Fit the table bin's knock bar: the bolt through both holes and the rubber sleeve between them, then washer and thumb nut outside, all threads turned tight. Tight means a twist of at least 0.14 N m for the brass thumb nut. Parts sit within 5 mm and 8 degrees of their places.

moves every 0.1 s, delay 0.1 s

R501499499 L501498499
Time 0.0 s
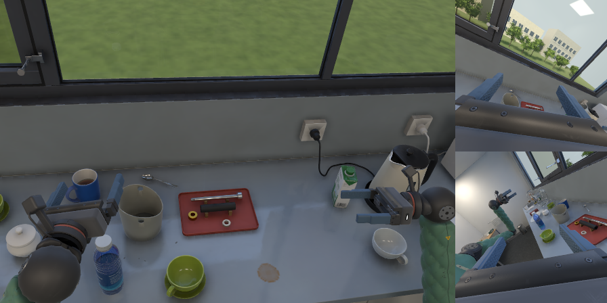C541 R588675414400507497500535594110e677781366 L444645393502507600596472500110e382739291

R501498499 L501497499
R501495499e498497500 L502494499e502498502
R502491499e498493500 L502490499e502494502
R502486498e499489500 L501486498e502490501
R501483498e499485500 L501483498e502487501
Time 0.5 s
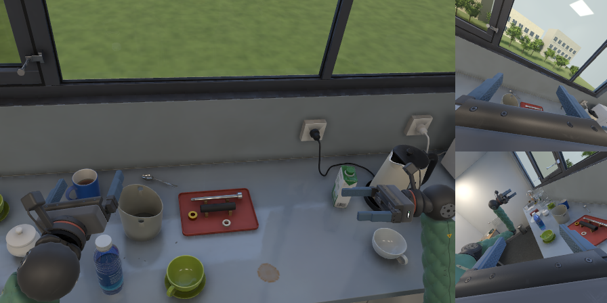C541 R588673414400507497500535594110e677779366 L445642393503507600596472500110e382737292

R501480499e498482500 L501480499e502483502
R501477499e498479501 L502476499e501480503
R501474499e499477503 L502473499e500477504
R502473499e499476504 L501472499e500477504
R502477499e499479502 L501476499e501480503
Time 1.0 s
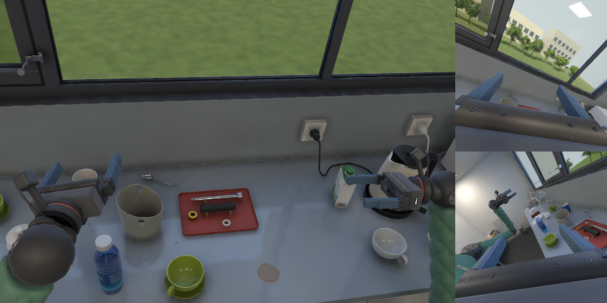C541 R588660414400507497500535594110e677768367 L445630393503507600596472500110e382726292

R501479499e498481500 L501479499e502483502
R501479499e498481500 L501479499e502483502
R501478499e498480500 L502478498e502482502
R502478499e498480500 L502477498e501481502
R502477499e498480501 L501477499e501481502
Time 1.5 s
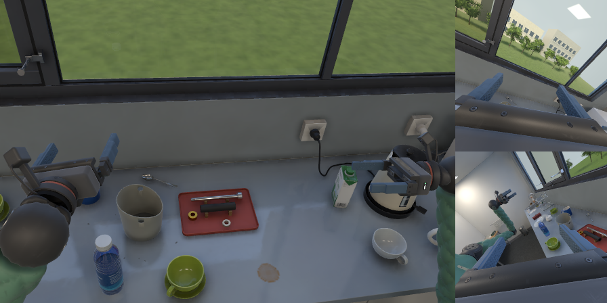C541 R588649414400507497500535594110e677756367 L445619393503507600596472500110e382714292

R501479499e498480500 L501478499e502482502
R501479499e499480500 L501478499e502482502
R502479499e498481500 L502479499e502482502
R502477499e498480501 L502477499e502481503
R501479499e498481500 L502478498e502482502
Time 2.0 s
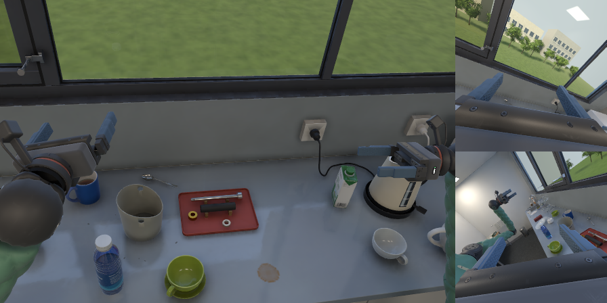C541 R588637414400507497500535594110e677745367 L445607393503507600596472500110e382702292

R501479499e498480500 L501478498e502482502
R502477499e498479501 L501477499e502481503
R502476499e498478501 L501475499e501480503
R501477499e498479501 L502477499e501481503
R501479499e498480500 L502478499e502482502
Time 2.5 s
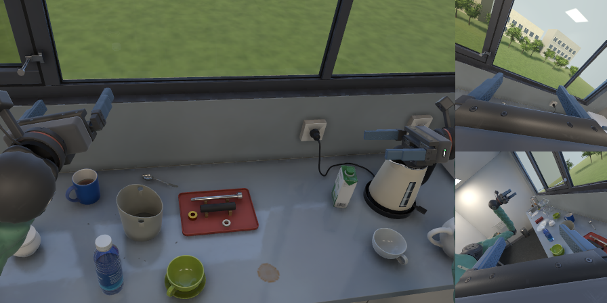C541 R588625414400507497500535594110e677733367 L444595393503507600596472500110e382691292

R502478498e498480500 L501477498e502482502
R502477498e498479500 L501477498e502481502
R501478499e498479500 L502477499e502481503
R501477499e498478501 L502476499e502479503
R502477499e498479501 L501477499e502481503
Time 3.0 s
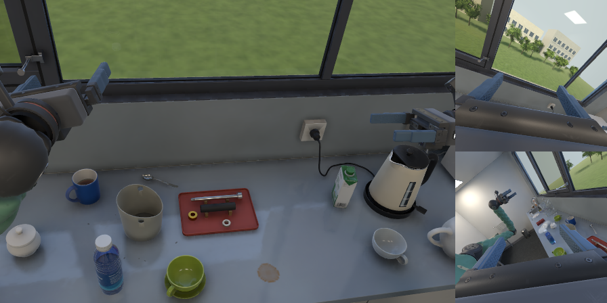C541 R588613414400507497500535594110e677721367 L445583393503507600596472500110e382679292

R502478499e498480501 L501478498e502482503
R502479499e498480501 L502478498e502482503
R502479499e498480501 L502478499e502481503
R501481498e498482499 L502480499e502484502
R501483498e497484497 L501483498e503487500
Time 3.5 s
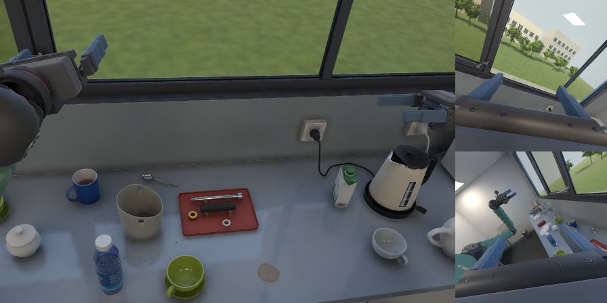C541 R588602414400507497500535594110e678709367 L444572393503507600596472500110e382667292

R502488499e497489498 L501488498e503492500
R502492499e497493500 L502491499e502495503
hold
hold
hold
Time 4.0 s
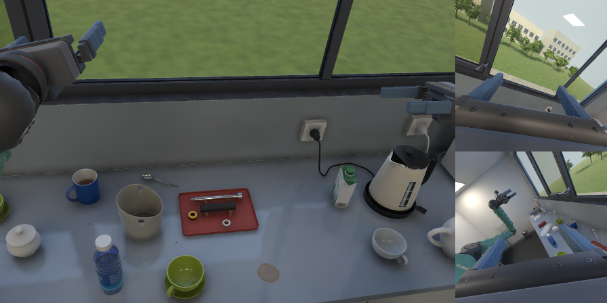C541 R588598414400507497500535594110e677704366 L445568393503507600596472500110e382662291

hold
hold
R496507504502499498460 L501508508498498500460
R490518511503499495460 L501520520495495499460
R484529519504498492460 L502530532492493498460e511508523
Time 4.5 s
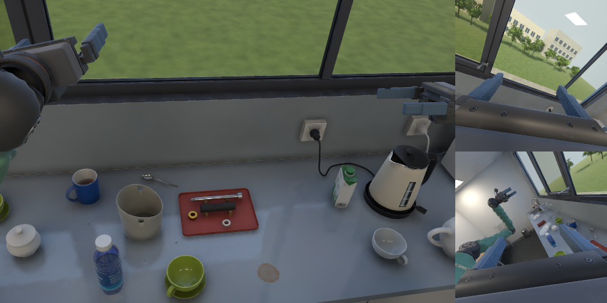C541 R586601415401510496500533594109e677704366 L444571396500510600596472503108e382662291

R480536524505498490460 L503537540490492497460e515510530
R479539525505498489462 L503542543489491497462e516511530
R478540525506498488500 L502542542488490497500e518510533
R479539524506498488500 L502541540489490497500e520511533
R479539523506498488500 L503541540489491497500e521511532
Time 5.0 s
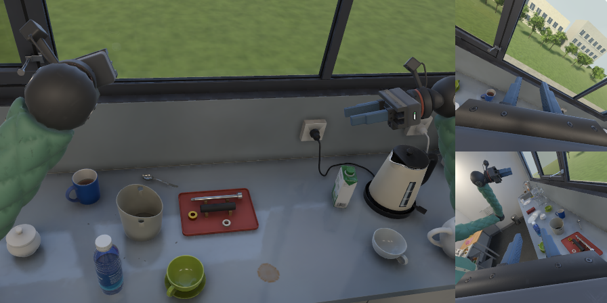C541 R574622429405529494501524597039e675703368 L444593419485530594592469524038e389667305

R477540523506498488500 L503544539488490497500e524513533
R476542524506497488500 L504545538488490497500e525512532
R476544524507497487500 L505548536487490497500e525512531
R475545524507498487500 L506550533487489497500e526512530
R474547523507498487500 L507551529487488496500e528512529
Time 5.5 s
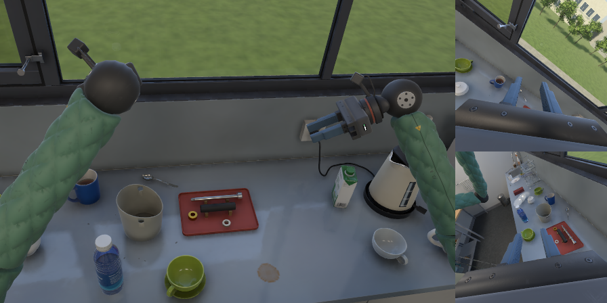C541 R560646442414551494500512599039e671700373 L445620441471552581583472548038e400672321

R474547522507497486500 L507552528486488496500e529512528
R474547522507497485500 L507552527486489496500e530511527
R474546522508498486500 L508551525487489497500e531511527
R474546522508498486500 L509552525486488497500
R474546522507497486500 L508551526486488496500
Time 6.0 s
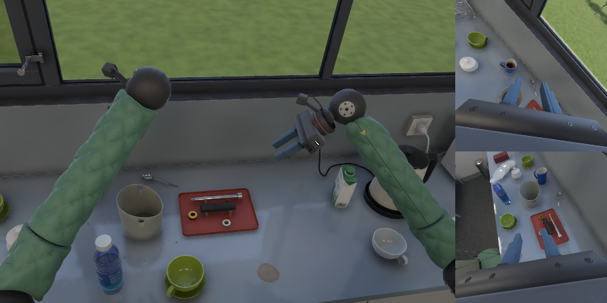C541 R545674455431572498495499600039e662697380 L449650457460572556568482571038e414679335

R474546522507497486500e471493515 L508551526487489496500
R474547522507498487500e469495514 L509552523487489497500
R475547518507498488500e470498511 L510553517488490497500
R477546515506498490500e471500508 L510552511490492497500
R477548511505498491500e471502505 L511555504492493498500
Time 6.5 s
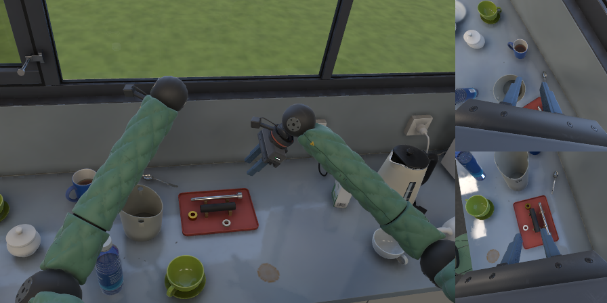C541 R530701467451587504488488599039e650694386 L453681470457586527550498586038e430683347

R480548508504499493500e473505502 L512554498494494498500
R480549505503499495500e473507499 L512556494495496498500
R482548504503499496500e474507498 L511554492495497499500
R485540502503500496500e476506499 L510545492496497499500
R489529501502500497500 L508533494498497499500
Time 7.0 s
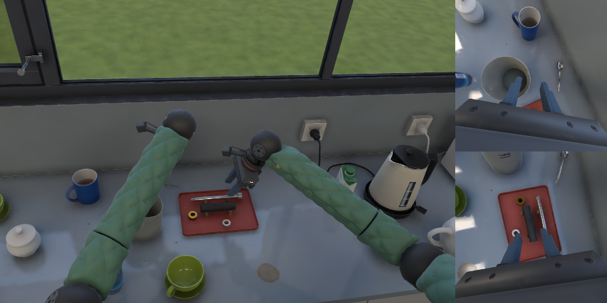C541 R519729471461592509483484597039e637698386 L459712469458590513542507591038e440693346

R493516501 L505520496499498500500
R497508500501500499500 L503510497
R500502499 L502502498500500500500
R501499499
L501497500
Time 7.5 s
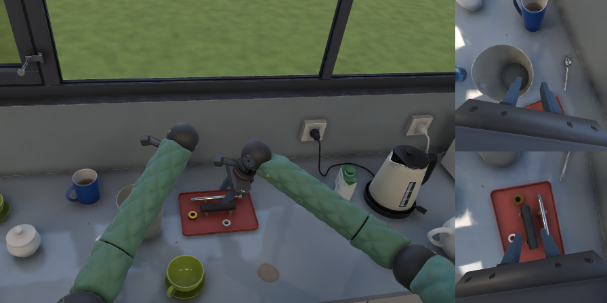C541 R516736472464593510483482597039e633699386 L461720467458590511540508591038e443697344

hold
hold
hold
R501497499 L501497498
R501496498 L501496498
hold
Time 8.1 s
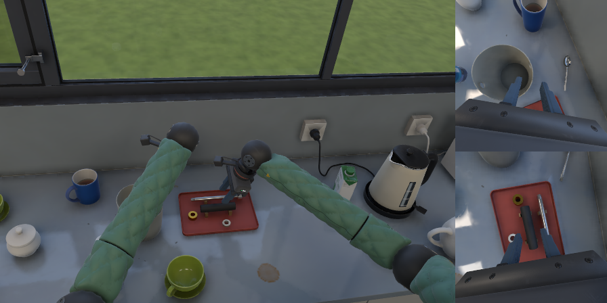C541 R516736472464593510483482597039e633699386 L461720467458590511540508591038e443697344

hold
hold
Le501494507
L502498499e491484509
Le483475510
R501498499 Le482471511
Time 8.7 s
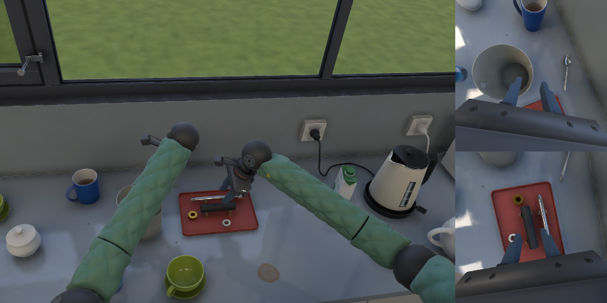C541 R516736472463593510483482597039e634699386 L461720467458590511540508591038e440694345

Le482470511
Le484470512
Le487470512
Le488468513
Le491469513
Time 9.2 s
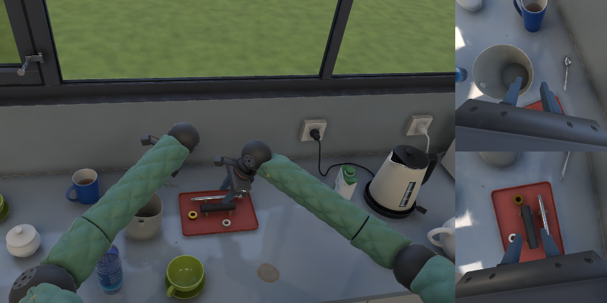C541 R516735472464593510483482597039e634699386 L461720467458590511540508591038e427678348

Le493470513
Le495469513
Le497469514
Le498468514
Le500469514
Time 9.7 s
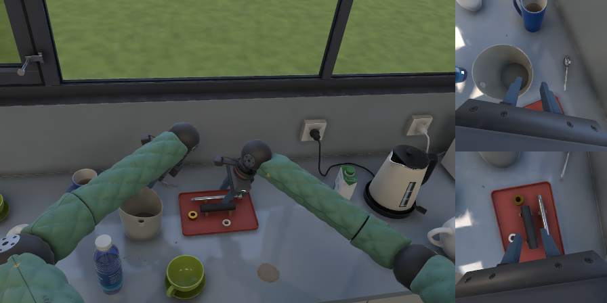C541 R516735472464593510483482597039e634699386 L461720467458590511540508591038e419660352

Le503469515
Le504469514
Le506468515
Le508469515
Le510470515
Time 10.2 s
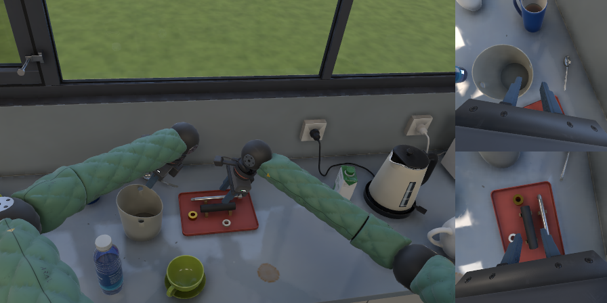C541 R516735472464593510483482597039e634699386 L461720467458590511540508591038e416641357

Le512470515
Le514474516
hold
hold
hold
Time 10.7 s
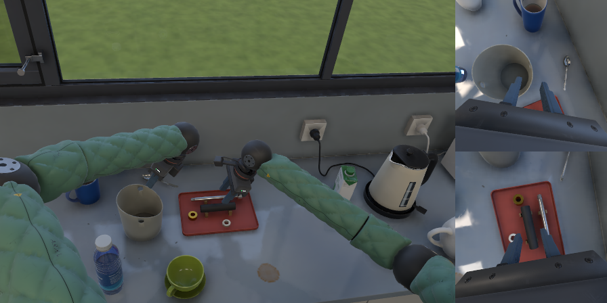C541 R516736472464593510483482597039e634699386 L461720467458590511540508591038e418625362

hold
hold
R501511500 L501510499500501500500
R501523500 L501522499
R500529500 L500528500500501500500e515519509
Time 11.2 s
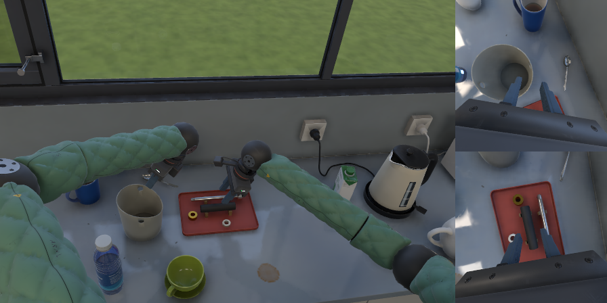C541 R516737472463592510483482597039e634700385 L461721467458590511540508591038e418626362

R499528501 L499527501500501500500
R498523501 L498521500500501500500
R497516500e483504498 L497516499
R497510500 L497509500
R498506499 L498505500
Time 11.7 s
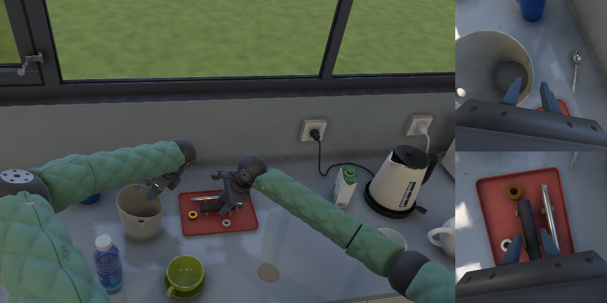C541 R514752473464593510483483597039e630703383 L459735468459590511542508591038e421633363

hold
R501499499
hold
hold
R501498499500500500483 L501498499500500500462
hold
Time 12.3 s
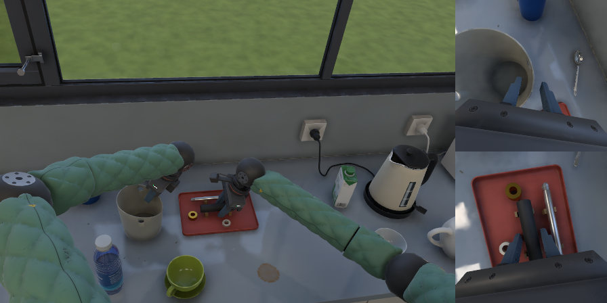C541 R514754473464593510483482597039e629703382 L459737468459590511542508591038e421634363

hold
hold
hold
hold
R501491500 L501496499
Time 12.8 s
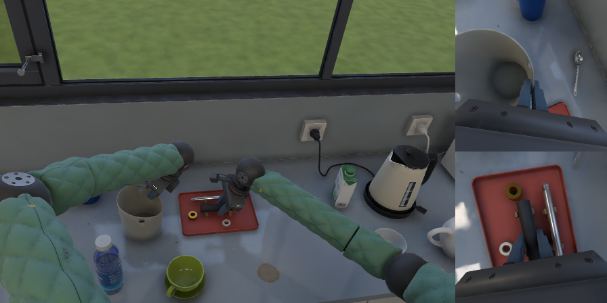C541 R514754473464593510483482597024e629703382 L459737468459590511542508591005e421634363

R501479500 L501490499
R504471498 L501486498500503500500
R510470495 L502486497500507500500
R521472492 L504489496499514501500
R533474489500500501500e525500496 L505492495499522501500e495496497
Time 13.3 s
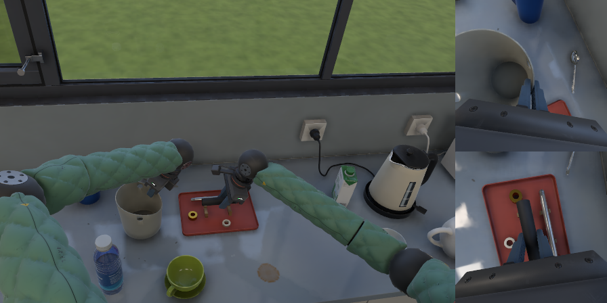C541 R515744472464593510483482597024e633701384 L459734468460591514546507588005e419631361

R541478486e532502492 L507495494500528500500e491496493
R543478484e534500492 L508497494500531500500e489497491
R542478485501500500500e534498493 L506497493500531500500e490498491
R541481485e533497492 L507497493500530500500e490499491
R542482486501499500500e533496491 L507498492499530500500e491499491
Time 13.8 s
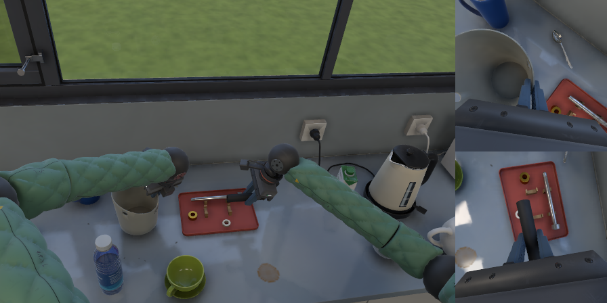C541 R536731465463592512483481597024e654701380 L462732465472590532584507554005e410626354

R541482486 L507499491499530501500e492499492
R540484485 L507498491500530501500e492498492
R540485486500500500500 L508498490500530500500e493498493
R540486486 L508498490500530500500e495497495
R538487486501500501500 L507498490500529500500
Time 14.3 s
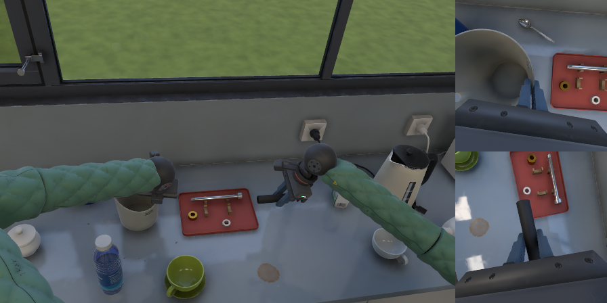C541 R559722458463592513482480596024e675699373 L466732461494591542600508498005e402623346

R533488488 L506502491500523500500
R525490491 L504508494500515501500
R514493494 L501510497500507501500
R507497498 L500509499
L500505499
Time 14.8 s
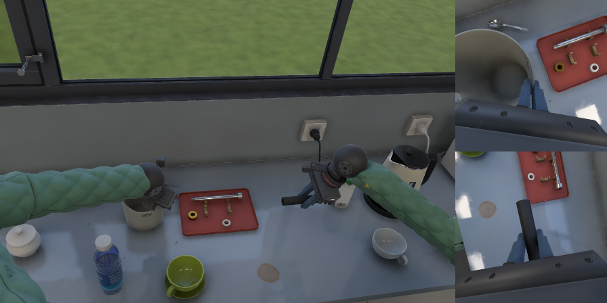C541 R574717453462591514483479596024e690695366 L468735458510591541592507462005e400623344

L500500498501500501500
R500498498 L500498498
hold
L501499498500500500500
hold
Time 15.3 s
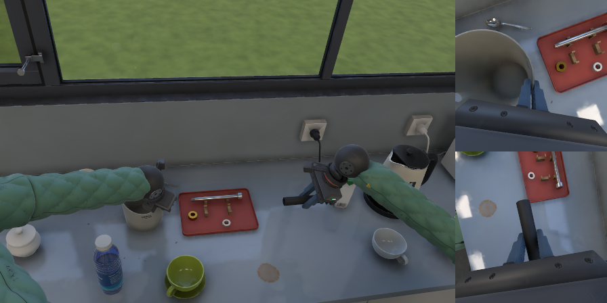C541 R575717453462592513483479596024e690695366 L468737458509590542592508462005e400624344

hold
R499499499 L500498499
hold
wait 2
L500499499500500500533
hold
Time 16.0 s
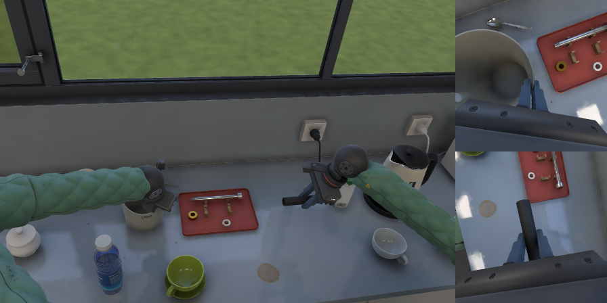C541 R574718453462592513483479596024e690695366 L468737458509591541592508462005e400624344

hold
hold
hold
hold
L501491497
L500479493
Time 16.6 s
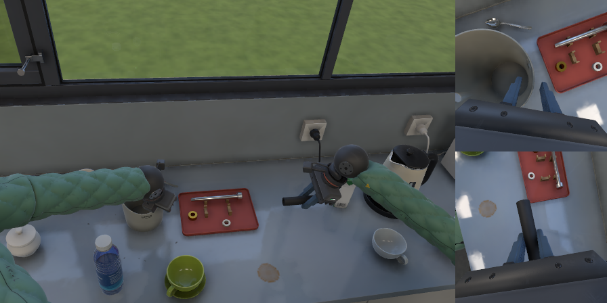C541 R574718453462592513483479596024e690695366 L468737458509591541592508462038e400624344

L502470494501496499500
L508466499501490499500e504487506
L518468508501483499500e514491517
L527473515502475499500e523500526
L530485518503470498500e531507533
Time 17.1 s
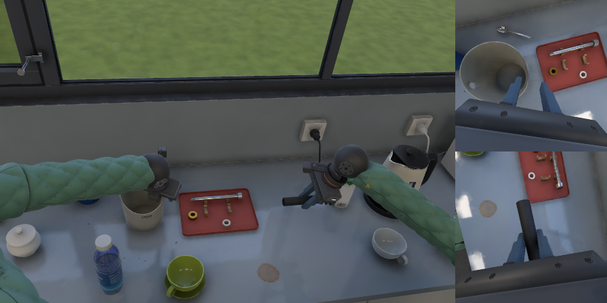C541 R574717453462592513483479596024e690695366 L472723458504590544597507476038e399618344

L531498518503470498500e536516535
Re494502503 L530505516503470498500e539521535
L530509513503469498500e542521535
L529511513503469498500
L529510513503469498500
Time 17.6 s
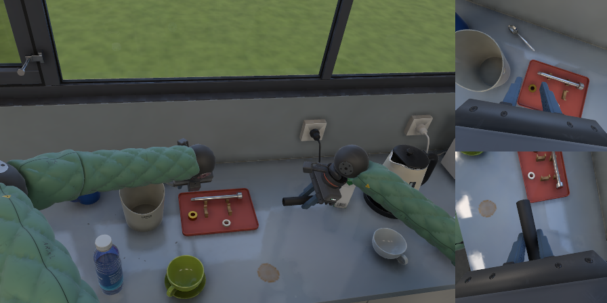C541 R574718453462592513482479596024e690695366 L488722468481588544594503533038e416624360

L529510512503470498500
L531511513503470498500
L529511513503470498500
L529511512504469498500
L530511511504469498500e561525521
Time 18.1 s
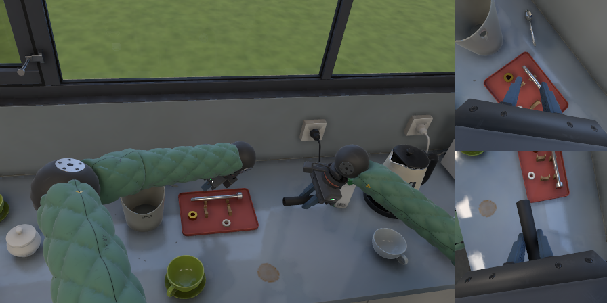C541 R575718453462592513483479596024e690695366 L505729477462587532560497580038e441636375

L532511511503469498500e565522519
L533510512503471498500
L537508512503471498500
L535505510503474498500
L529503508503480499500
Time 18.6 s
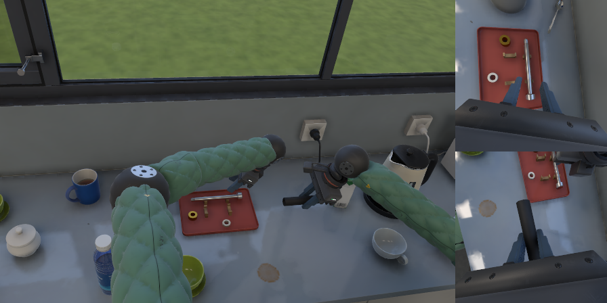C541 R575718453462592513483479596024e690695366 L524735484452587511505491599038e472647385

L520502505502487499500
L510500502501493499500
L504499500501496499500
hold
hold
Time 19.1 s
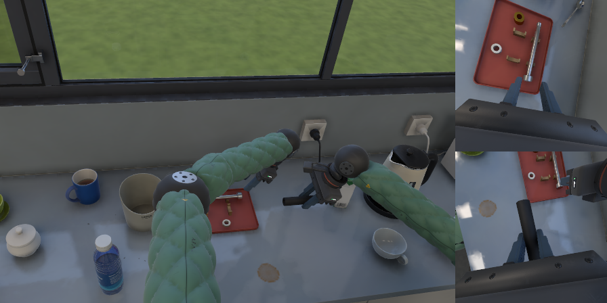C541 R574718453462592513482479596024e690695366 L534737488452588502481488597038e489651387

hold
L499510498500501501500
R500498499 L498521498
L497526497500501500500
L496524497500502500500e525515497
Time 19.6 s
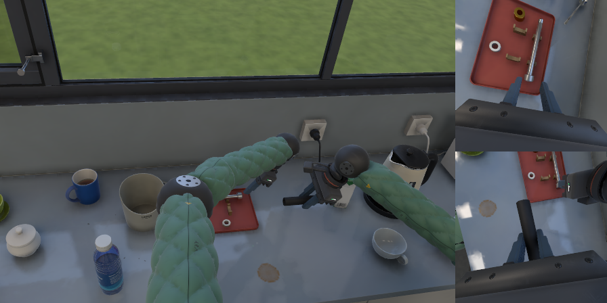C541 R575718453462592513483479596024e690695366 L534742488452587502482488598038e491654386

L494521497
L494513498
L494509499
L496505499
L497502498
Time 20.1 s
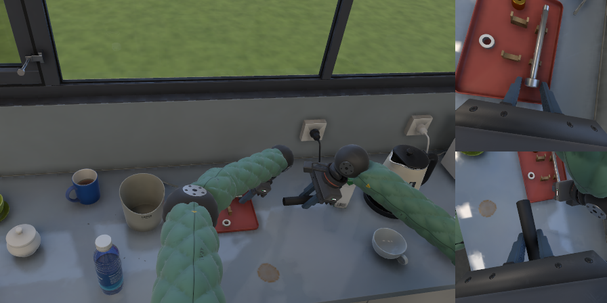C541 R574718453462592513483479596024e690695366 L531753487451587503484488598038e494659385

hold
L499498498
hold
L499498498500500500462
hold
hold
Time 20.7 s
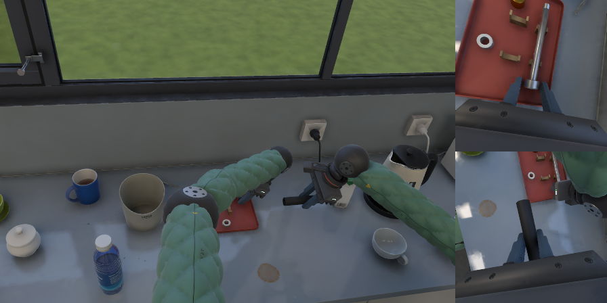C541 R575718453462592513483479596024e690695366 L531754487451587503484488598030e494659384

hold
L499495498
L499484498
R498497499 L497473497500499500500
R491492499 L490468491500493499500
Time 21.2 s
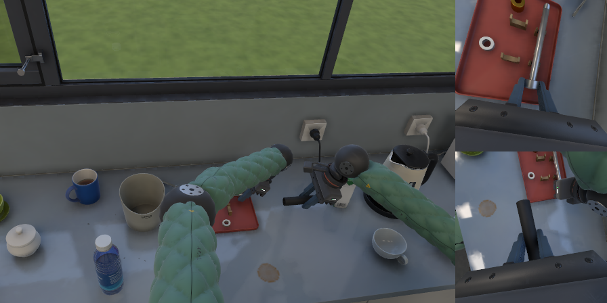C541 R575718453462592513483479596024e690695366 L530750487452587503483488598027e492658385

R482487500501500500500 L480471484500487498500
R472482502502499500500 L466475475500479496500e467494497
R465478502 L457477468501471495500
R464481502501499500500 L453476469501468495500
R466487502502500500500 L452475471500468495500
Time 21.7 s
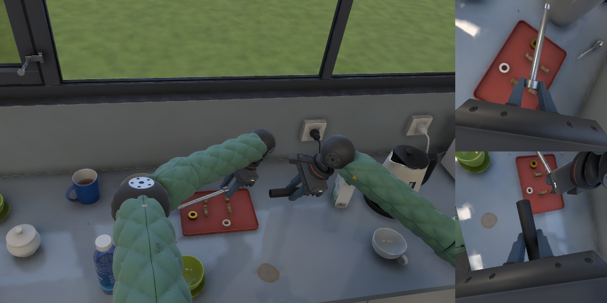C541 R561710454462591514482477596024e681695373 L515736476459591488448488585027e469652382

R469494502502500500500e469505513 L452471475500468495500e460499486
R471500502 L452469479500468495500e461497485
R472503502501499500500 L453469482500468495500e465499485
R471504501502499500500 L452469483500468495500e465500482
R471503502 L452469484500469495500e466499480
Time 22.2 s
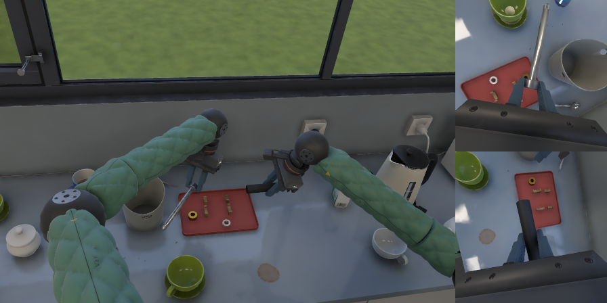C541 R545709456462591516481475595024e667696379 L489720464482594471408495539027e440651371

R472504501501500501500 L451469484500468495500e466499478
R472504501502500501500 L452469485500468495500e468498478
R472504502 L453467486500469495500
R472504502501499500500 L452466486501468495500
R473504502501499500500 L453468486501469495500
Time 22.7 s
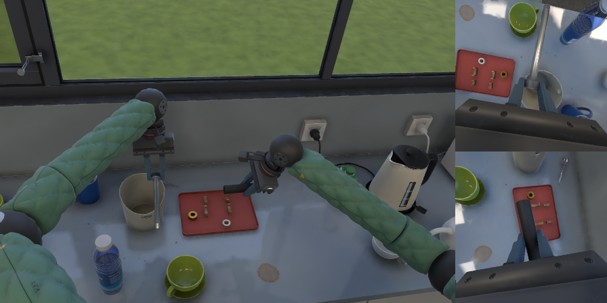C541 R528713457461590518480472594024e654698382 L463704456510595470402504479027e416649354

R473503502502500500500 L454469487500469495500
R473504502 L455468488500469495500e475493474
R474504503501500501500 L454467488501469495500e474491472
R473503502502499501500 L454469488501470495500
R471503502 L457480490500471495500
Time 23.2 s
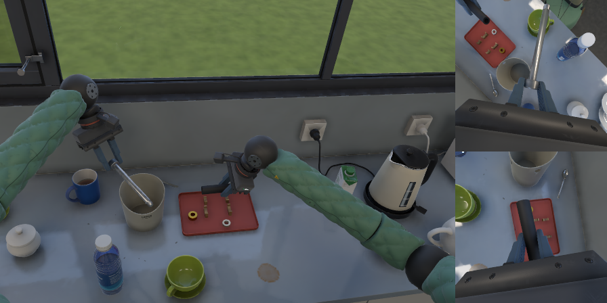C541 R512716459461590520480470593024e641698385 L436687449534593485432513427027e397646333

R468503503502500501500e464499505 L459492493500473496500
R463503503502500501500e459499504 L462508496501475496500
R461503503502499500500e457496506 L466522497501478496500
R457501504502499500500e454493507 L469536499501481497500
R454501505502499501500e452491506 L471546501501482497500
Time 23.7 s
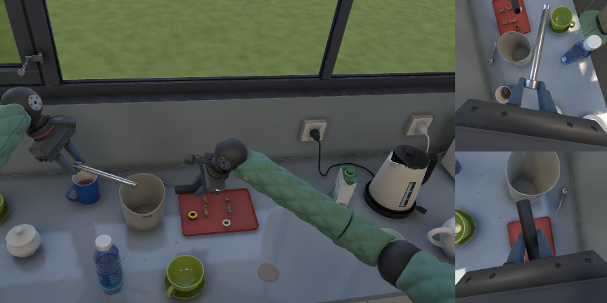C541 R492718460460589522478467592024e624698387 L414691446543590505475518405027e387647317

R454501504502499501500e451490504 L472549501501482497500
R455500504503500501500e450488503 L472550501501483498500
R455499503503500501500e449487502 L473549501500483498500
R456500503 L475548500501483498500
R465500503502499500500 L480539500501487498500
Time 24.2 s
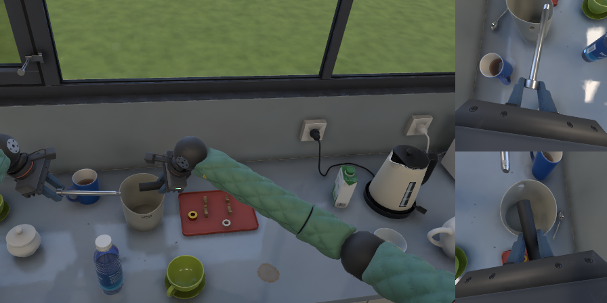C541 R465720463459588525478464590024e601693389 L397720447543588521510519402027e386656309

R473499502 L484529500501490499500
R485499501 L492516501501494500500
R493497500501500501500 L496507500500497500500
R498497499 L499502499
hold
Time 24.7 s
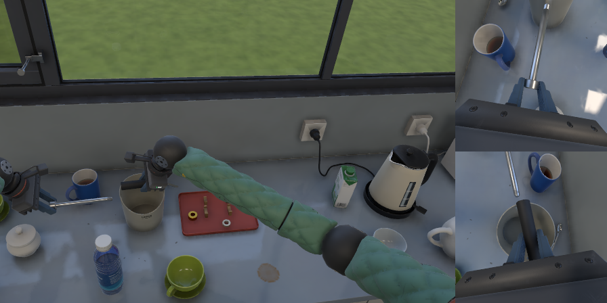C541 R454720464458587526477462590024e588688389 L390732448541587528524519405027e388662307

hold
hold
hold
hold
R503497499
hold
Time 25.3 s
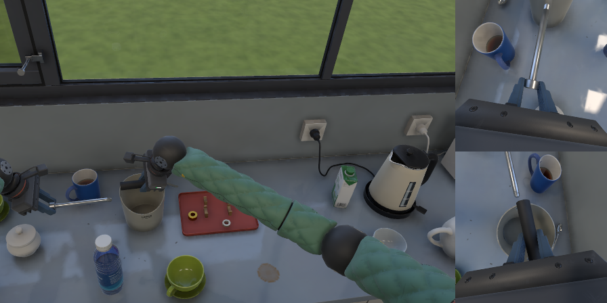C541 R453720464458587526477462590024e588688389 L390733447541587528523519405027e388662307

hold
L501497499501500499500
R501498499
R501500499 L502497499
R502507500 L506497499
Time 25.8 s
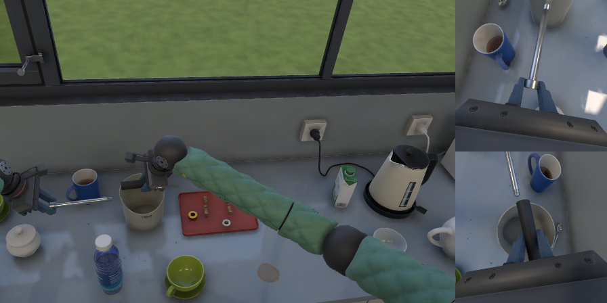C541 R454720464458587526477462590024e588688389 L390733447542586528523520405027e388663307

R502515501 L509498499
R502517500 L508498500500499499500e507502512
R502516499e487504493 L507497500
R502515499 L505496500
R501514499 L505498499
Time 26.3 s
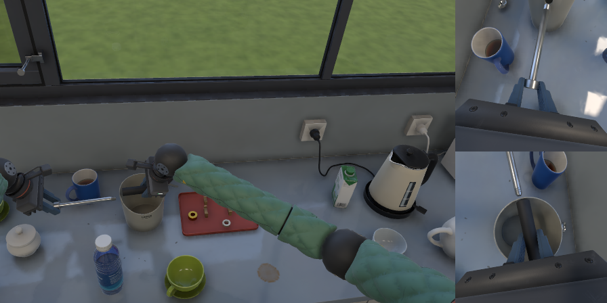C541 R454728464458587526477462590024e588691387 L394732448542586528524519405027e388662307

R501509499
R501505499 L503497500
R502501499 L502497500
hold
hold
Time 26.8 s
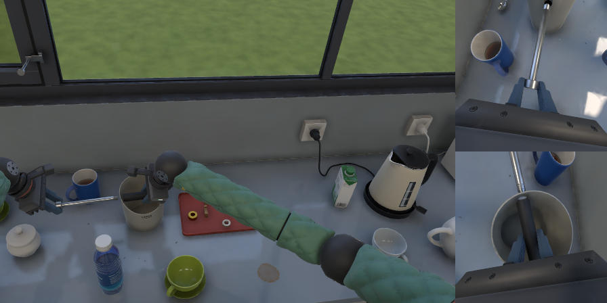C541 R454734464458587526477462590024e588692385 L395733448542586528524519405027e388662307

hold
L502497499
R501497500500501501500 L504497500500501501500
L506497500
R501497499 L507497500
L507498500
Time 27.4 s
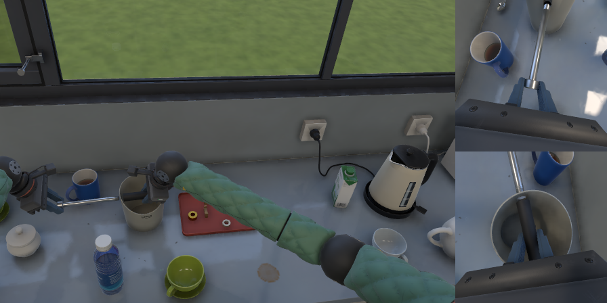C541 R454734464458587527478462590024e588693385 L396732449542587528523519405027e388662308

L506498500
R501498499 L505498500
L505497500
L505497500
L505497500
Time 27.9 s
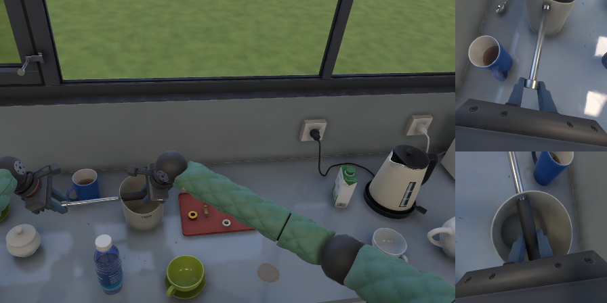C541 R454734464458587527478462590024e588693385 L399733449542587528523519405027e389663308

L506498500
L507498500
L506497500
L506497500
R501498499500500500497 L505497500
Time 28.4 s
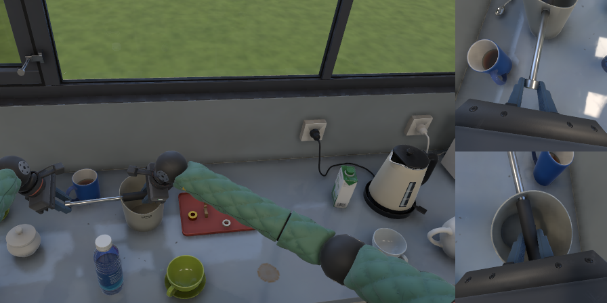C541 R454734464458587527478462590025e588693385 L401733450542586528523519405027e389663308

hold
R501497499500500500506
hold
R502498499
hold
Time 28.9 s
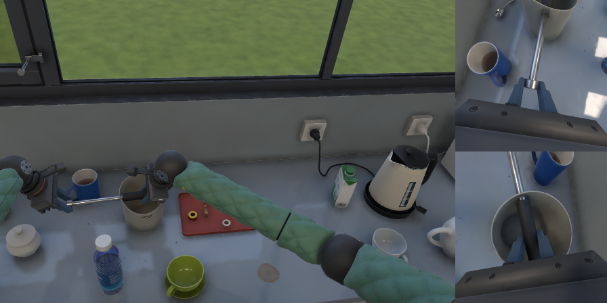C541 R454733464458587526478462590025e587692385 L402732450542586528523519405027e389663309

hold
hold
L512498502
L522498504
L527498505
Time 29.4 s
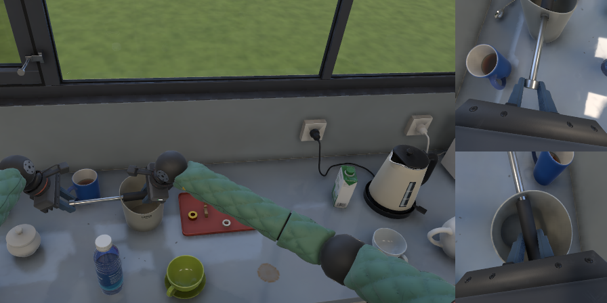C541 R454734464458587527478462590025e588692385 L405733451542586528523519405027e389663309

L527497505
L528497505e511506516
L528497505e511506516
L528497505501501499500e511506517
L527498505
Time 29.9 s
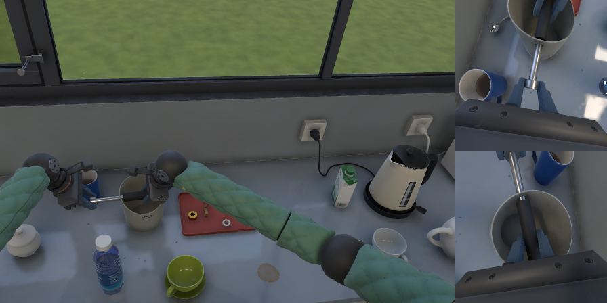C541 R454734464458587526478462590025e588692385 L420733454542586528523520405027e391665312

L519497504
L514497502500500500500
L510497501
L509497501
L509497501
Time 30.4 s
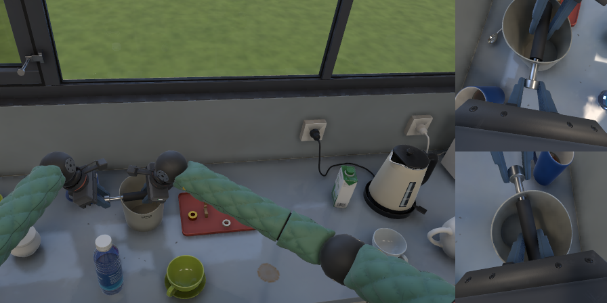C541 R454734464458587526478462590025e587693385 L428733457542586528523520405027e393666315

L511497501
L512498501
L512498501
L510497501
L508497501
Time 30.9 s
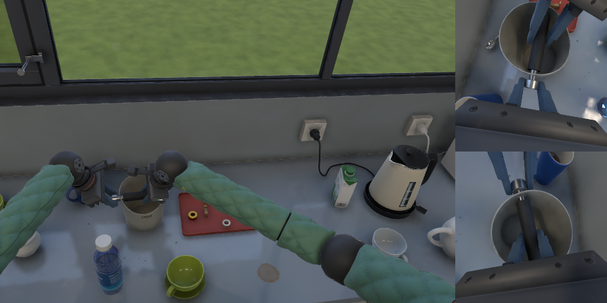C541 R454734464458587526478462590025e588693386 L434733458542586528523520405027e395667317

hold
L502498499
hold
hold
R501498499500500500510
hold
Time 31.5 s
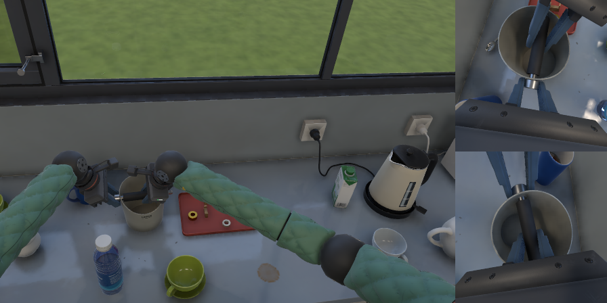C541 R454734464458587526478462590025e587693385 L435733458542586528523520405027e395667317

hold
hold
R502495499
R505484497
R510473494500501501500
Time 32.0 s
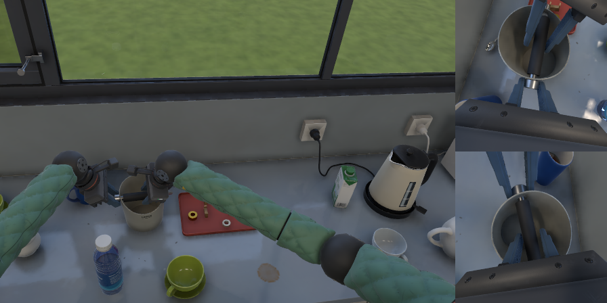C541 R454732464458587526478462590035e588692386 L435733458542586528523520405027e395667317

R517469493499504501500
R526474493497508501500
R540490494493517503500e519515493
R553508495490526504500e525526484
R558519495489529505500e527529481
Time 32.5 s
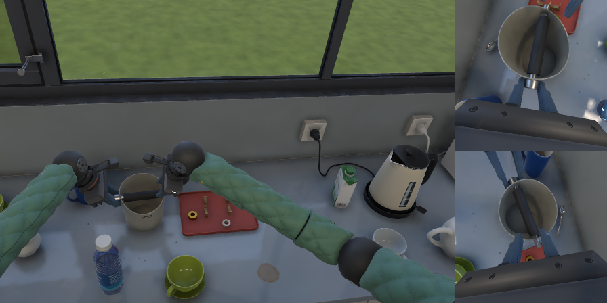C541 R470722461461588528498469595035e599695386 L435733458542586528523520405027e395667317

R557523496490529505500e528525482
R559527496489531504500e535517488
R557525495489530504500e533514489
R556524495490528504500e527519482
R555523495491525504500e523520478
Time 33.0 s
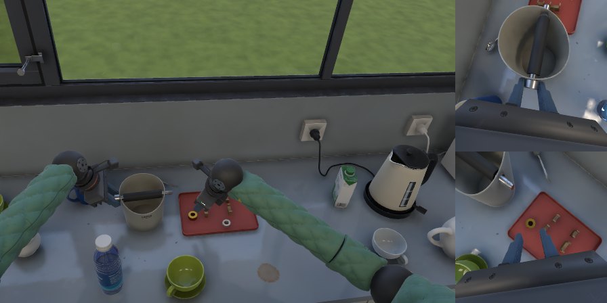C541 R501736460470591529552490585035e621709377 L435733458542586528523520405027e395667317

R546517496493520503500e521511486
R535512497495514501500e523498500
R521506498497507500500e515494505
R512503499499504500500e504497502
hold
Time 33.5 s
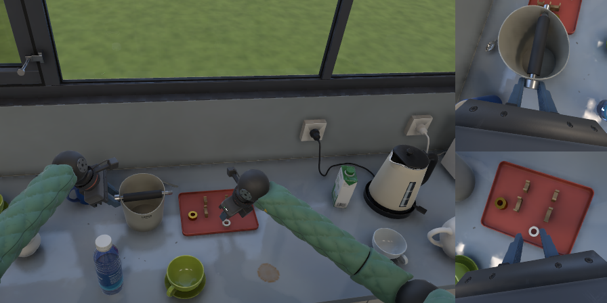C541 R520744459475593528574500567035e636714371 L435733458542586528523520405027e395668317

hold
R501498499
hold
R501500499
R500510500
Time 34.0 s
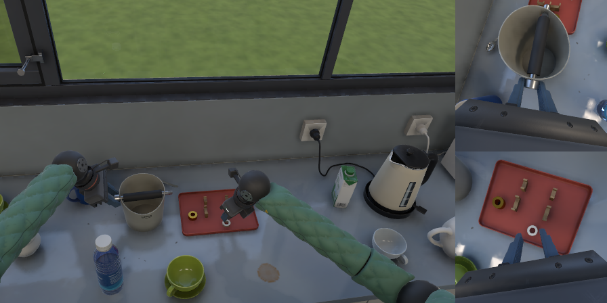C541 R521744459475593528575500566035e637714370 L435733458542586528523520405027e395667317

R499520502
R498521503
R498516503499499501500
R499511502
R500507502500500500500
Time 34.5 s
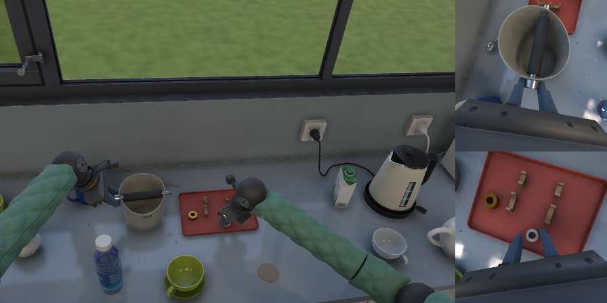C541 R520754460475593527574501567035e635715369 L435733458542586528523520405027e395667317

hold
hold
R501499499
R501499499
hold
hold
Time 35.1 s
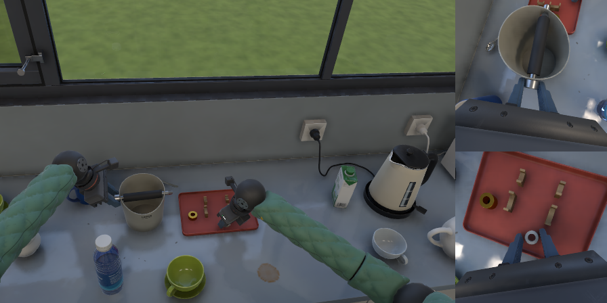C541 R519756461475593527574501567035e634715369 L435733458542586528523520405027e395667317

R501498499500500500465
hold
hold
hold
R501492499
R500481500500500501500
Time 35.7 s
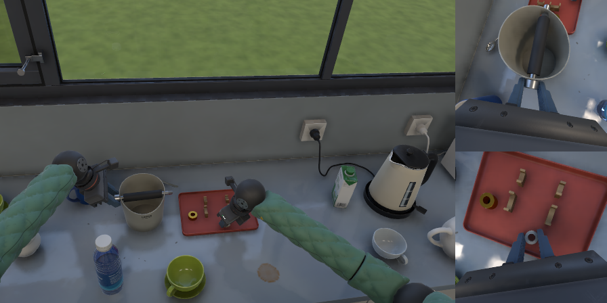C541 R519755461475593527574501567026e634715369 L435733458542586528523520405027e395667317

R496473501498502505500
R489471501493505511500e484500502
R482472501489507518500
R477475502487508522500
R477481503486509523500
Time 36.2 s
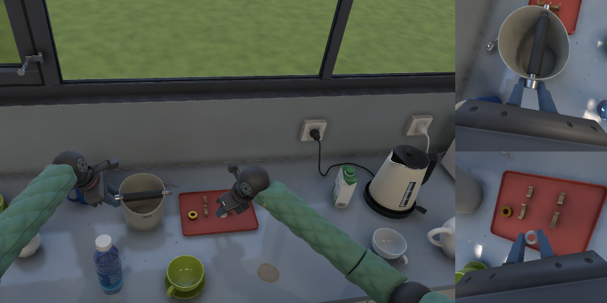C541 R514743461462590520577519561026e631716370 L435733458542586528523520405027e395667317

R478488503485509523500
R478491503485509524500e470511487
R478492503486509524500
R479494503486509524500 L501497499
R480492504486510524500
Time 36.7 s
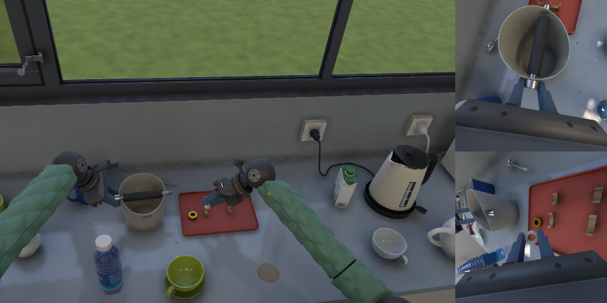C541 R501737463428569506566566535026e619722362 L435733458542586528523520405027e395668317

R481492504486510523500
R480492505486509524500e462505486
R480493505486509523500e460503486
R480492506486509523500e461501488
R481492506488508520500e463498492
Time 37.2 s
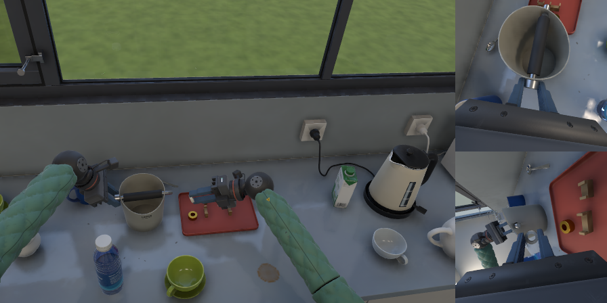C541 R489733466406533506533594502026e603727352 L435733458542586528523520405027e395667317

R480494506490507516500
R482494506493505512500
R489496504496503507500
R495497501498502504500
hold
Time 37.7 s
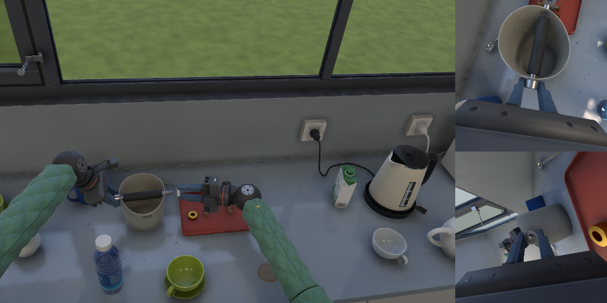C541 R479731470401508513505598483026e588727347 L435733458542586528523520405027e395668318

hold
hold
hold
R500498499
R498498499
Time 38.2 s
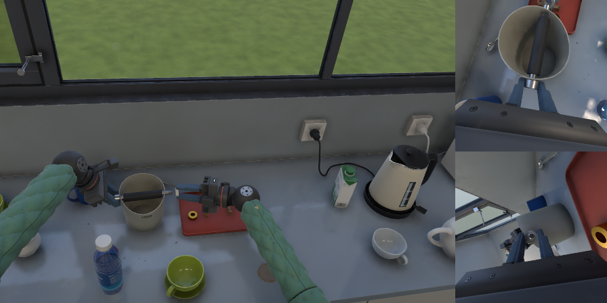C541 R479731470401506514504598483026e587727347 L435733458542586528523520405027e395668317

R496497499
R496497498
R496498498
R496498498
R496498498
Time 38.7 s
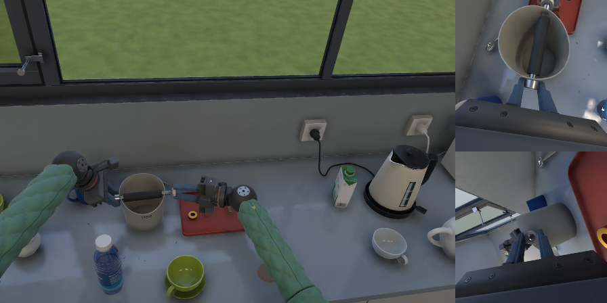C541 R476731470401507514504598483026e586726347 L435733458542586528523520405027e395668317

R496498498
R496498498
R497498498
R497498498
R496498498
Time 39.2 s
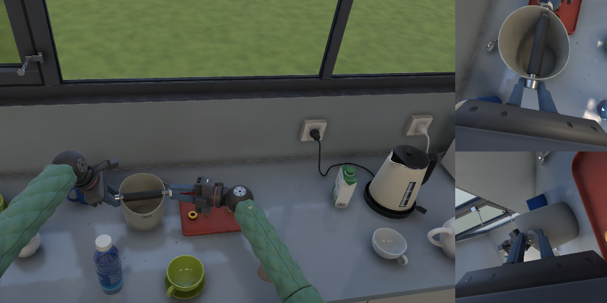C541 R474731469401507514504598483026e585726347 L435733458542586528523520405027e395668317

R496498498
R497498498
R499498498
hold
hold
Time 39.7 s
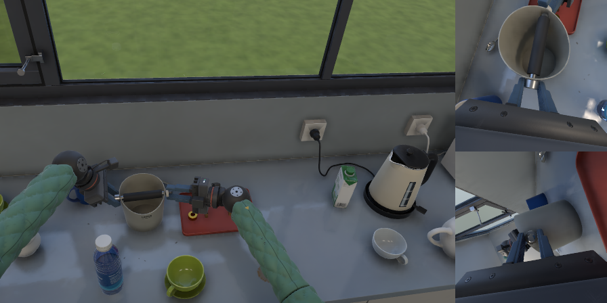C541 R471731468401507514504598483026e584725347 L435733458542586528523520405027e395668317

R501498499500500500513
hold
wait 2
R503498500
R514498502
R524499503501498498500
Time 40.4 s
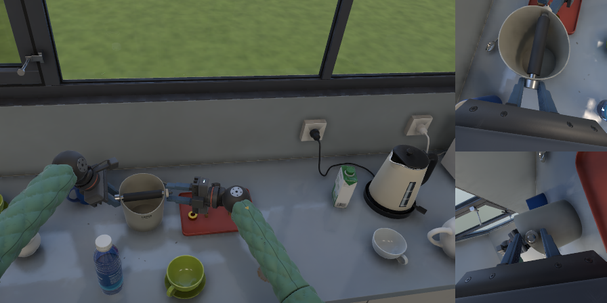C541 R471731468401507514504598483039e584725347 L435733458542586528523520405027e395668317

R522500501504494491500e515492520
R514500498507489483500e517485530
R508503495510486478500
R508505494511485476500
R508506494511484475500
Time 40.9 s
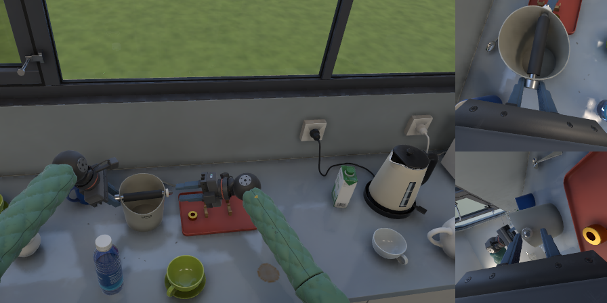C541 R480732469404528501528596495039e595722356 L435733458542586528523520405027e395667317

R508506494511484475500
R508505495511484475500e500469535
R509505496511484475500
R510505496511484475500
R511505496511484475500
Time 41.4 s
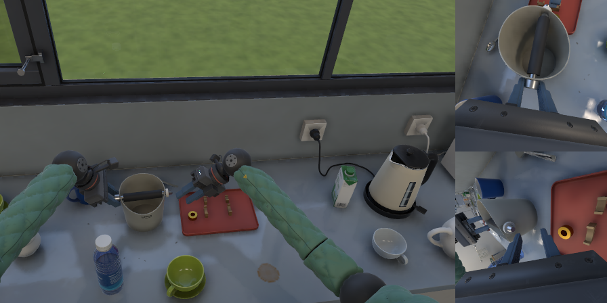C541 R484737466430570487565570529039e601710374 L435733458542586528523520405027e395667317

R510504497510484475500
R510503498511484475500
R511505498511484475500e480471520
R511507498510486477500e478475514
R509507498508488481500e479479511
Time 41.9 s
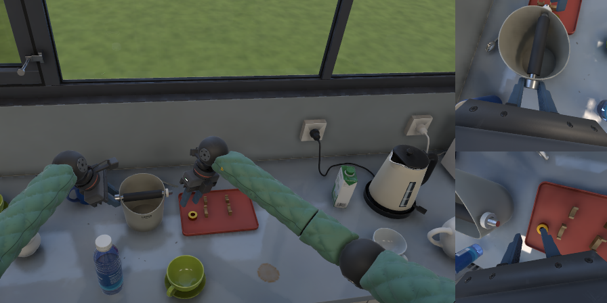C541 R489741465475596491574526562039e599695387 L435733458542586528523520405027e395667317

R508505498506490485500
R505503498504494491500
R503501499502497496500
R502500499501499498500
hold
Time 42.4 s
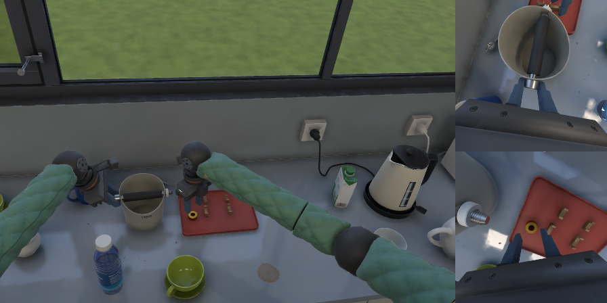C541 R492744465499600499567501574039e596690390 L435733458542586528523520405027e395667317

hold
hold
R500509499
R500521499500500501500
R501522499
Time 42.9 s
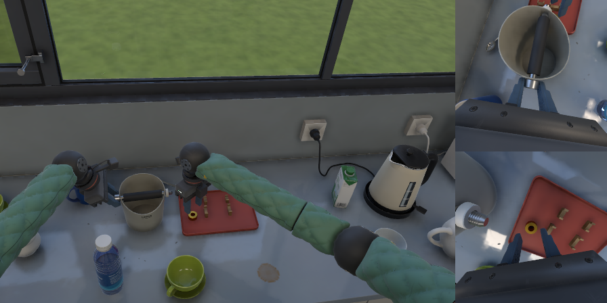C541 R492746465500600500567500574039e595690390 L435733458542586528523520405027e395667317

R501518500
R501512499
R501508498
hold
hold
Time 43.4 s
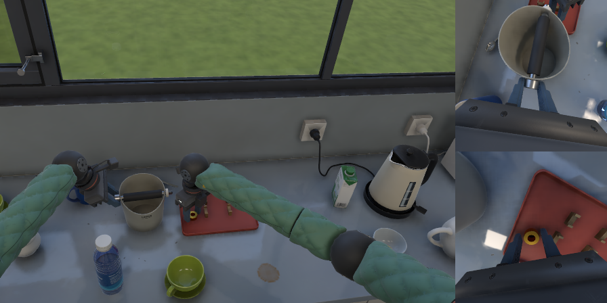C541 R492756465500600500567501574039e594692388 L435733458542586528523520405027e395667317

hold
hold
R501498499501500500462
hold
hold
hold
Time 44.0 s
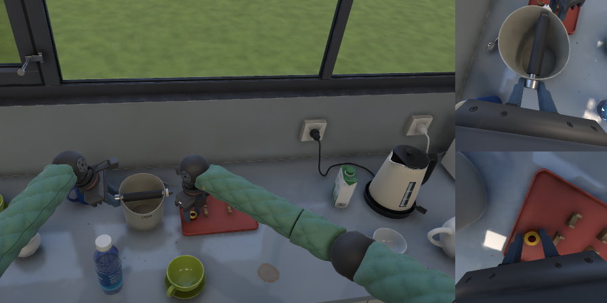C541 R492756465500600500567500574029e594692388 L435733458542586528523520405027e395667317

R501496499
R501487499500500501500
R501476500500499503500e494494502
R498470501501497510500e504500501
R494469501503494517500e514506499
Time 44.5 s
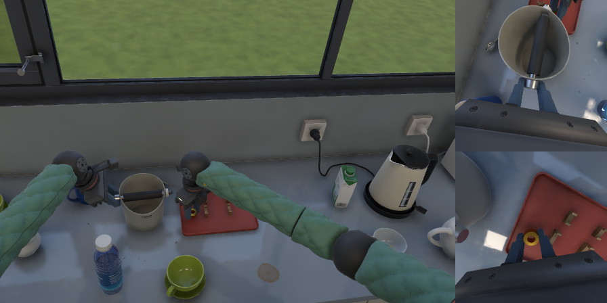C541 R492751465498600500566501575029e596692388 L435733458542586528523520405027e395667317

R493471502504491523500e519511496
R492475503505489527500e519515491
R491485503505489528500
R490491502505489528500
R491494502505489528500
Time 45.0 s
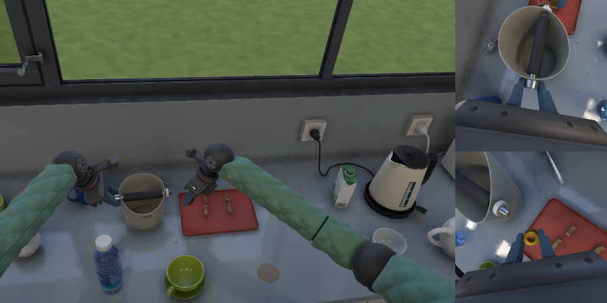C541 R487738467456590503548521585029e610700384 L435732458542586528523520405027e395667317

R492495502505489529500
R493495501505490529500
R493494500505490528500e483516482
R494493500505489528500e475512484
R495493499506489527500e470506489
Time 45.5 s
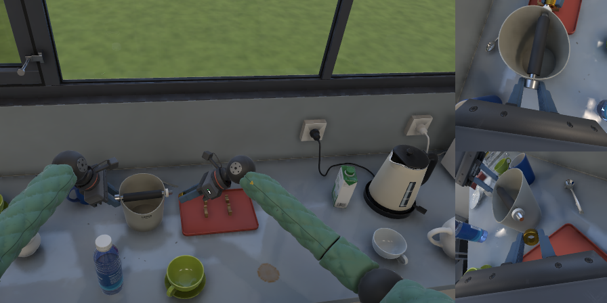C541 R482736468417555496515530594029e612712374 L435733458542586528523520405027e395667317

R495493499506490527500
R496492500505490526500
R497491500504491523500
R497489500503493518500
R498491500502496511500
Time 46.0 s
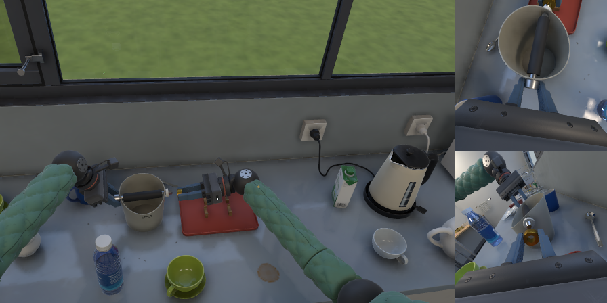C541 R480733468402511481484521596029e598713369 L435733458542586528523520405027e395667317

R499493499502497506500
R501496499501499503500
R502497499
hold
hold
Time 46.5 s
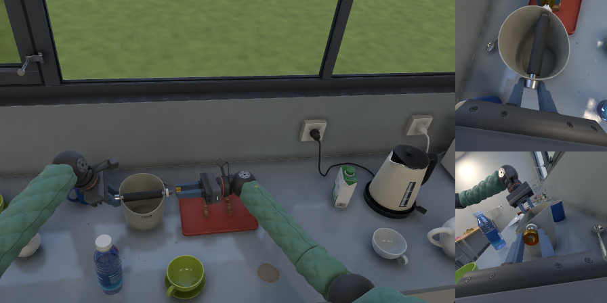C541 R479730469403499477477517596029e593711371 L435733458542586528523520405027e395667317

hold
R499498499
R496498498500499500500
R495498497
R496498498
R496498498
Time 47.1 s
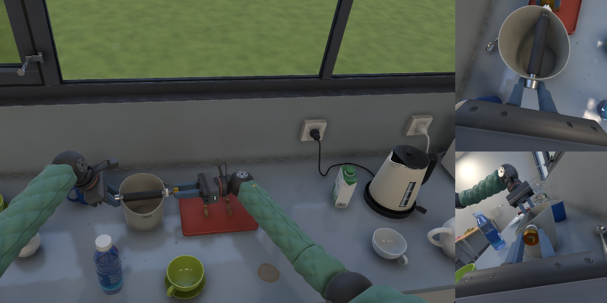C541 R477731468403500476476517596029e592710371 L435733458542586528523520405027e395667317

R496497498
R497497498
R498498498
hold
hold
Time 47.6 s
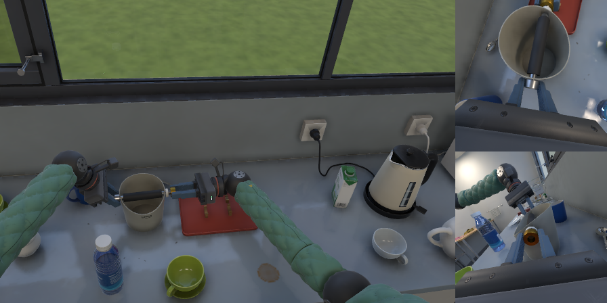C541 R474730468403499476476517596029e590709372 L435733458542586528523520405027e395667317

R501498498490500497500
R501498498478500494500
R501499499465500492500
R500499499455500489500
R500499499450500488500e490488509
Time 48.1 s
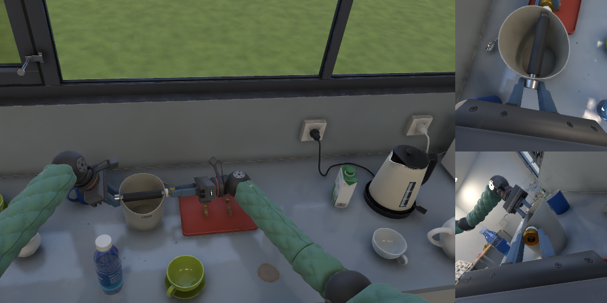C541 R474730468403499476480556580029e591709372 L435732458542586528523520405027e395667317

R500499499450500488500
R500499499449500488500
R501499499450500488500
R501499499448500487500
R501499498453500488500
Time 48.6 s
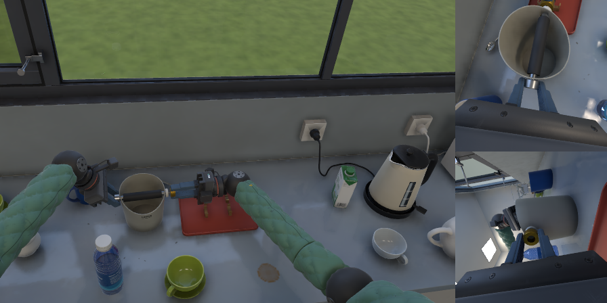C541 R474731468403499476500600498029e592708373 L435733458542586528523520405027e395667317

R501499498470500492500
hold
hold
hold
R502497498500500500500
hold
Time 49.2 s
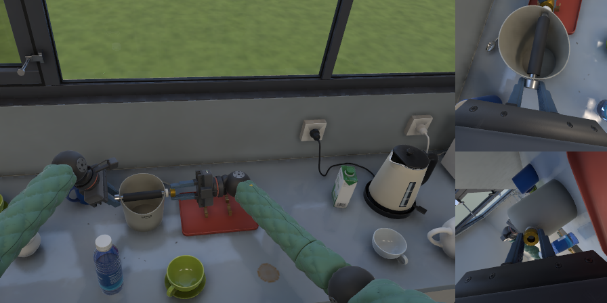C541 R474731468403499476509592462029e593708374 L435733458542586528523520405027e395667317

hold
hold
R500498499511500502510
R500499499523500505508
R500499499536500508500
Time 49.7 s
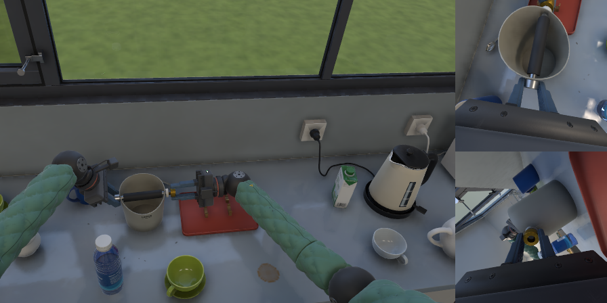C541 R474731468403500476507595469029e594708374 L435733458542586528523520405027e395667317

R501498499548500511500
R502498498552500512500
R502498498553500512500
R502498499554500513500
R502497499554500513500e484491504
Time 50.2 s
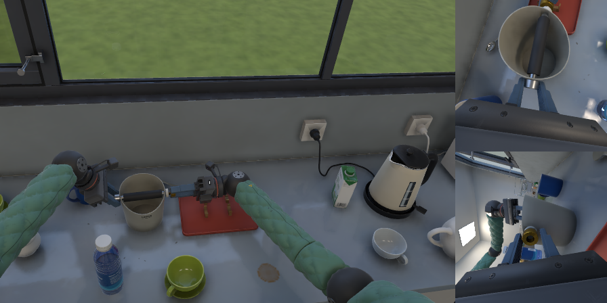C541 R474731468403500476487585551037e593708373 L435733458542586528523520405027e395667317

R501498498552501512500
R500498498553500513500
R501497499554500513500
R502497499553500512500
R502498499553500512500
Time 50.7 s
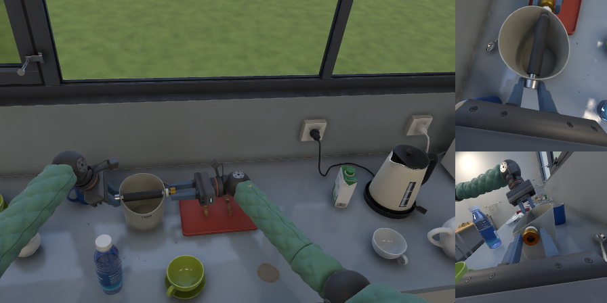C541 R474731468403500476476497597037e590709372 L435733458542586528523520405027e395667317

R502497499554500513500
R502498499553500513500e486489506
R502498499549500511500
R500498498531500507500
R501498499511500503500
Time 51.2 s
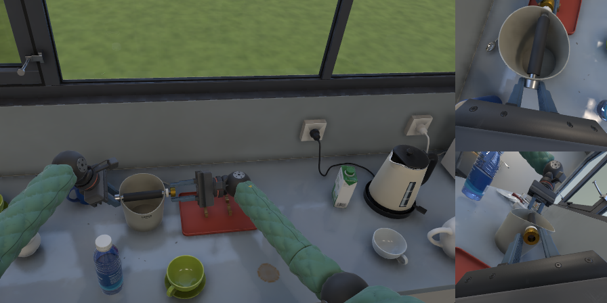C541 R474731468403500476488413548037e589709371 L435733458542586528523520405027e395667317

hold
hold
R501497498489500497464
R501497498477500494500
R502498499464500492500
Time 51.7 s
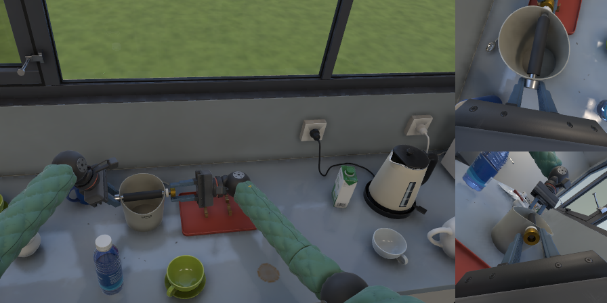C541 R474731468403500476489412546037e589709371 L435733458542586528523520405027e395667317

R502498500453500489500
R502498499448500488500
R502498499447500488500e492489508
R502498499447500488500
R501498498447500488500
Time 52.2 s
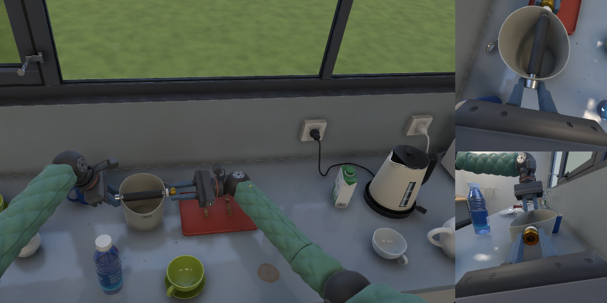C541 R474731468403500476476480595029e590709372 L435733458542586528523520405027e395667317

R501498499447501487500
R501498499447501487500
R502498499448500488500e491488508
R502498499446500487500
R501498499447501487500
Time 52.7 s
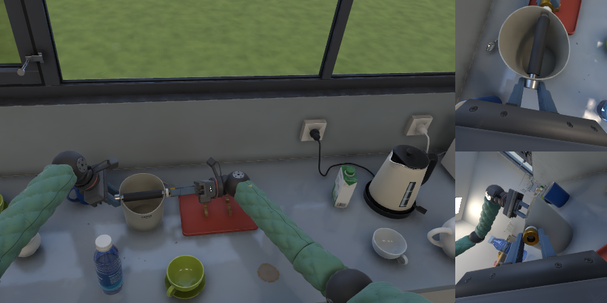C541 R474731468403500475483575564029e591708373 L435733458542586528523520405027e395668317

R501498499448501487500
R501499499448500488500
R502499499451500488500
R502499499470500492500
R502499499489500497500
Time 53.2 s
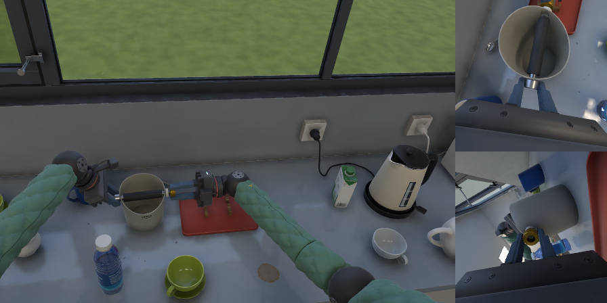C541 R474731468403499476506596472029e594708374 L435732458542586528523520405027e395667317

hold
hold
R502499499511500502510
R502499499524500505507e486491504
R501499499537500508500
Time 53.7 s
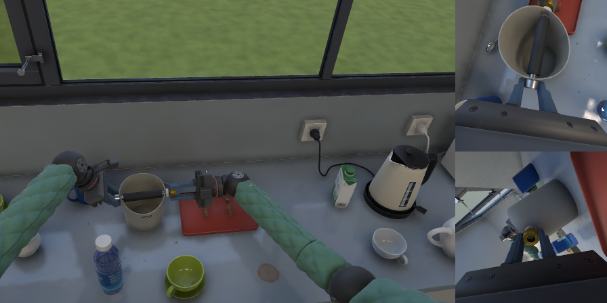C541 R474731468403499476507594468029e594708374 L435733458542586528523520405027e395667317

R501498498548500511500
R501497498552500512500
R502498498554501513500
R502498499554500513500
R502498499554500512500
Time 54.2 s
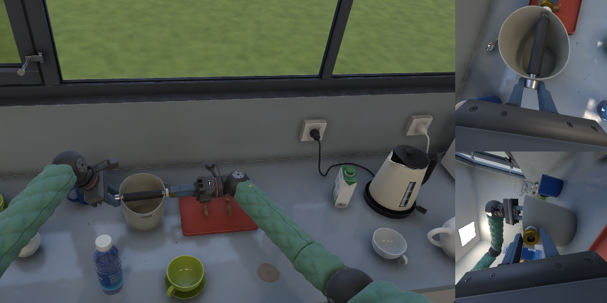C541 R474731468403500476487585551036e592709373 L435733458542586528523520405027e395667317

R501497499552500512500e485490505
R501498499552500512500
R500497499552500513500
R502498499553500513500
R502498499552500512500
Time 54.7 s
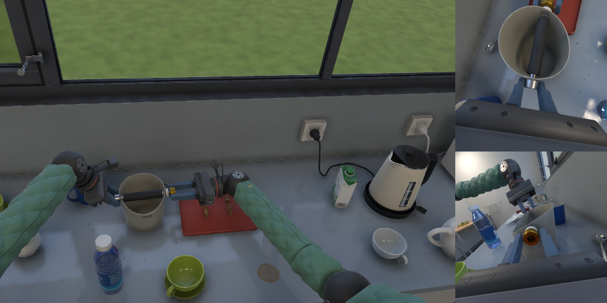C541 R474731468403500476476496597036e590709372 L435733458542586528523520405027e395667317

R502498499553500512500
R501497499554500513500e487489506
R501498499549500512500
R501498498530500507500
R502497499511500502500
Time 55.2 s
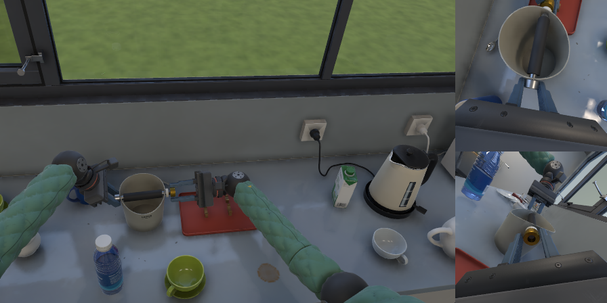C541 R474731468403500476488413548036e589709371 L435733458542586528523520405027e395668317

hold
hold
R501498499490500498464
R501498499477500495500
R501498499463500492500
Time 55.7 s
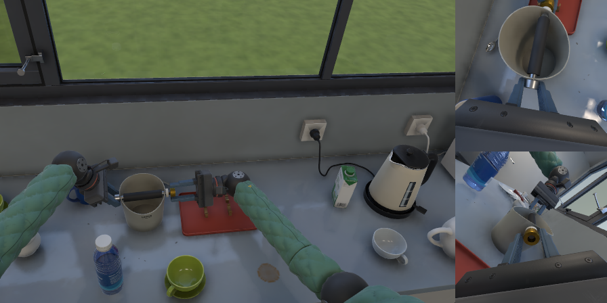C541 R474731468403500476489411545036e589709371 L435732458542586528523520405027e395668317

R502498499453500489500e492488508
R502498498448500487500
R501498498446500487500
R501498499447501488500
R501498499447500487500
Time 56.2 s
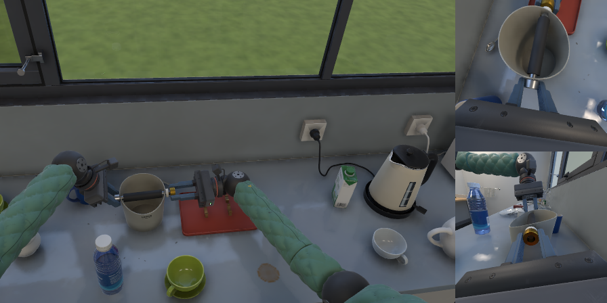C541 R474731468403500476476481595029e590709372 L435733458543586528523520405027e395668317

R502498499446500487500
R502498499448501487500e492490507
R501498499447501487500
R501498499447500487500
R501498499447500487500
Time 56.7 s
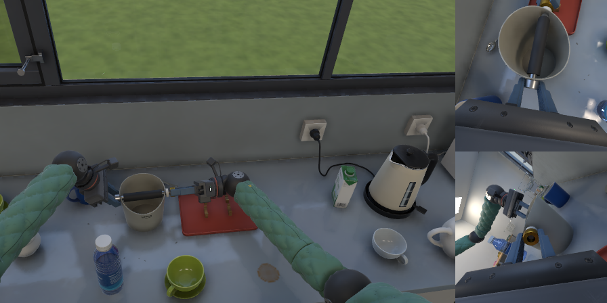C541 R474731468403499476483575564029e591708372 L435733458542586528523520405027e395667317

R501499499448501487500
R501499499446500487500
R502499499450500488500
R502499499469500492500
R502499499489500496500
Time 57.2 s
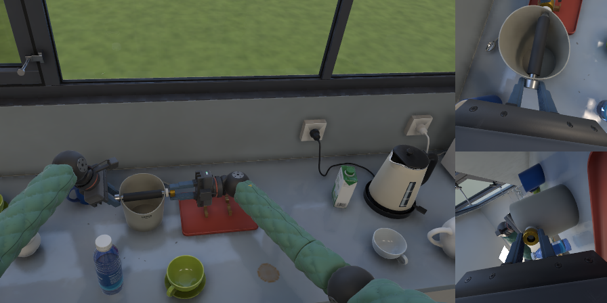C541 R474731468403499476506596472029e593707374 L435733458542586528523520405027e395667317

hold
hold
R502498498500500500500
hold
hold
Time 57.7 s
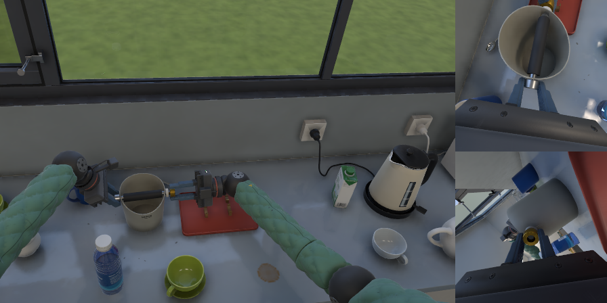C541 R474731468403499476509592462029e594707374 L435733458542586528523520405027e395667317

hold
R502497498500500500500
hold
hold
hold
R501498499502500501510
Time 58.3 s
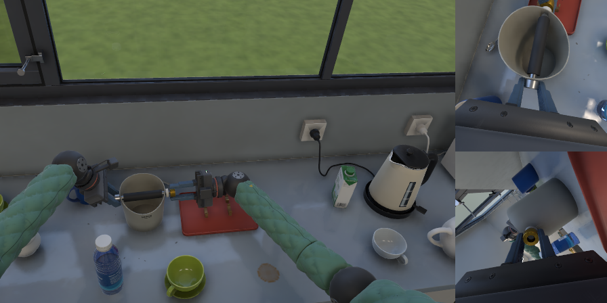C541 R474730467403499476509592462029e594708374 L435733458543586528523520405027e395667317

R501499499512500502508
R501499499523500504500
R501498499536500508500
R501498499547500511500
R502498499552500512500
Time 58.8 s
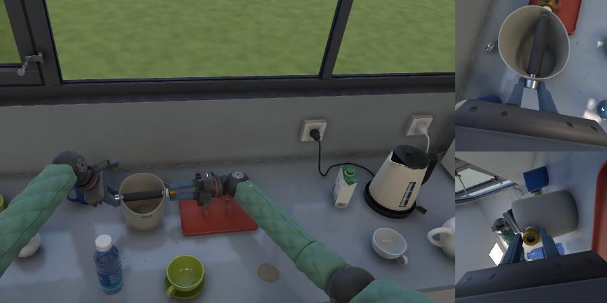C541 R473731467403500476499600504037e594708374 L435733458542586528523520405027e395667317

R502498499554500513500
R502498499553500512500
R501498499553500512500e484490505
R502498499552500512500
R501498498553500513500
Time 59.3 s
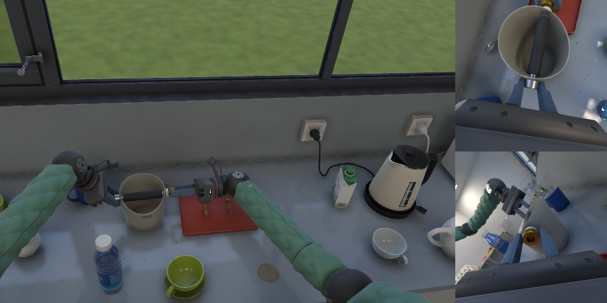C541 R474731468403500476479547586037e592708373 L435733458542586528523520405027e395667317

R501497499554500513500
R501497499553500512500
R501498499553500512500
R502498499554500513500
R502497499554500513500e485489506
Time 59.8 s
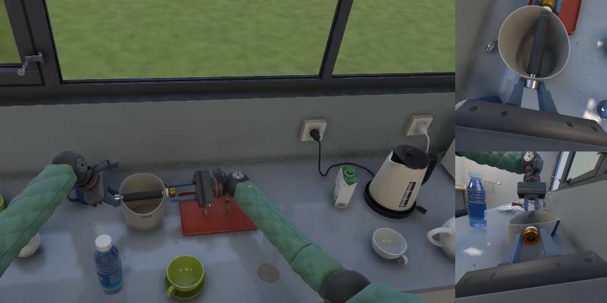C541 R473731468403500476480448583037e590709372 L435733458542586528523520405027e395667317

R502498499550500511500
R501498498531500507500
hold
hold
R501497499500500500500
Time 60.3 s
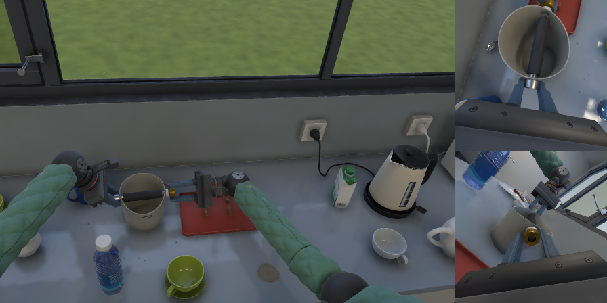C541 R474731468403500476490409540037e589709371 L435733458542586528523520405027e395667317

R501498499499500500464
R501498499490500498500
R501498499478500495500
R502498498464500491500
R502498498452500489500
R501498499448500488500
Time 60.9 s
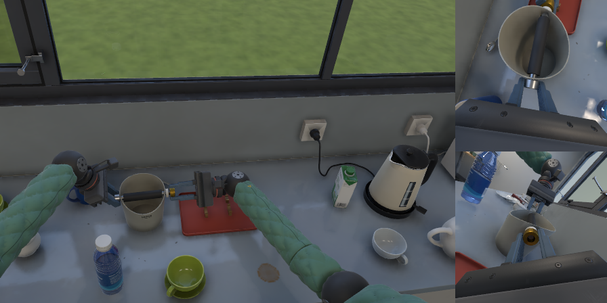C541 R474731468403500476484427567029e590709371 L435733458542586528523520405027e395667317

R501498499447500487500e491488510
R501498499447500487500
R501498498447500488500
R502498499446500487500
R502498499447500487500
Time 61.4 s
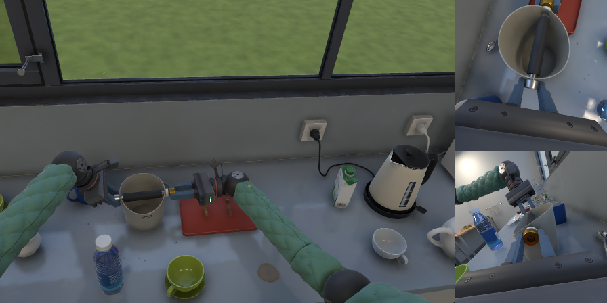C541 R473731468403499476476522595029e591708372 L435733458542586528523520405027e395667317

R501498499447500487500
R501498499447500487500e492489508
R501498499448500487500
R501498498448501487500
R501499499448501487500
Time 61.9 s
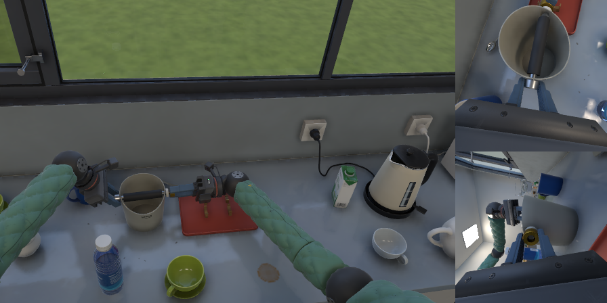C541 R473731468403499475492595529029e592708374 L435733458542586528523520405027e395667317

R502499499450500488500
R502499499469500492500
R501499499490500497500
hold
hold
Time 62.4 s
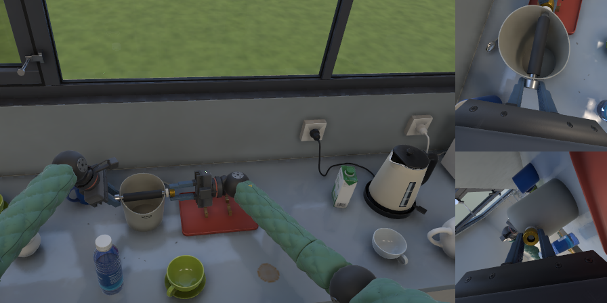C541 R473731467403499476508592462029e594707375 L435733458542586528523520405027e395667317

R502498498500500500500
hold
hold
hold
R502497498500500500500
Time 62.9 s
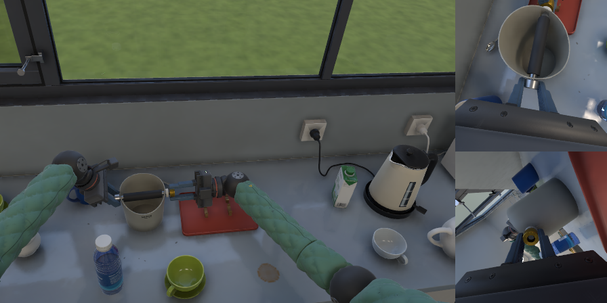C541 R473731467403499476508592462029e595708374 L435733458542586528523520405027e395667317

hold
hold
hold
R501499499512500502510
R501499500524500505508
R501499500537500508500
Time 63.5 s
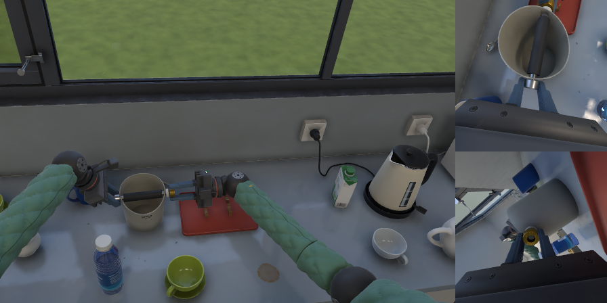C541 R473731467403499476507594468029e595708374 L435733458542586528523520405027e395667317

R501499499547500510500
R501498499553500512500
R502498499554500513500
R502498499553500512500
R502498499552500512500e485491504
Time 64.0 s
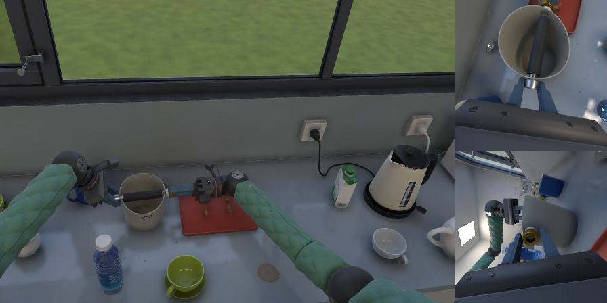C541 R473731468403500476487584552037e593708374 L435733458542586528523520405027e395667317

R501497498552500512500
R501498498553500512500
R501497499554500513500
R501498499552500513500
R501498499554500513500
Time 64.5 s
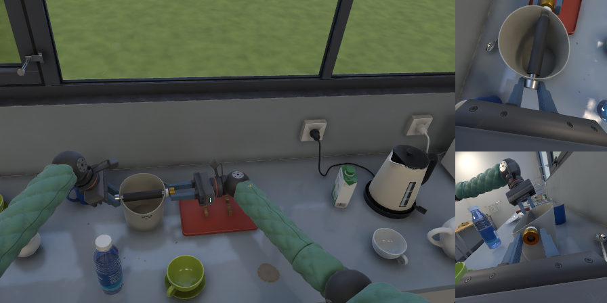C541 R473731468403500476476497597037e591709372 L435733458542586528523520405027e395667317

R502498499554500512500
R502497499554500512500e486489505
R502497499550500512500
R501498498531500508500
hold
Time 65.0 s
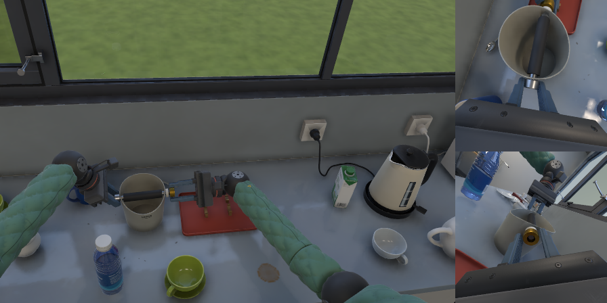C541 R473731468403500476488413548037e589709371 L435732458542586528523520405027e395667317

hold
R501497499500500500500
R501497499499500499464
R501498499490500497500
R502498499478500495500
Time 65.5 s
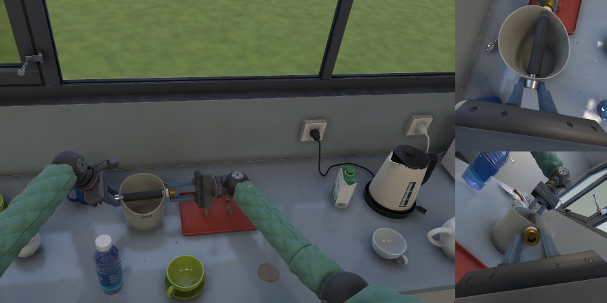C541 R473731467403500476490409540037e589709371 L435733458542586528523520405027e395667317

R502498499464500492500
R502498499453500489500
R502498499448500488500
R502498499448500488500
R502498499446500488500e491489508
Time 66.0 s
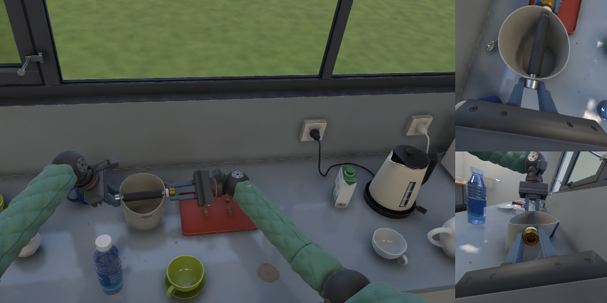C541 R473731468403500476478460589029e591708372 L435733458542586528523520405027e395667317

R501498499447501488500
R501498498448501487500
R502498499447500487500
R502498499447500488500
R502498499448500488500
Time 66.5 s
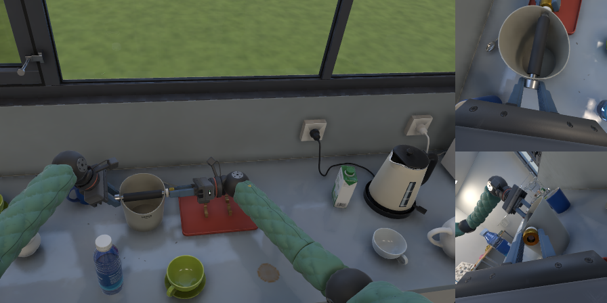C541 R473731467403500476480560577029e592708373 L435733458542586528523520405027e395667317

R502498499448500487500e491489508
R502498499447500487500
R501499499447501487500
R501499499452500488500
R502499499470500492500
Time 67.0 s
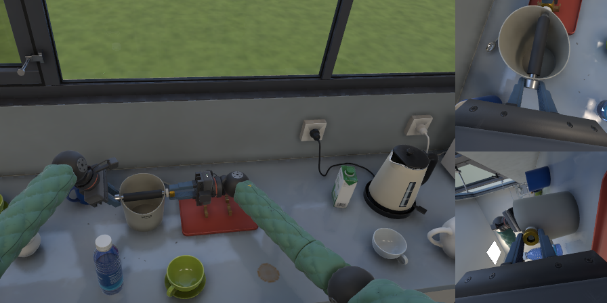C541 R473731467403499476502599489029e594708374 L435733458542586528523520405027e395667317

R502499499490500497500
hold
hold
R502498498500500500500
hold
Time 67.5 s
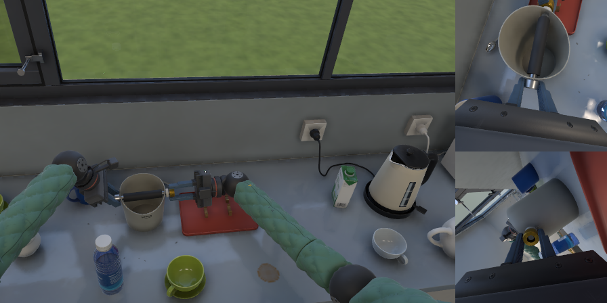C541 R473731467403499476509592462029e594707375 L435733458542586528523520405027e395667317

hold
hold
R501498499511500502510
R501499499524500505507
R502499499537500508500
R501498499548500511500
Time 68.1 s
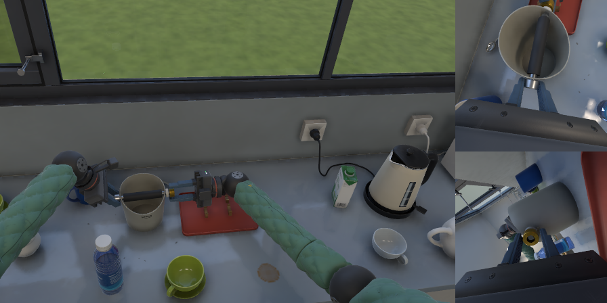C541 R473731467403500476505598479039e594707374 L435733458542586528523520405027e395668317

R501497499552500512500
R501497498552500512500
R502498499552500512500
R502498499552500512500e484491504
R502498499554500513500
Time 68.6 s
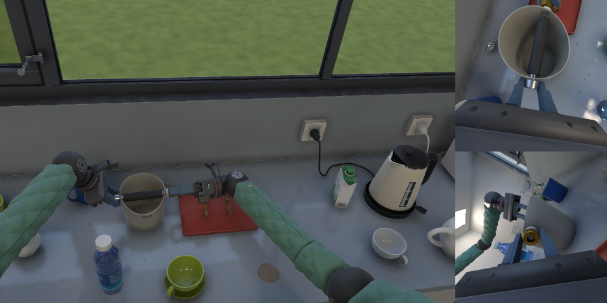C541 R473731467403500476483572567036e593708374 L435733458542586528523520405027e395667317

R501498498554500513500
R501498499552500512500
R501498499552500512500
R501497499554500513500
R501498499554500513500
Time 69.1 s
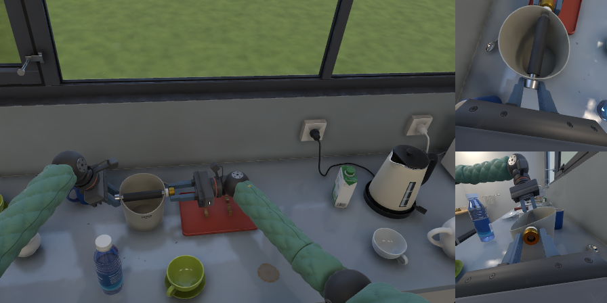C541 R473731468403500476477477594036e591709372 L435733458542586528523520405027e395667317

R502498499553500512500e486490505
R502498499549500511500
R501498498531500508500
R501497499512500503500
hold
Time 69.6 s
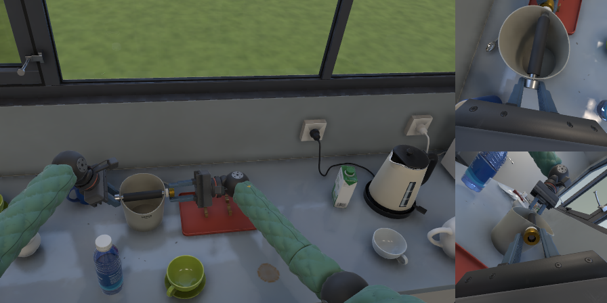C541 R473731467403500476490410541036e589709371 L435733458542586528523520405027e395667317

R502497499
R502498498498500500464
R502498499489500498500
R501498499478500495500
R501499499464500491500
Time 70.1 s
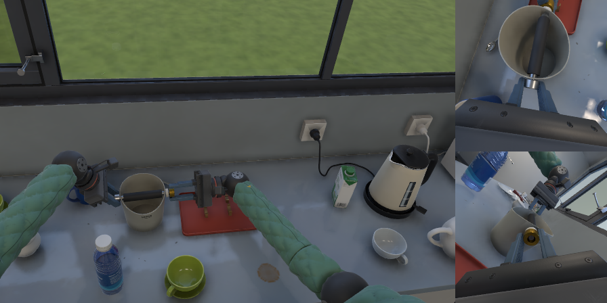C541 R473731468403500476489412546029e589709371 L435732458542586528523520405027e395667317

R501499499452500489500
R501499499447500488500
R502499499447500487500
R501499499447500487500e492489508
R501499499447500487500
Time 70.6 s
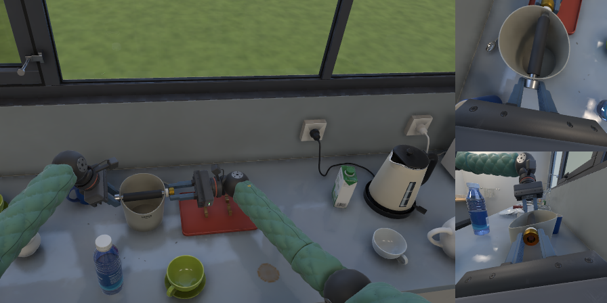C541 R473731468403500476476481595029e591708373 L435733458542586528523520405027e395667317

R501499498446500487500
R502499498446500487500
R502499498446500487500
R502499499447500487500
R501499499448500487500e491489508
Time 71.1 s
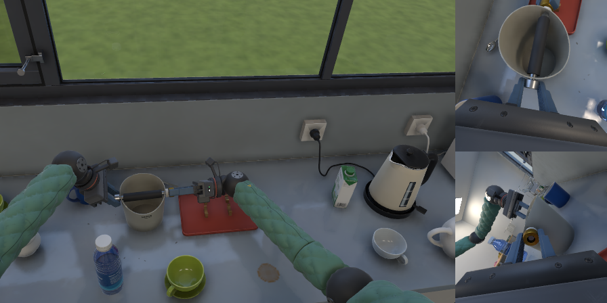C541 R473731467403499476484576563029e592708374 L435733458542586528523520405027e395668317

R501499498448500487500
R501499498447500487500
R501499499450500488500
R502499499470500492500
hold
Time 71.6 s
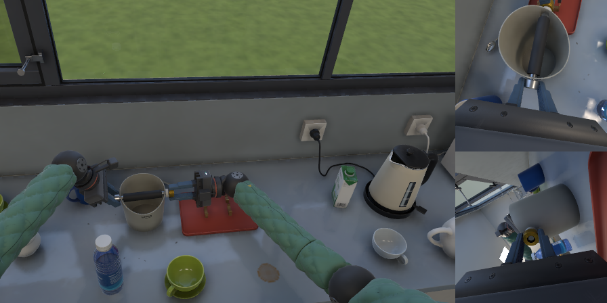C541 R473731467403499476506595471029e594707375 L435733458542586528523520405027e395668317

R501499499499500499500
hold
R502498498500500500500
hold
hold
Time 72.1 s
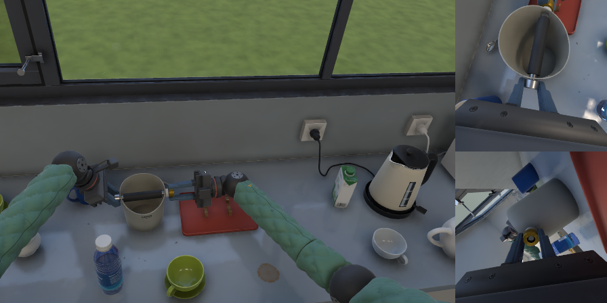C541 R473731467403499476508592462029e594707375 L435733458542586528523520405027e395668317

hold
R502497498500500500500
hold
hold
hold
R501498499502500501510
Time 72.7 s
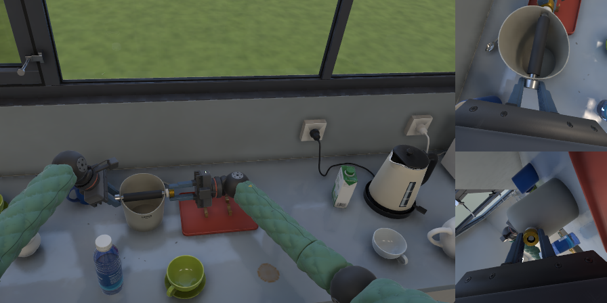C541 R473731467403499476508592462029e595708374 L435733458543586528522520405027e395668317

R501498499512500502508
R501499499523500504500 L501497499500499500500
R501499499536500508500
R501498499547500511500
R501498499551500512500 L501498499
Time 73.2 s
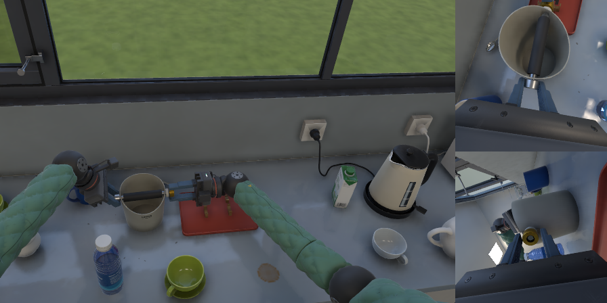C541 R473731467403500476498600505039e594708374 L435732458542586528523520405027e395667317

R502498499553500512500
R502498499553500512500
R502498499552500512500e484491504
R501498499553500513500
R501498498554500513500
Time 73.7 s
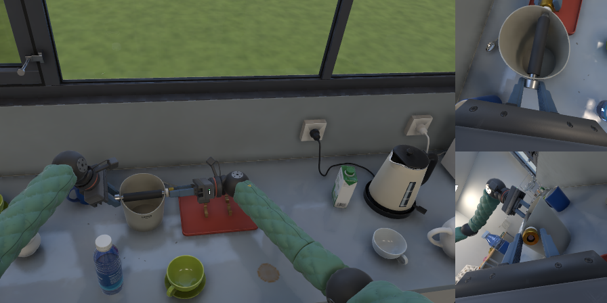C541 R473731468403500476479547586037e592708373 L435732458542586528523520405027e395668317

R501497499553500512500
R501498499552500512500
R501498499552500513500
R502498498553500513500
R502497499553501512500e487491504
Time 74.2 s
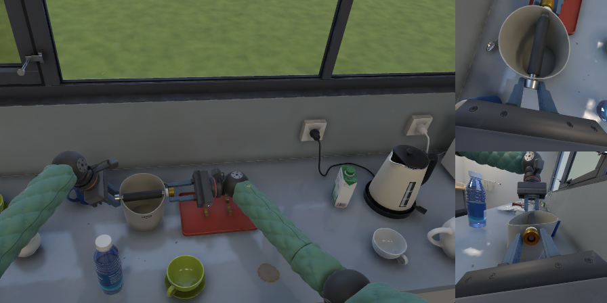C541 R473731467403500476479448583037e590709372 L435732458542586528523520405027e395668317

R502498499550501511500
R501498498530500507500
hold
hold
R502497499500500500500
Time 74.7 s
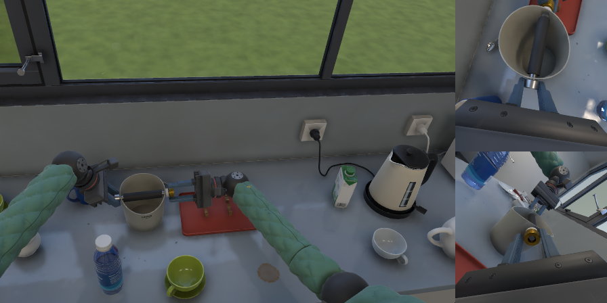C541 R473731467403500476490409540037e589709371 L435733458542586528523520405027e395667317

R502497499499500500464
R501498499490500498500
R501498499478500495500
R501498499464500492500
R502499499453500489500
R502499499447499487500
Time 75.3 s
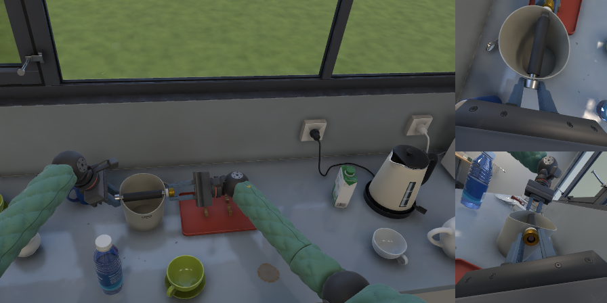C541 R473731467403499476483434573029e590709371 L435732458542586528523520405027e395667317

R502499499446500487500e492489509
R502499499447500488500
R501499498446500488500
R502499498448500487500
R502499498448500487500
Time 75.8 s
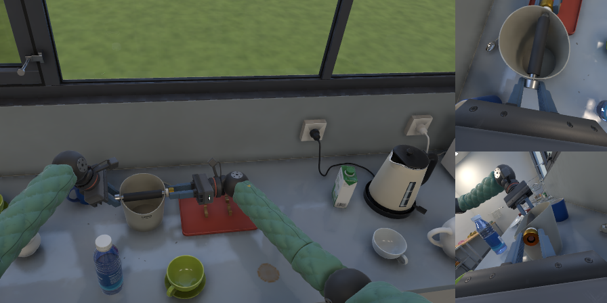C541 R473731467403499476477532592029e591708373 L435732458542586528523520405027e395667317

R502499499447500487500
R502499499448500488500e492489508
R502499499446500487500
R501499499447500487500
R502499499448500487500
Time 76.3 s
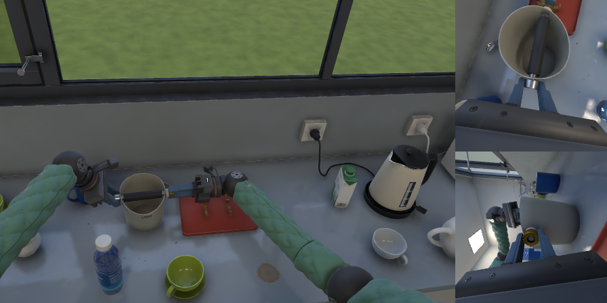C541 R473731467403499476495598518029e593708374 L435733458542586528523520405027e395668317

R502499499451500488500
R502499499470500492500
hold
hold
hold
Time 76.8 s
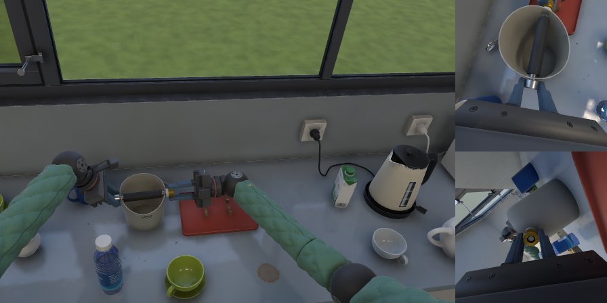C541 R473731467403499476509592463029e595707375 L435733458542586528523520405027e395668317

R502499499510500502510
R502499499523500505507
R502499498537501508500e485494503
R501497498549501511500
R500497498554500512500
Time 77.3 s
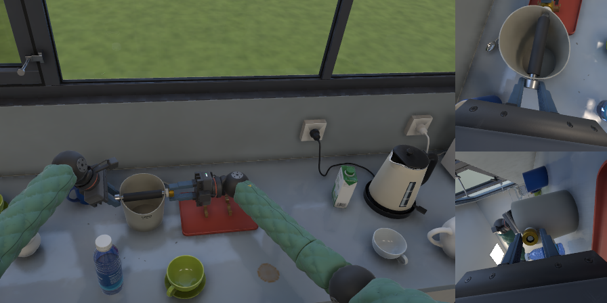C541 R473731467403500476499600503036e594708375 L435733458542586528523520405027e395668317

R501497499553500512500
R502498499553500513500
R502498499553500513500
R501498499554500512500
R501498498553500512500e485491504
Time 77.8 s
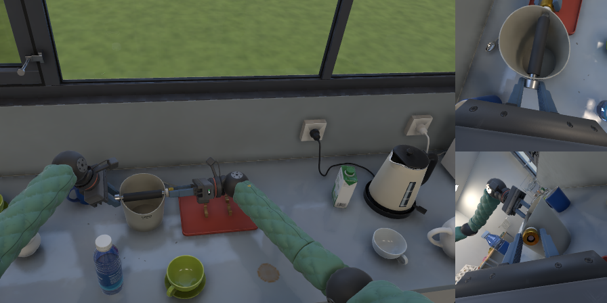C541 R473731467403500476479547586036e592708373 L435733458542586528523520405027e395668317

R502498498553500512500
R501498498553500513500
R501497500552500513500
R501498500553500512500
R502498499554500512500
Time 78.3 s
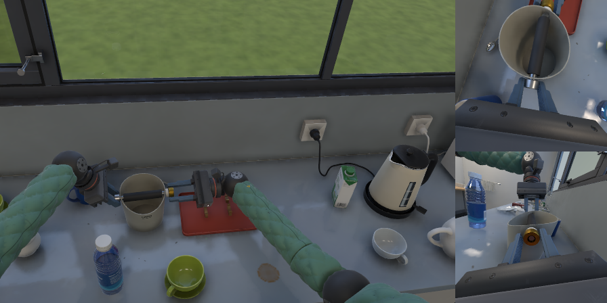C541 R472731467403500476480448583036e590709372 L435732458542586528523520405027e395668317

R502498498550500512500
R502498499531500507500e487490506
R502498499510500502500
R501497499
hold
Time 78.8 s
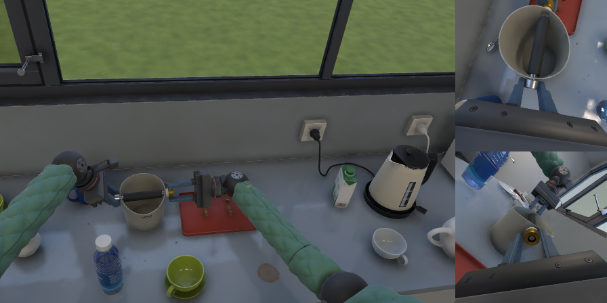C541 R473731467403500476490409540036e589709371 L435732458542586528524520405027e395668317

hold
hold
R501498498490500498464
R501498498478500495500
R502498499464500492500
R502499499452500489500
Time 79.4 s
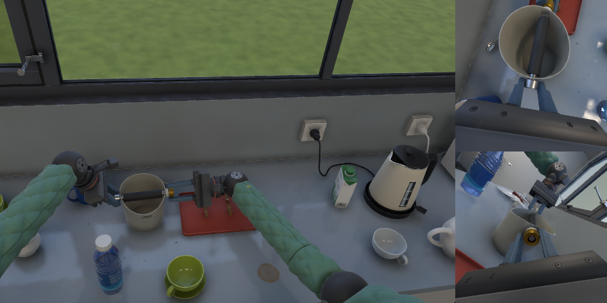C541 R472731467403500476487417554030e589709371 L435732458542586528523520405027e395668317

R502499499448500488500
R502499499447500487500
R502499499447500487500e492489508
R502499499447500487500
R502499498447501487500
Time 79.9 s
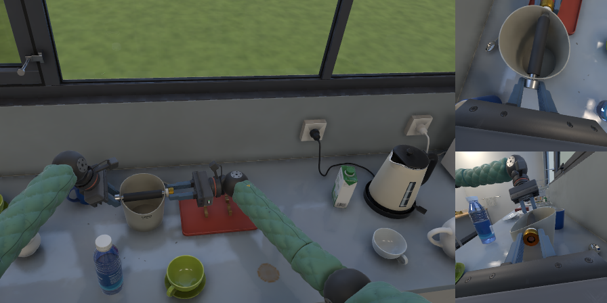C541 R472731467403500475475501597029e590708373 L435733458542586528523520405027e395668317

R502499499447501487500
R502499499446500487500
R502499499447500488500
R502499499446500487500
R502499499447500487500e492489508
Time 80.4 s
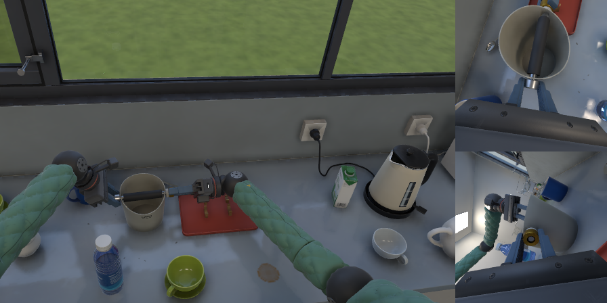C541 R472731467403499476487587548029e593708374 L435732458542586528523520405027e395668317

R502499499448500487500
R502499499452500488500
R502499499469500492500
hold
hold
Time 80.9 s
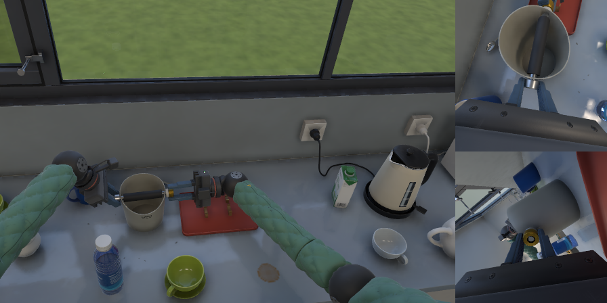C541 R472731467403499476508593464029e594707375 L435733458542586528523520405027e395668317

hold
R501498498500500500500
hold
hold
hold
R501497498500500500500
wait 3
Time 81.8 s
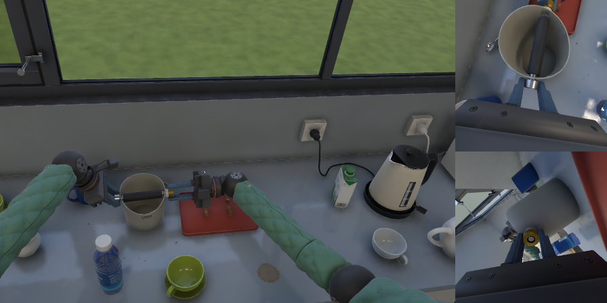C541 R472731467403499476509592462029e594708375 L435733458542586528523520405027e395668317

R502498499511500502510
R502499499524500505507
R502499499537500508500
R502499499547500510500
R501498499552500512500
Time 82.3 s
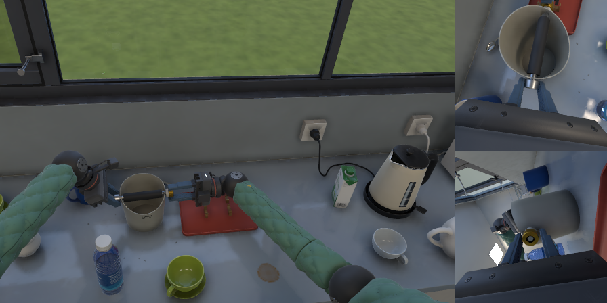C541 R472731467403500476499600505036e594708375 L435732458542586528523520405027e395668317

R501498499552500513500
R502498499553500513500
R502498499554501512500e485492503
R502497499554501512500
R501498498553500513500
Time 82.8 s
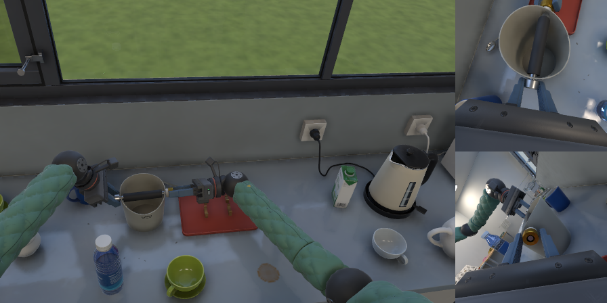C541 R472731467403500476479547586036e592708373 L435732458542586528523520405027e395668317

R501498499553500513500
R501498499553500512500
R502498499553500512500
R502497499553500512500
R501498499553500512500e486491505
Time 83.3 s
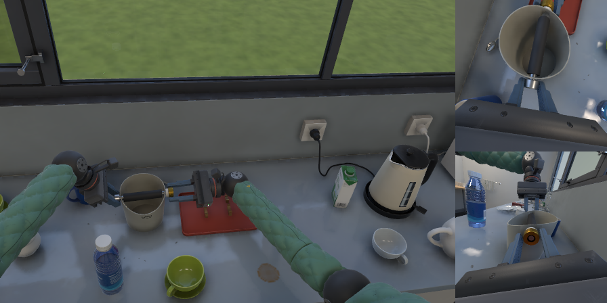C541 R472731467403500476480448583036e590709372 L435733458542586528523520405027e395668317

R501498499550500512500
R501498498530500507500
hold
hold
hold
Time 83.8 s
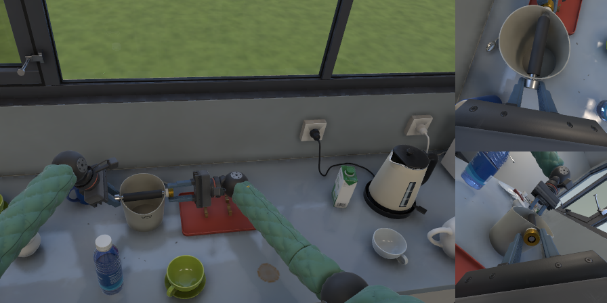C541 R472731467403500476490409540036e589710371 L435733458542586528523520405027e395668317

R502498499490500498464
R501498499477500495500
R501498499464500492500
R502499498453500489500
R502498499447500487500
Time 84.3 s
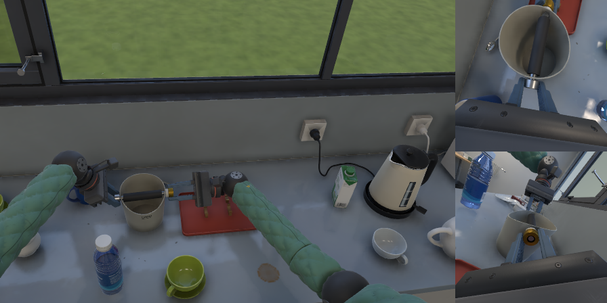C541 R472731467403500476482434573029e590709372 L435732458542586528523520405027e395668317

R501498499446500487500e491487509
R501498499448500488500
R501498498448500488500
R502498498447500488500
R502498499449501488500
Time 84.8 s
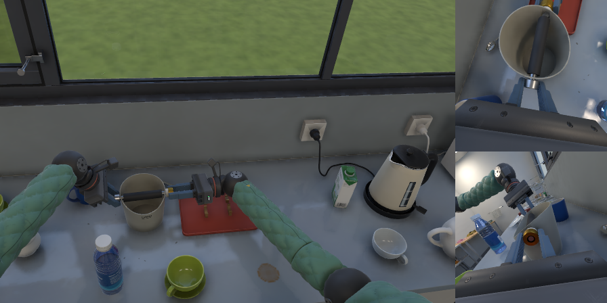C541 R472731467403500475477531592029e591708373 L435733458542586528523520405027e395668317

R501498499461500491500
R501498499475500494500
R501498499482501495500
R502498499483501496500
R502499499484500496500
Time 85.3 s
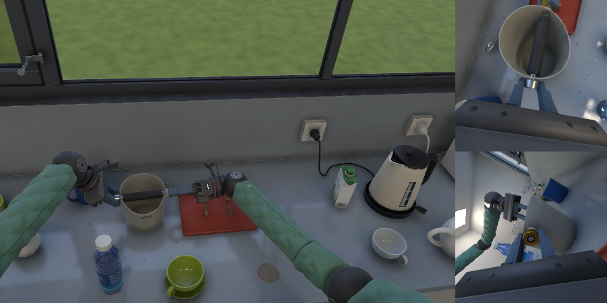C541 R472731467403499476485580558029e593708374 L435733458542586528523520405027e395668317

R502499499483500496500e488490507
R501499499483500496500
R501499499483500495500
R501499499483500495500
R502499499483500496500
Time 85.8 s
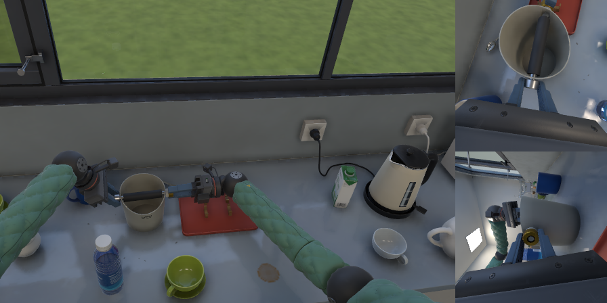C541 R472731467403499476492596528029e593708374 L435733458542586528524520405027e395668317

R502499499483500496500
R501499499482500495500
R501499499471500492500
R501499499459500490500
R501499499468500492500
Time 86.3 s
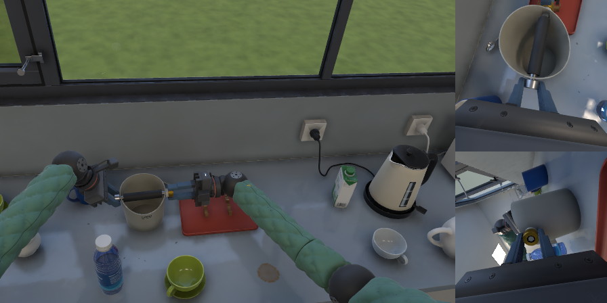C541 R472731467403499476504598483029e594707375 L435733458542586528524520405027e395668317

R502499499486500496500
hold
hold
R502498498500500500500
hold
hold
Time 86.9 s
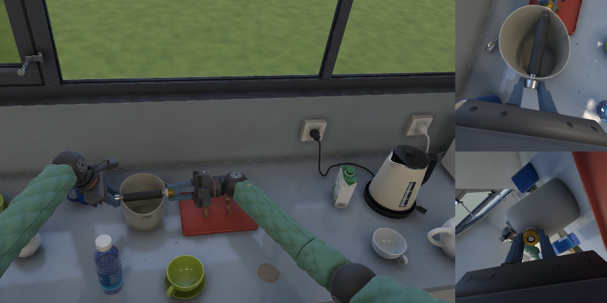C541 R472731467403499476509592462029e595707376 L435733458542586528523520405027e395668317

hold
R502497498500500500500
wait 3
R501497499500500500510
R501497499500500500507
hold
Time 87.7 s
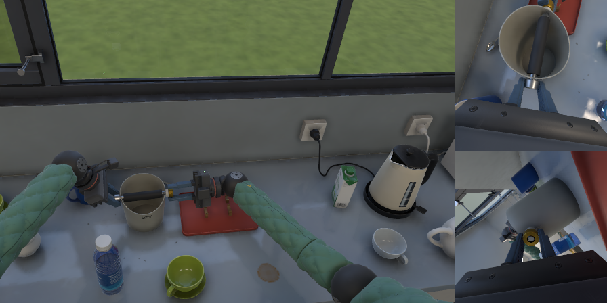C541 R472731467403499476509592462029e595708375 L435732458542586528523520405027e395668317

R502498498
R502499498502500501500
R501499500511500502500
R501499500522500504500
R501498500535500508500
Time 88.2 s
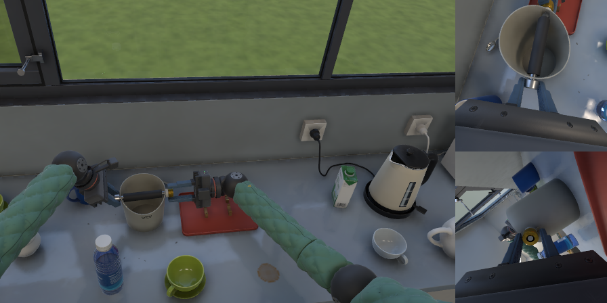C541 R472731467403500476507595468036e595707375 L435732458542586528523520405027e395668317

R501498499546500511500
R501497498551500512500
R502498498553500512500
R502498499551500512500
R501498499552500512500
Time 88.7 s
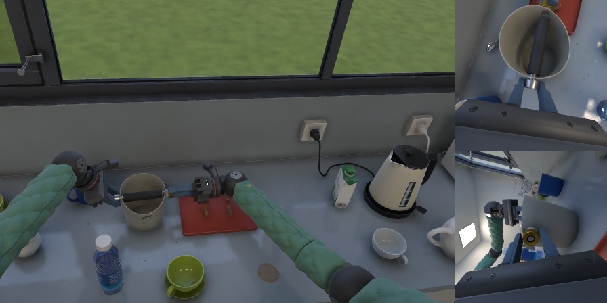C541 R472731467403500476488586550036e594708374 L435732458542586528523520405027e395668317

R501498499553500513500e483491503
R502498499553500513500
R501498498540500509500
R501498498518500504500
R502498499
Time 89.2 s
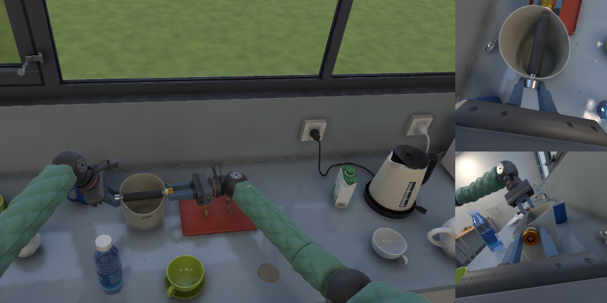C541 R472731467403500476476509597036e592709373 L435733458542586528523520405027e395668317

hold
R501497499500500500500
R501498499
R502498499499500500464
R502498499489500498500
R501498498478500495500
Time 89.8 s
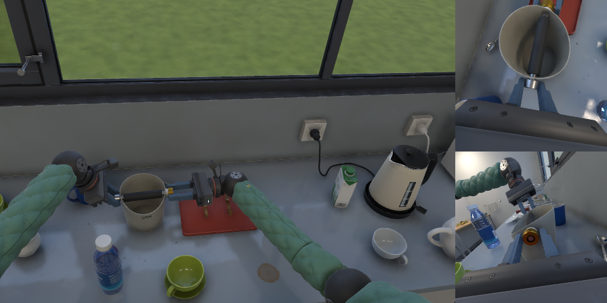C541 R472731467403500476476505597036e591709373 L435732458542586528523520405027e395668317

R501498499465500492500
R501498499455500489500
R502497498502500501500
hold
R501497498
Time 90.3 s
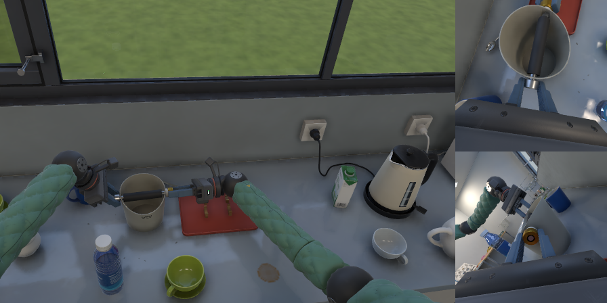C541 R472731467403500476478544587029e593708374 L435733458542586528523520405027e395668317

hold
hold
R501497499489500498500 L501498499
R501497499480500495500
R502497499485500497500
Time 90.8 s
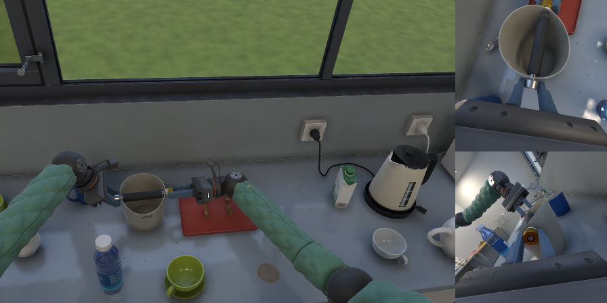C541 R472731467403500476478546586029e593708374 L435732458542586528523519405027e395668317

R502498499494500499500 L502498499500500500500
hold
L501497499
R501497498499500500500
R501497499494500499500
R501498499490500498500
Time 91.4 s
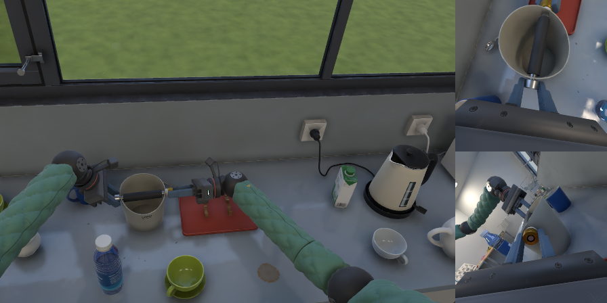C541 R472731467403500476480555581029e593708374 L435732458543586527524519405027e395668317

R501498499492500499500
hold
hold
R502497499499500500514 L501498499501500500515
hold
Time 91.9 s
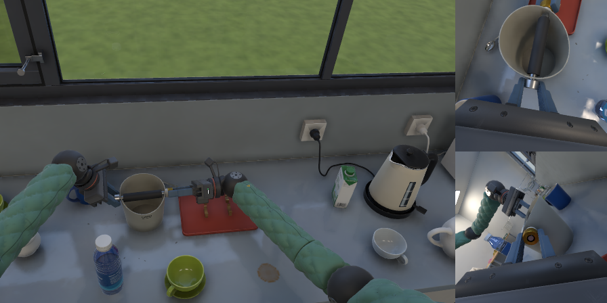C541 R472731467403499475480562576029e593708374 L435732458543586527524518405027e395668317

hold
hold
R503498499 L501497499
R511497501 L497489496
R521494503 L492480493
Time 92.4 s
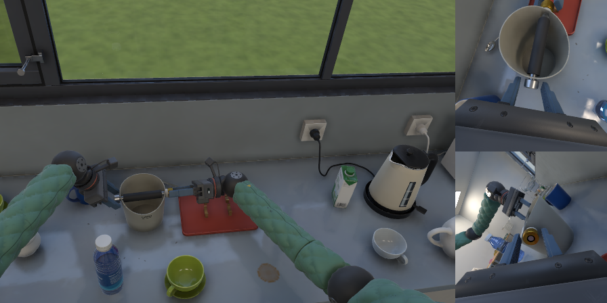C541 R473731467403499475480562576043e593708374 L435732458543586528524519405042e395668317

R527487504 L489473492
R529481505e511497504 L490469492
R529473505 L489467491
R526468505500500500500 L490468491
R521471505 L490473493
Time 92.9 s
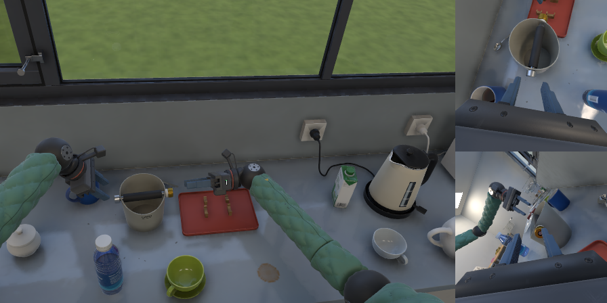C541 R487721470403500476481562576043e604711374 L428717453542586528524519405042e390662312

R515480502 L494480495
R509487501 L497487497
R506492501 L499492498
R503495500 L500496499
R502497499
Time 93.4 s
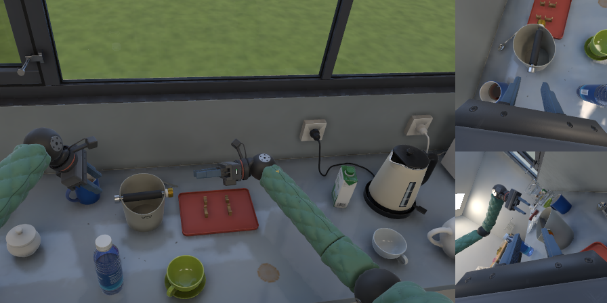C541 R493714472403500476481562576043e611711375 L425709452543586528524519405042e387658310

hold
hold
hold
hold
hold
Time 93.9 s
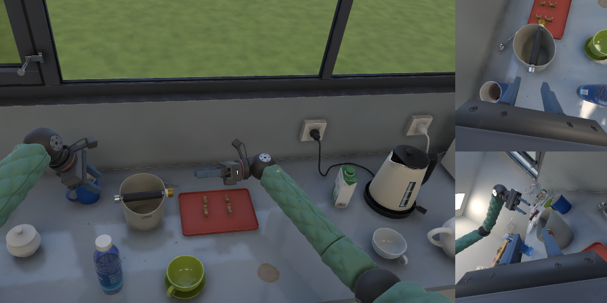C541 R493713472403500476481562576043e611711375 L425709452543586528524519405042e387658310

hold
hold
hold
hold
hold
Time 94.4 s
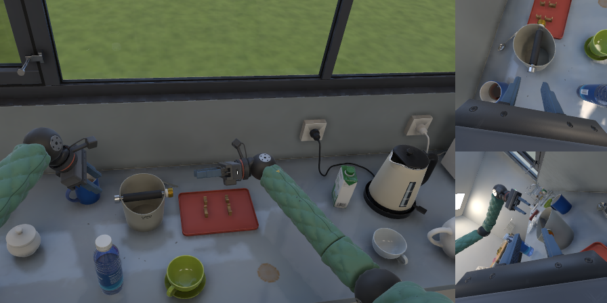C541 R493714472403500476481562576043e611711375 L425709452543586528524519405042e387658310

done
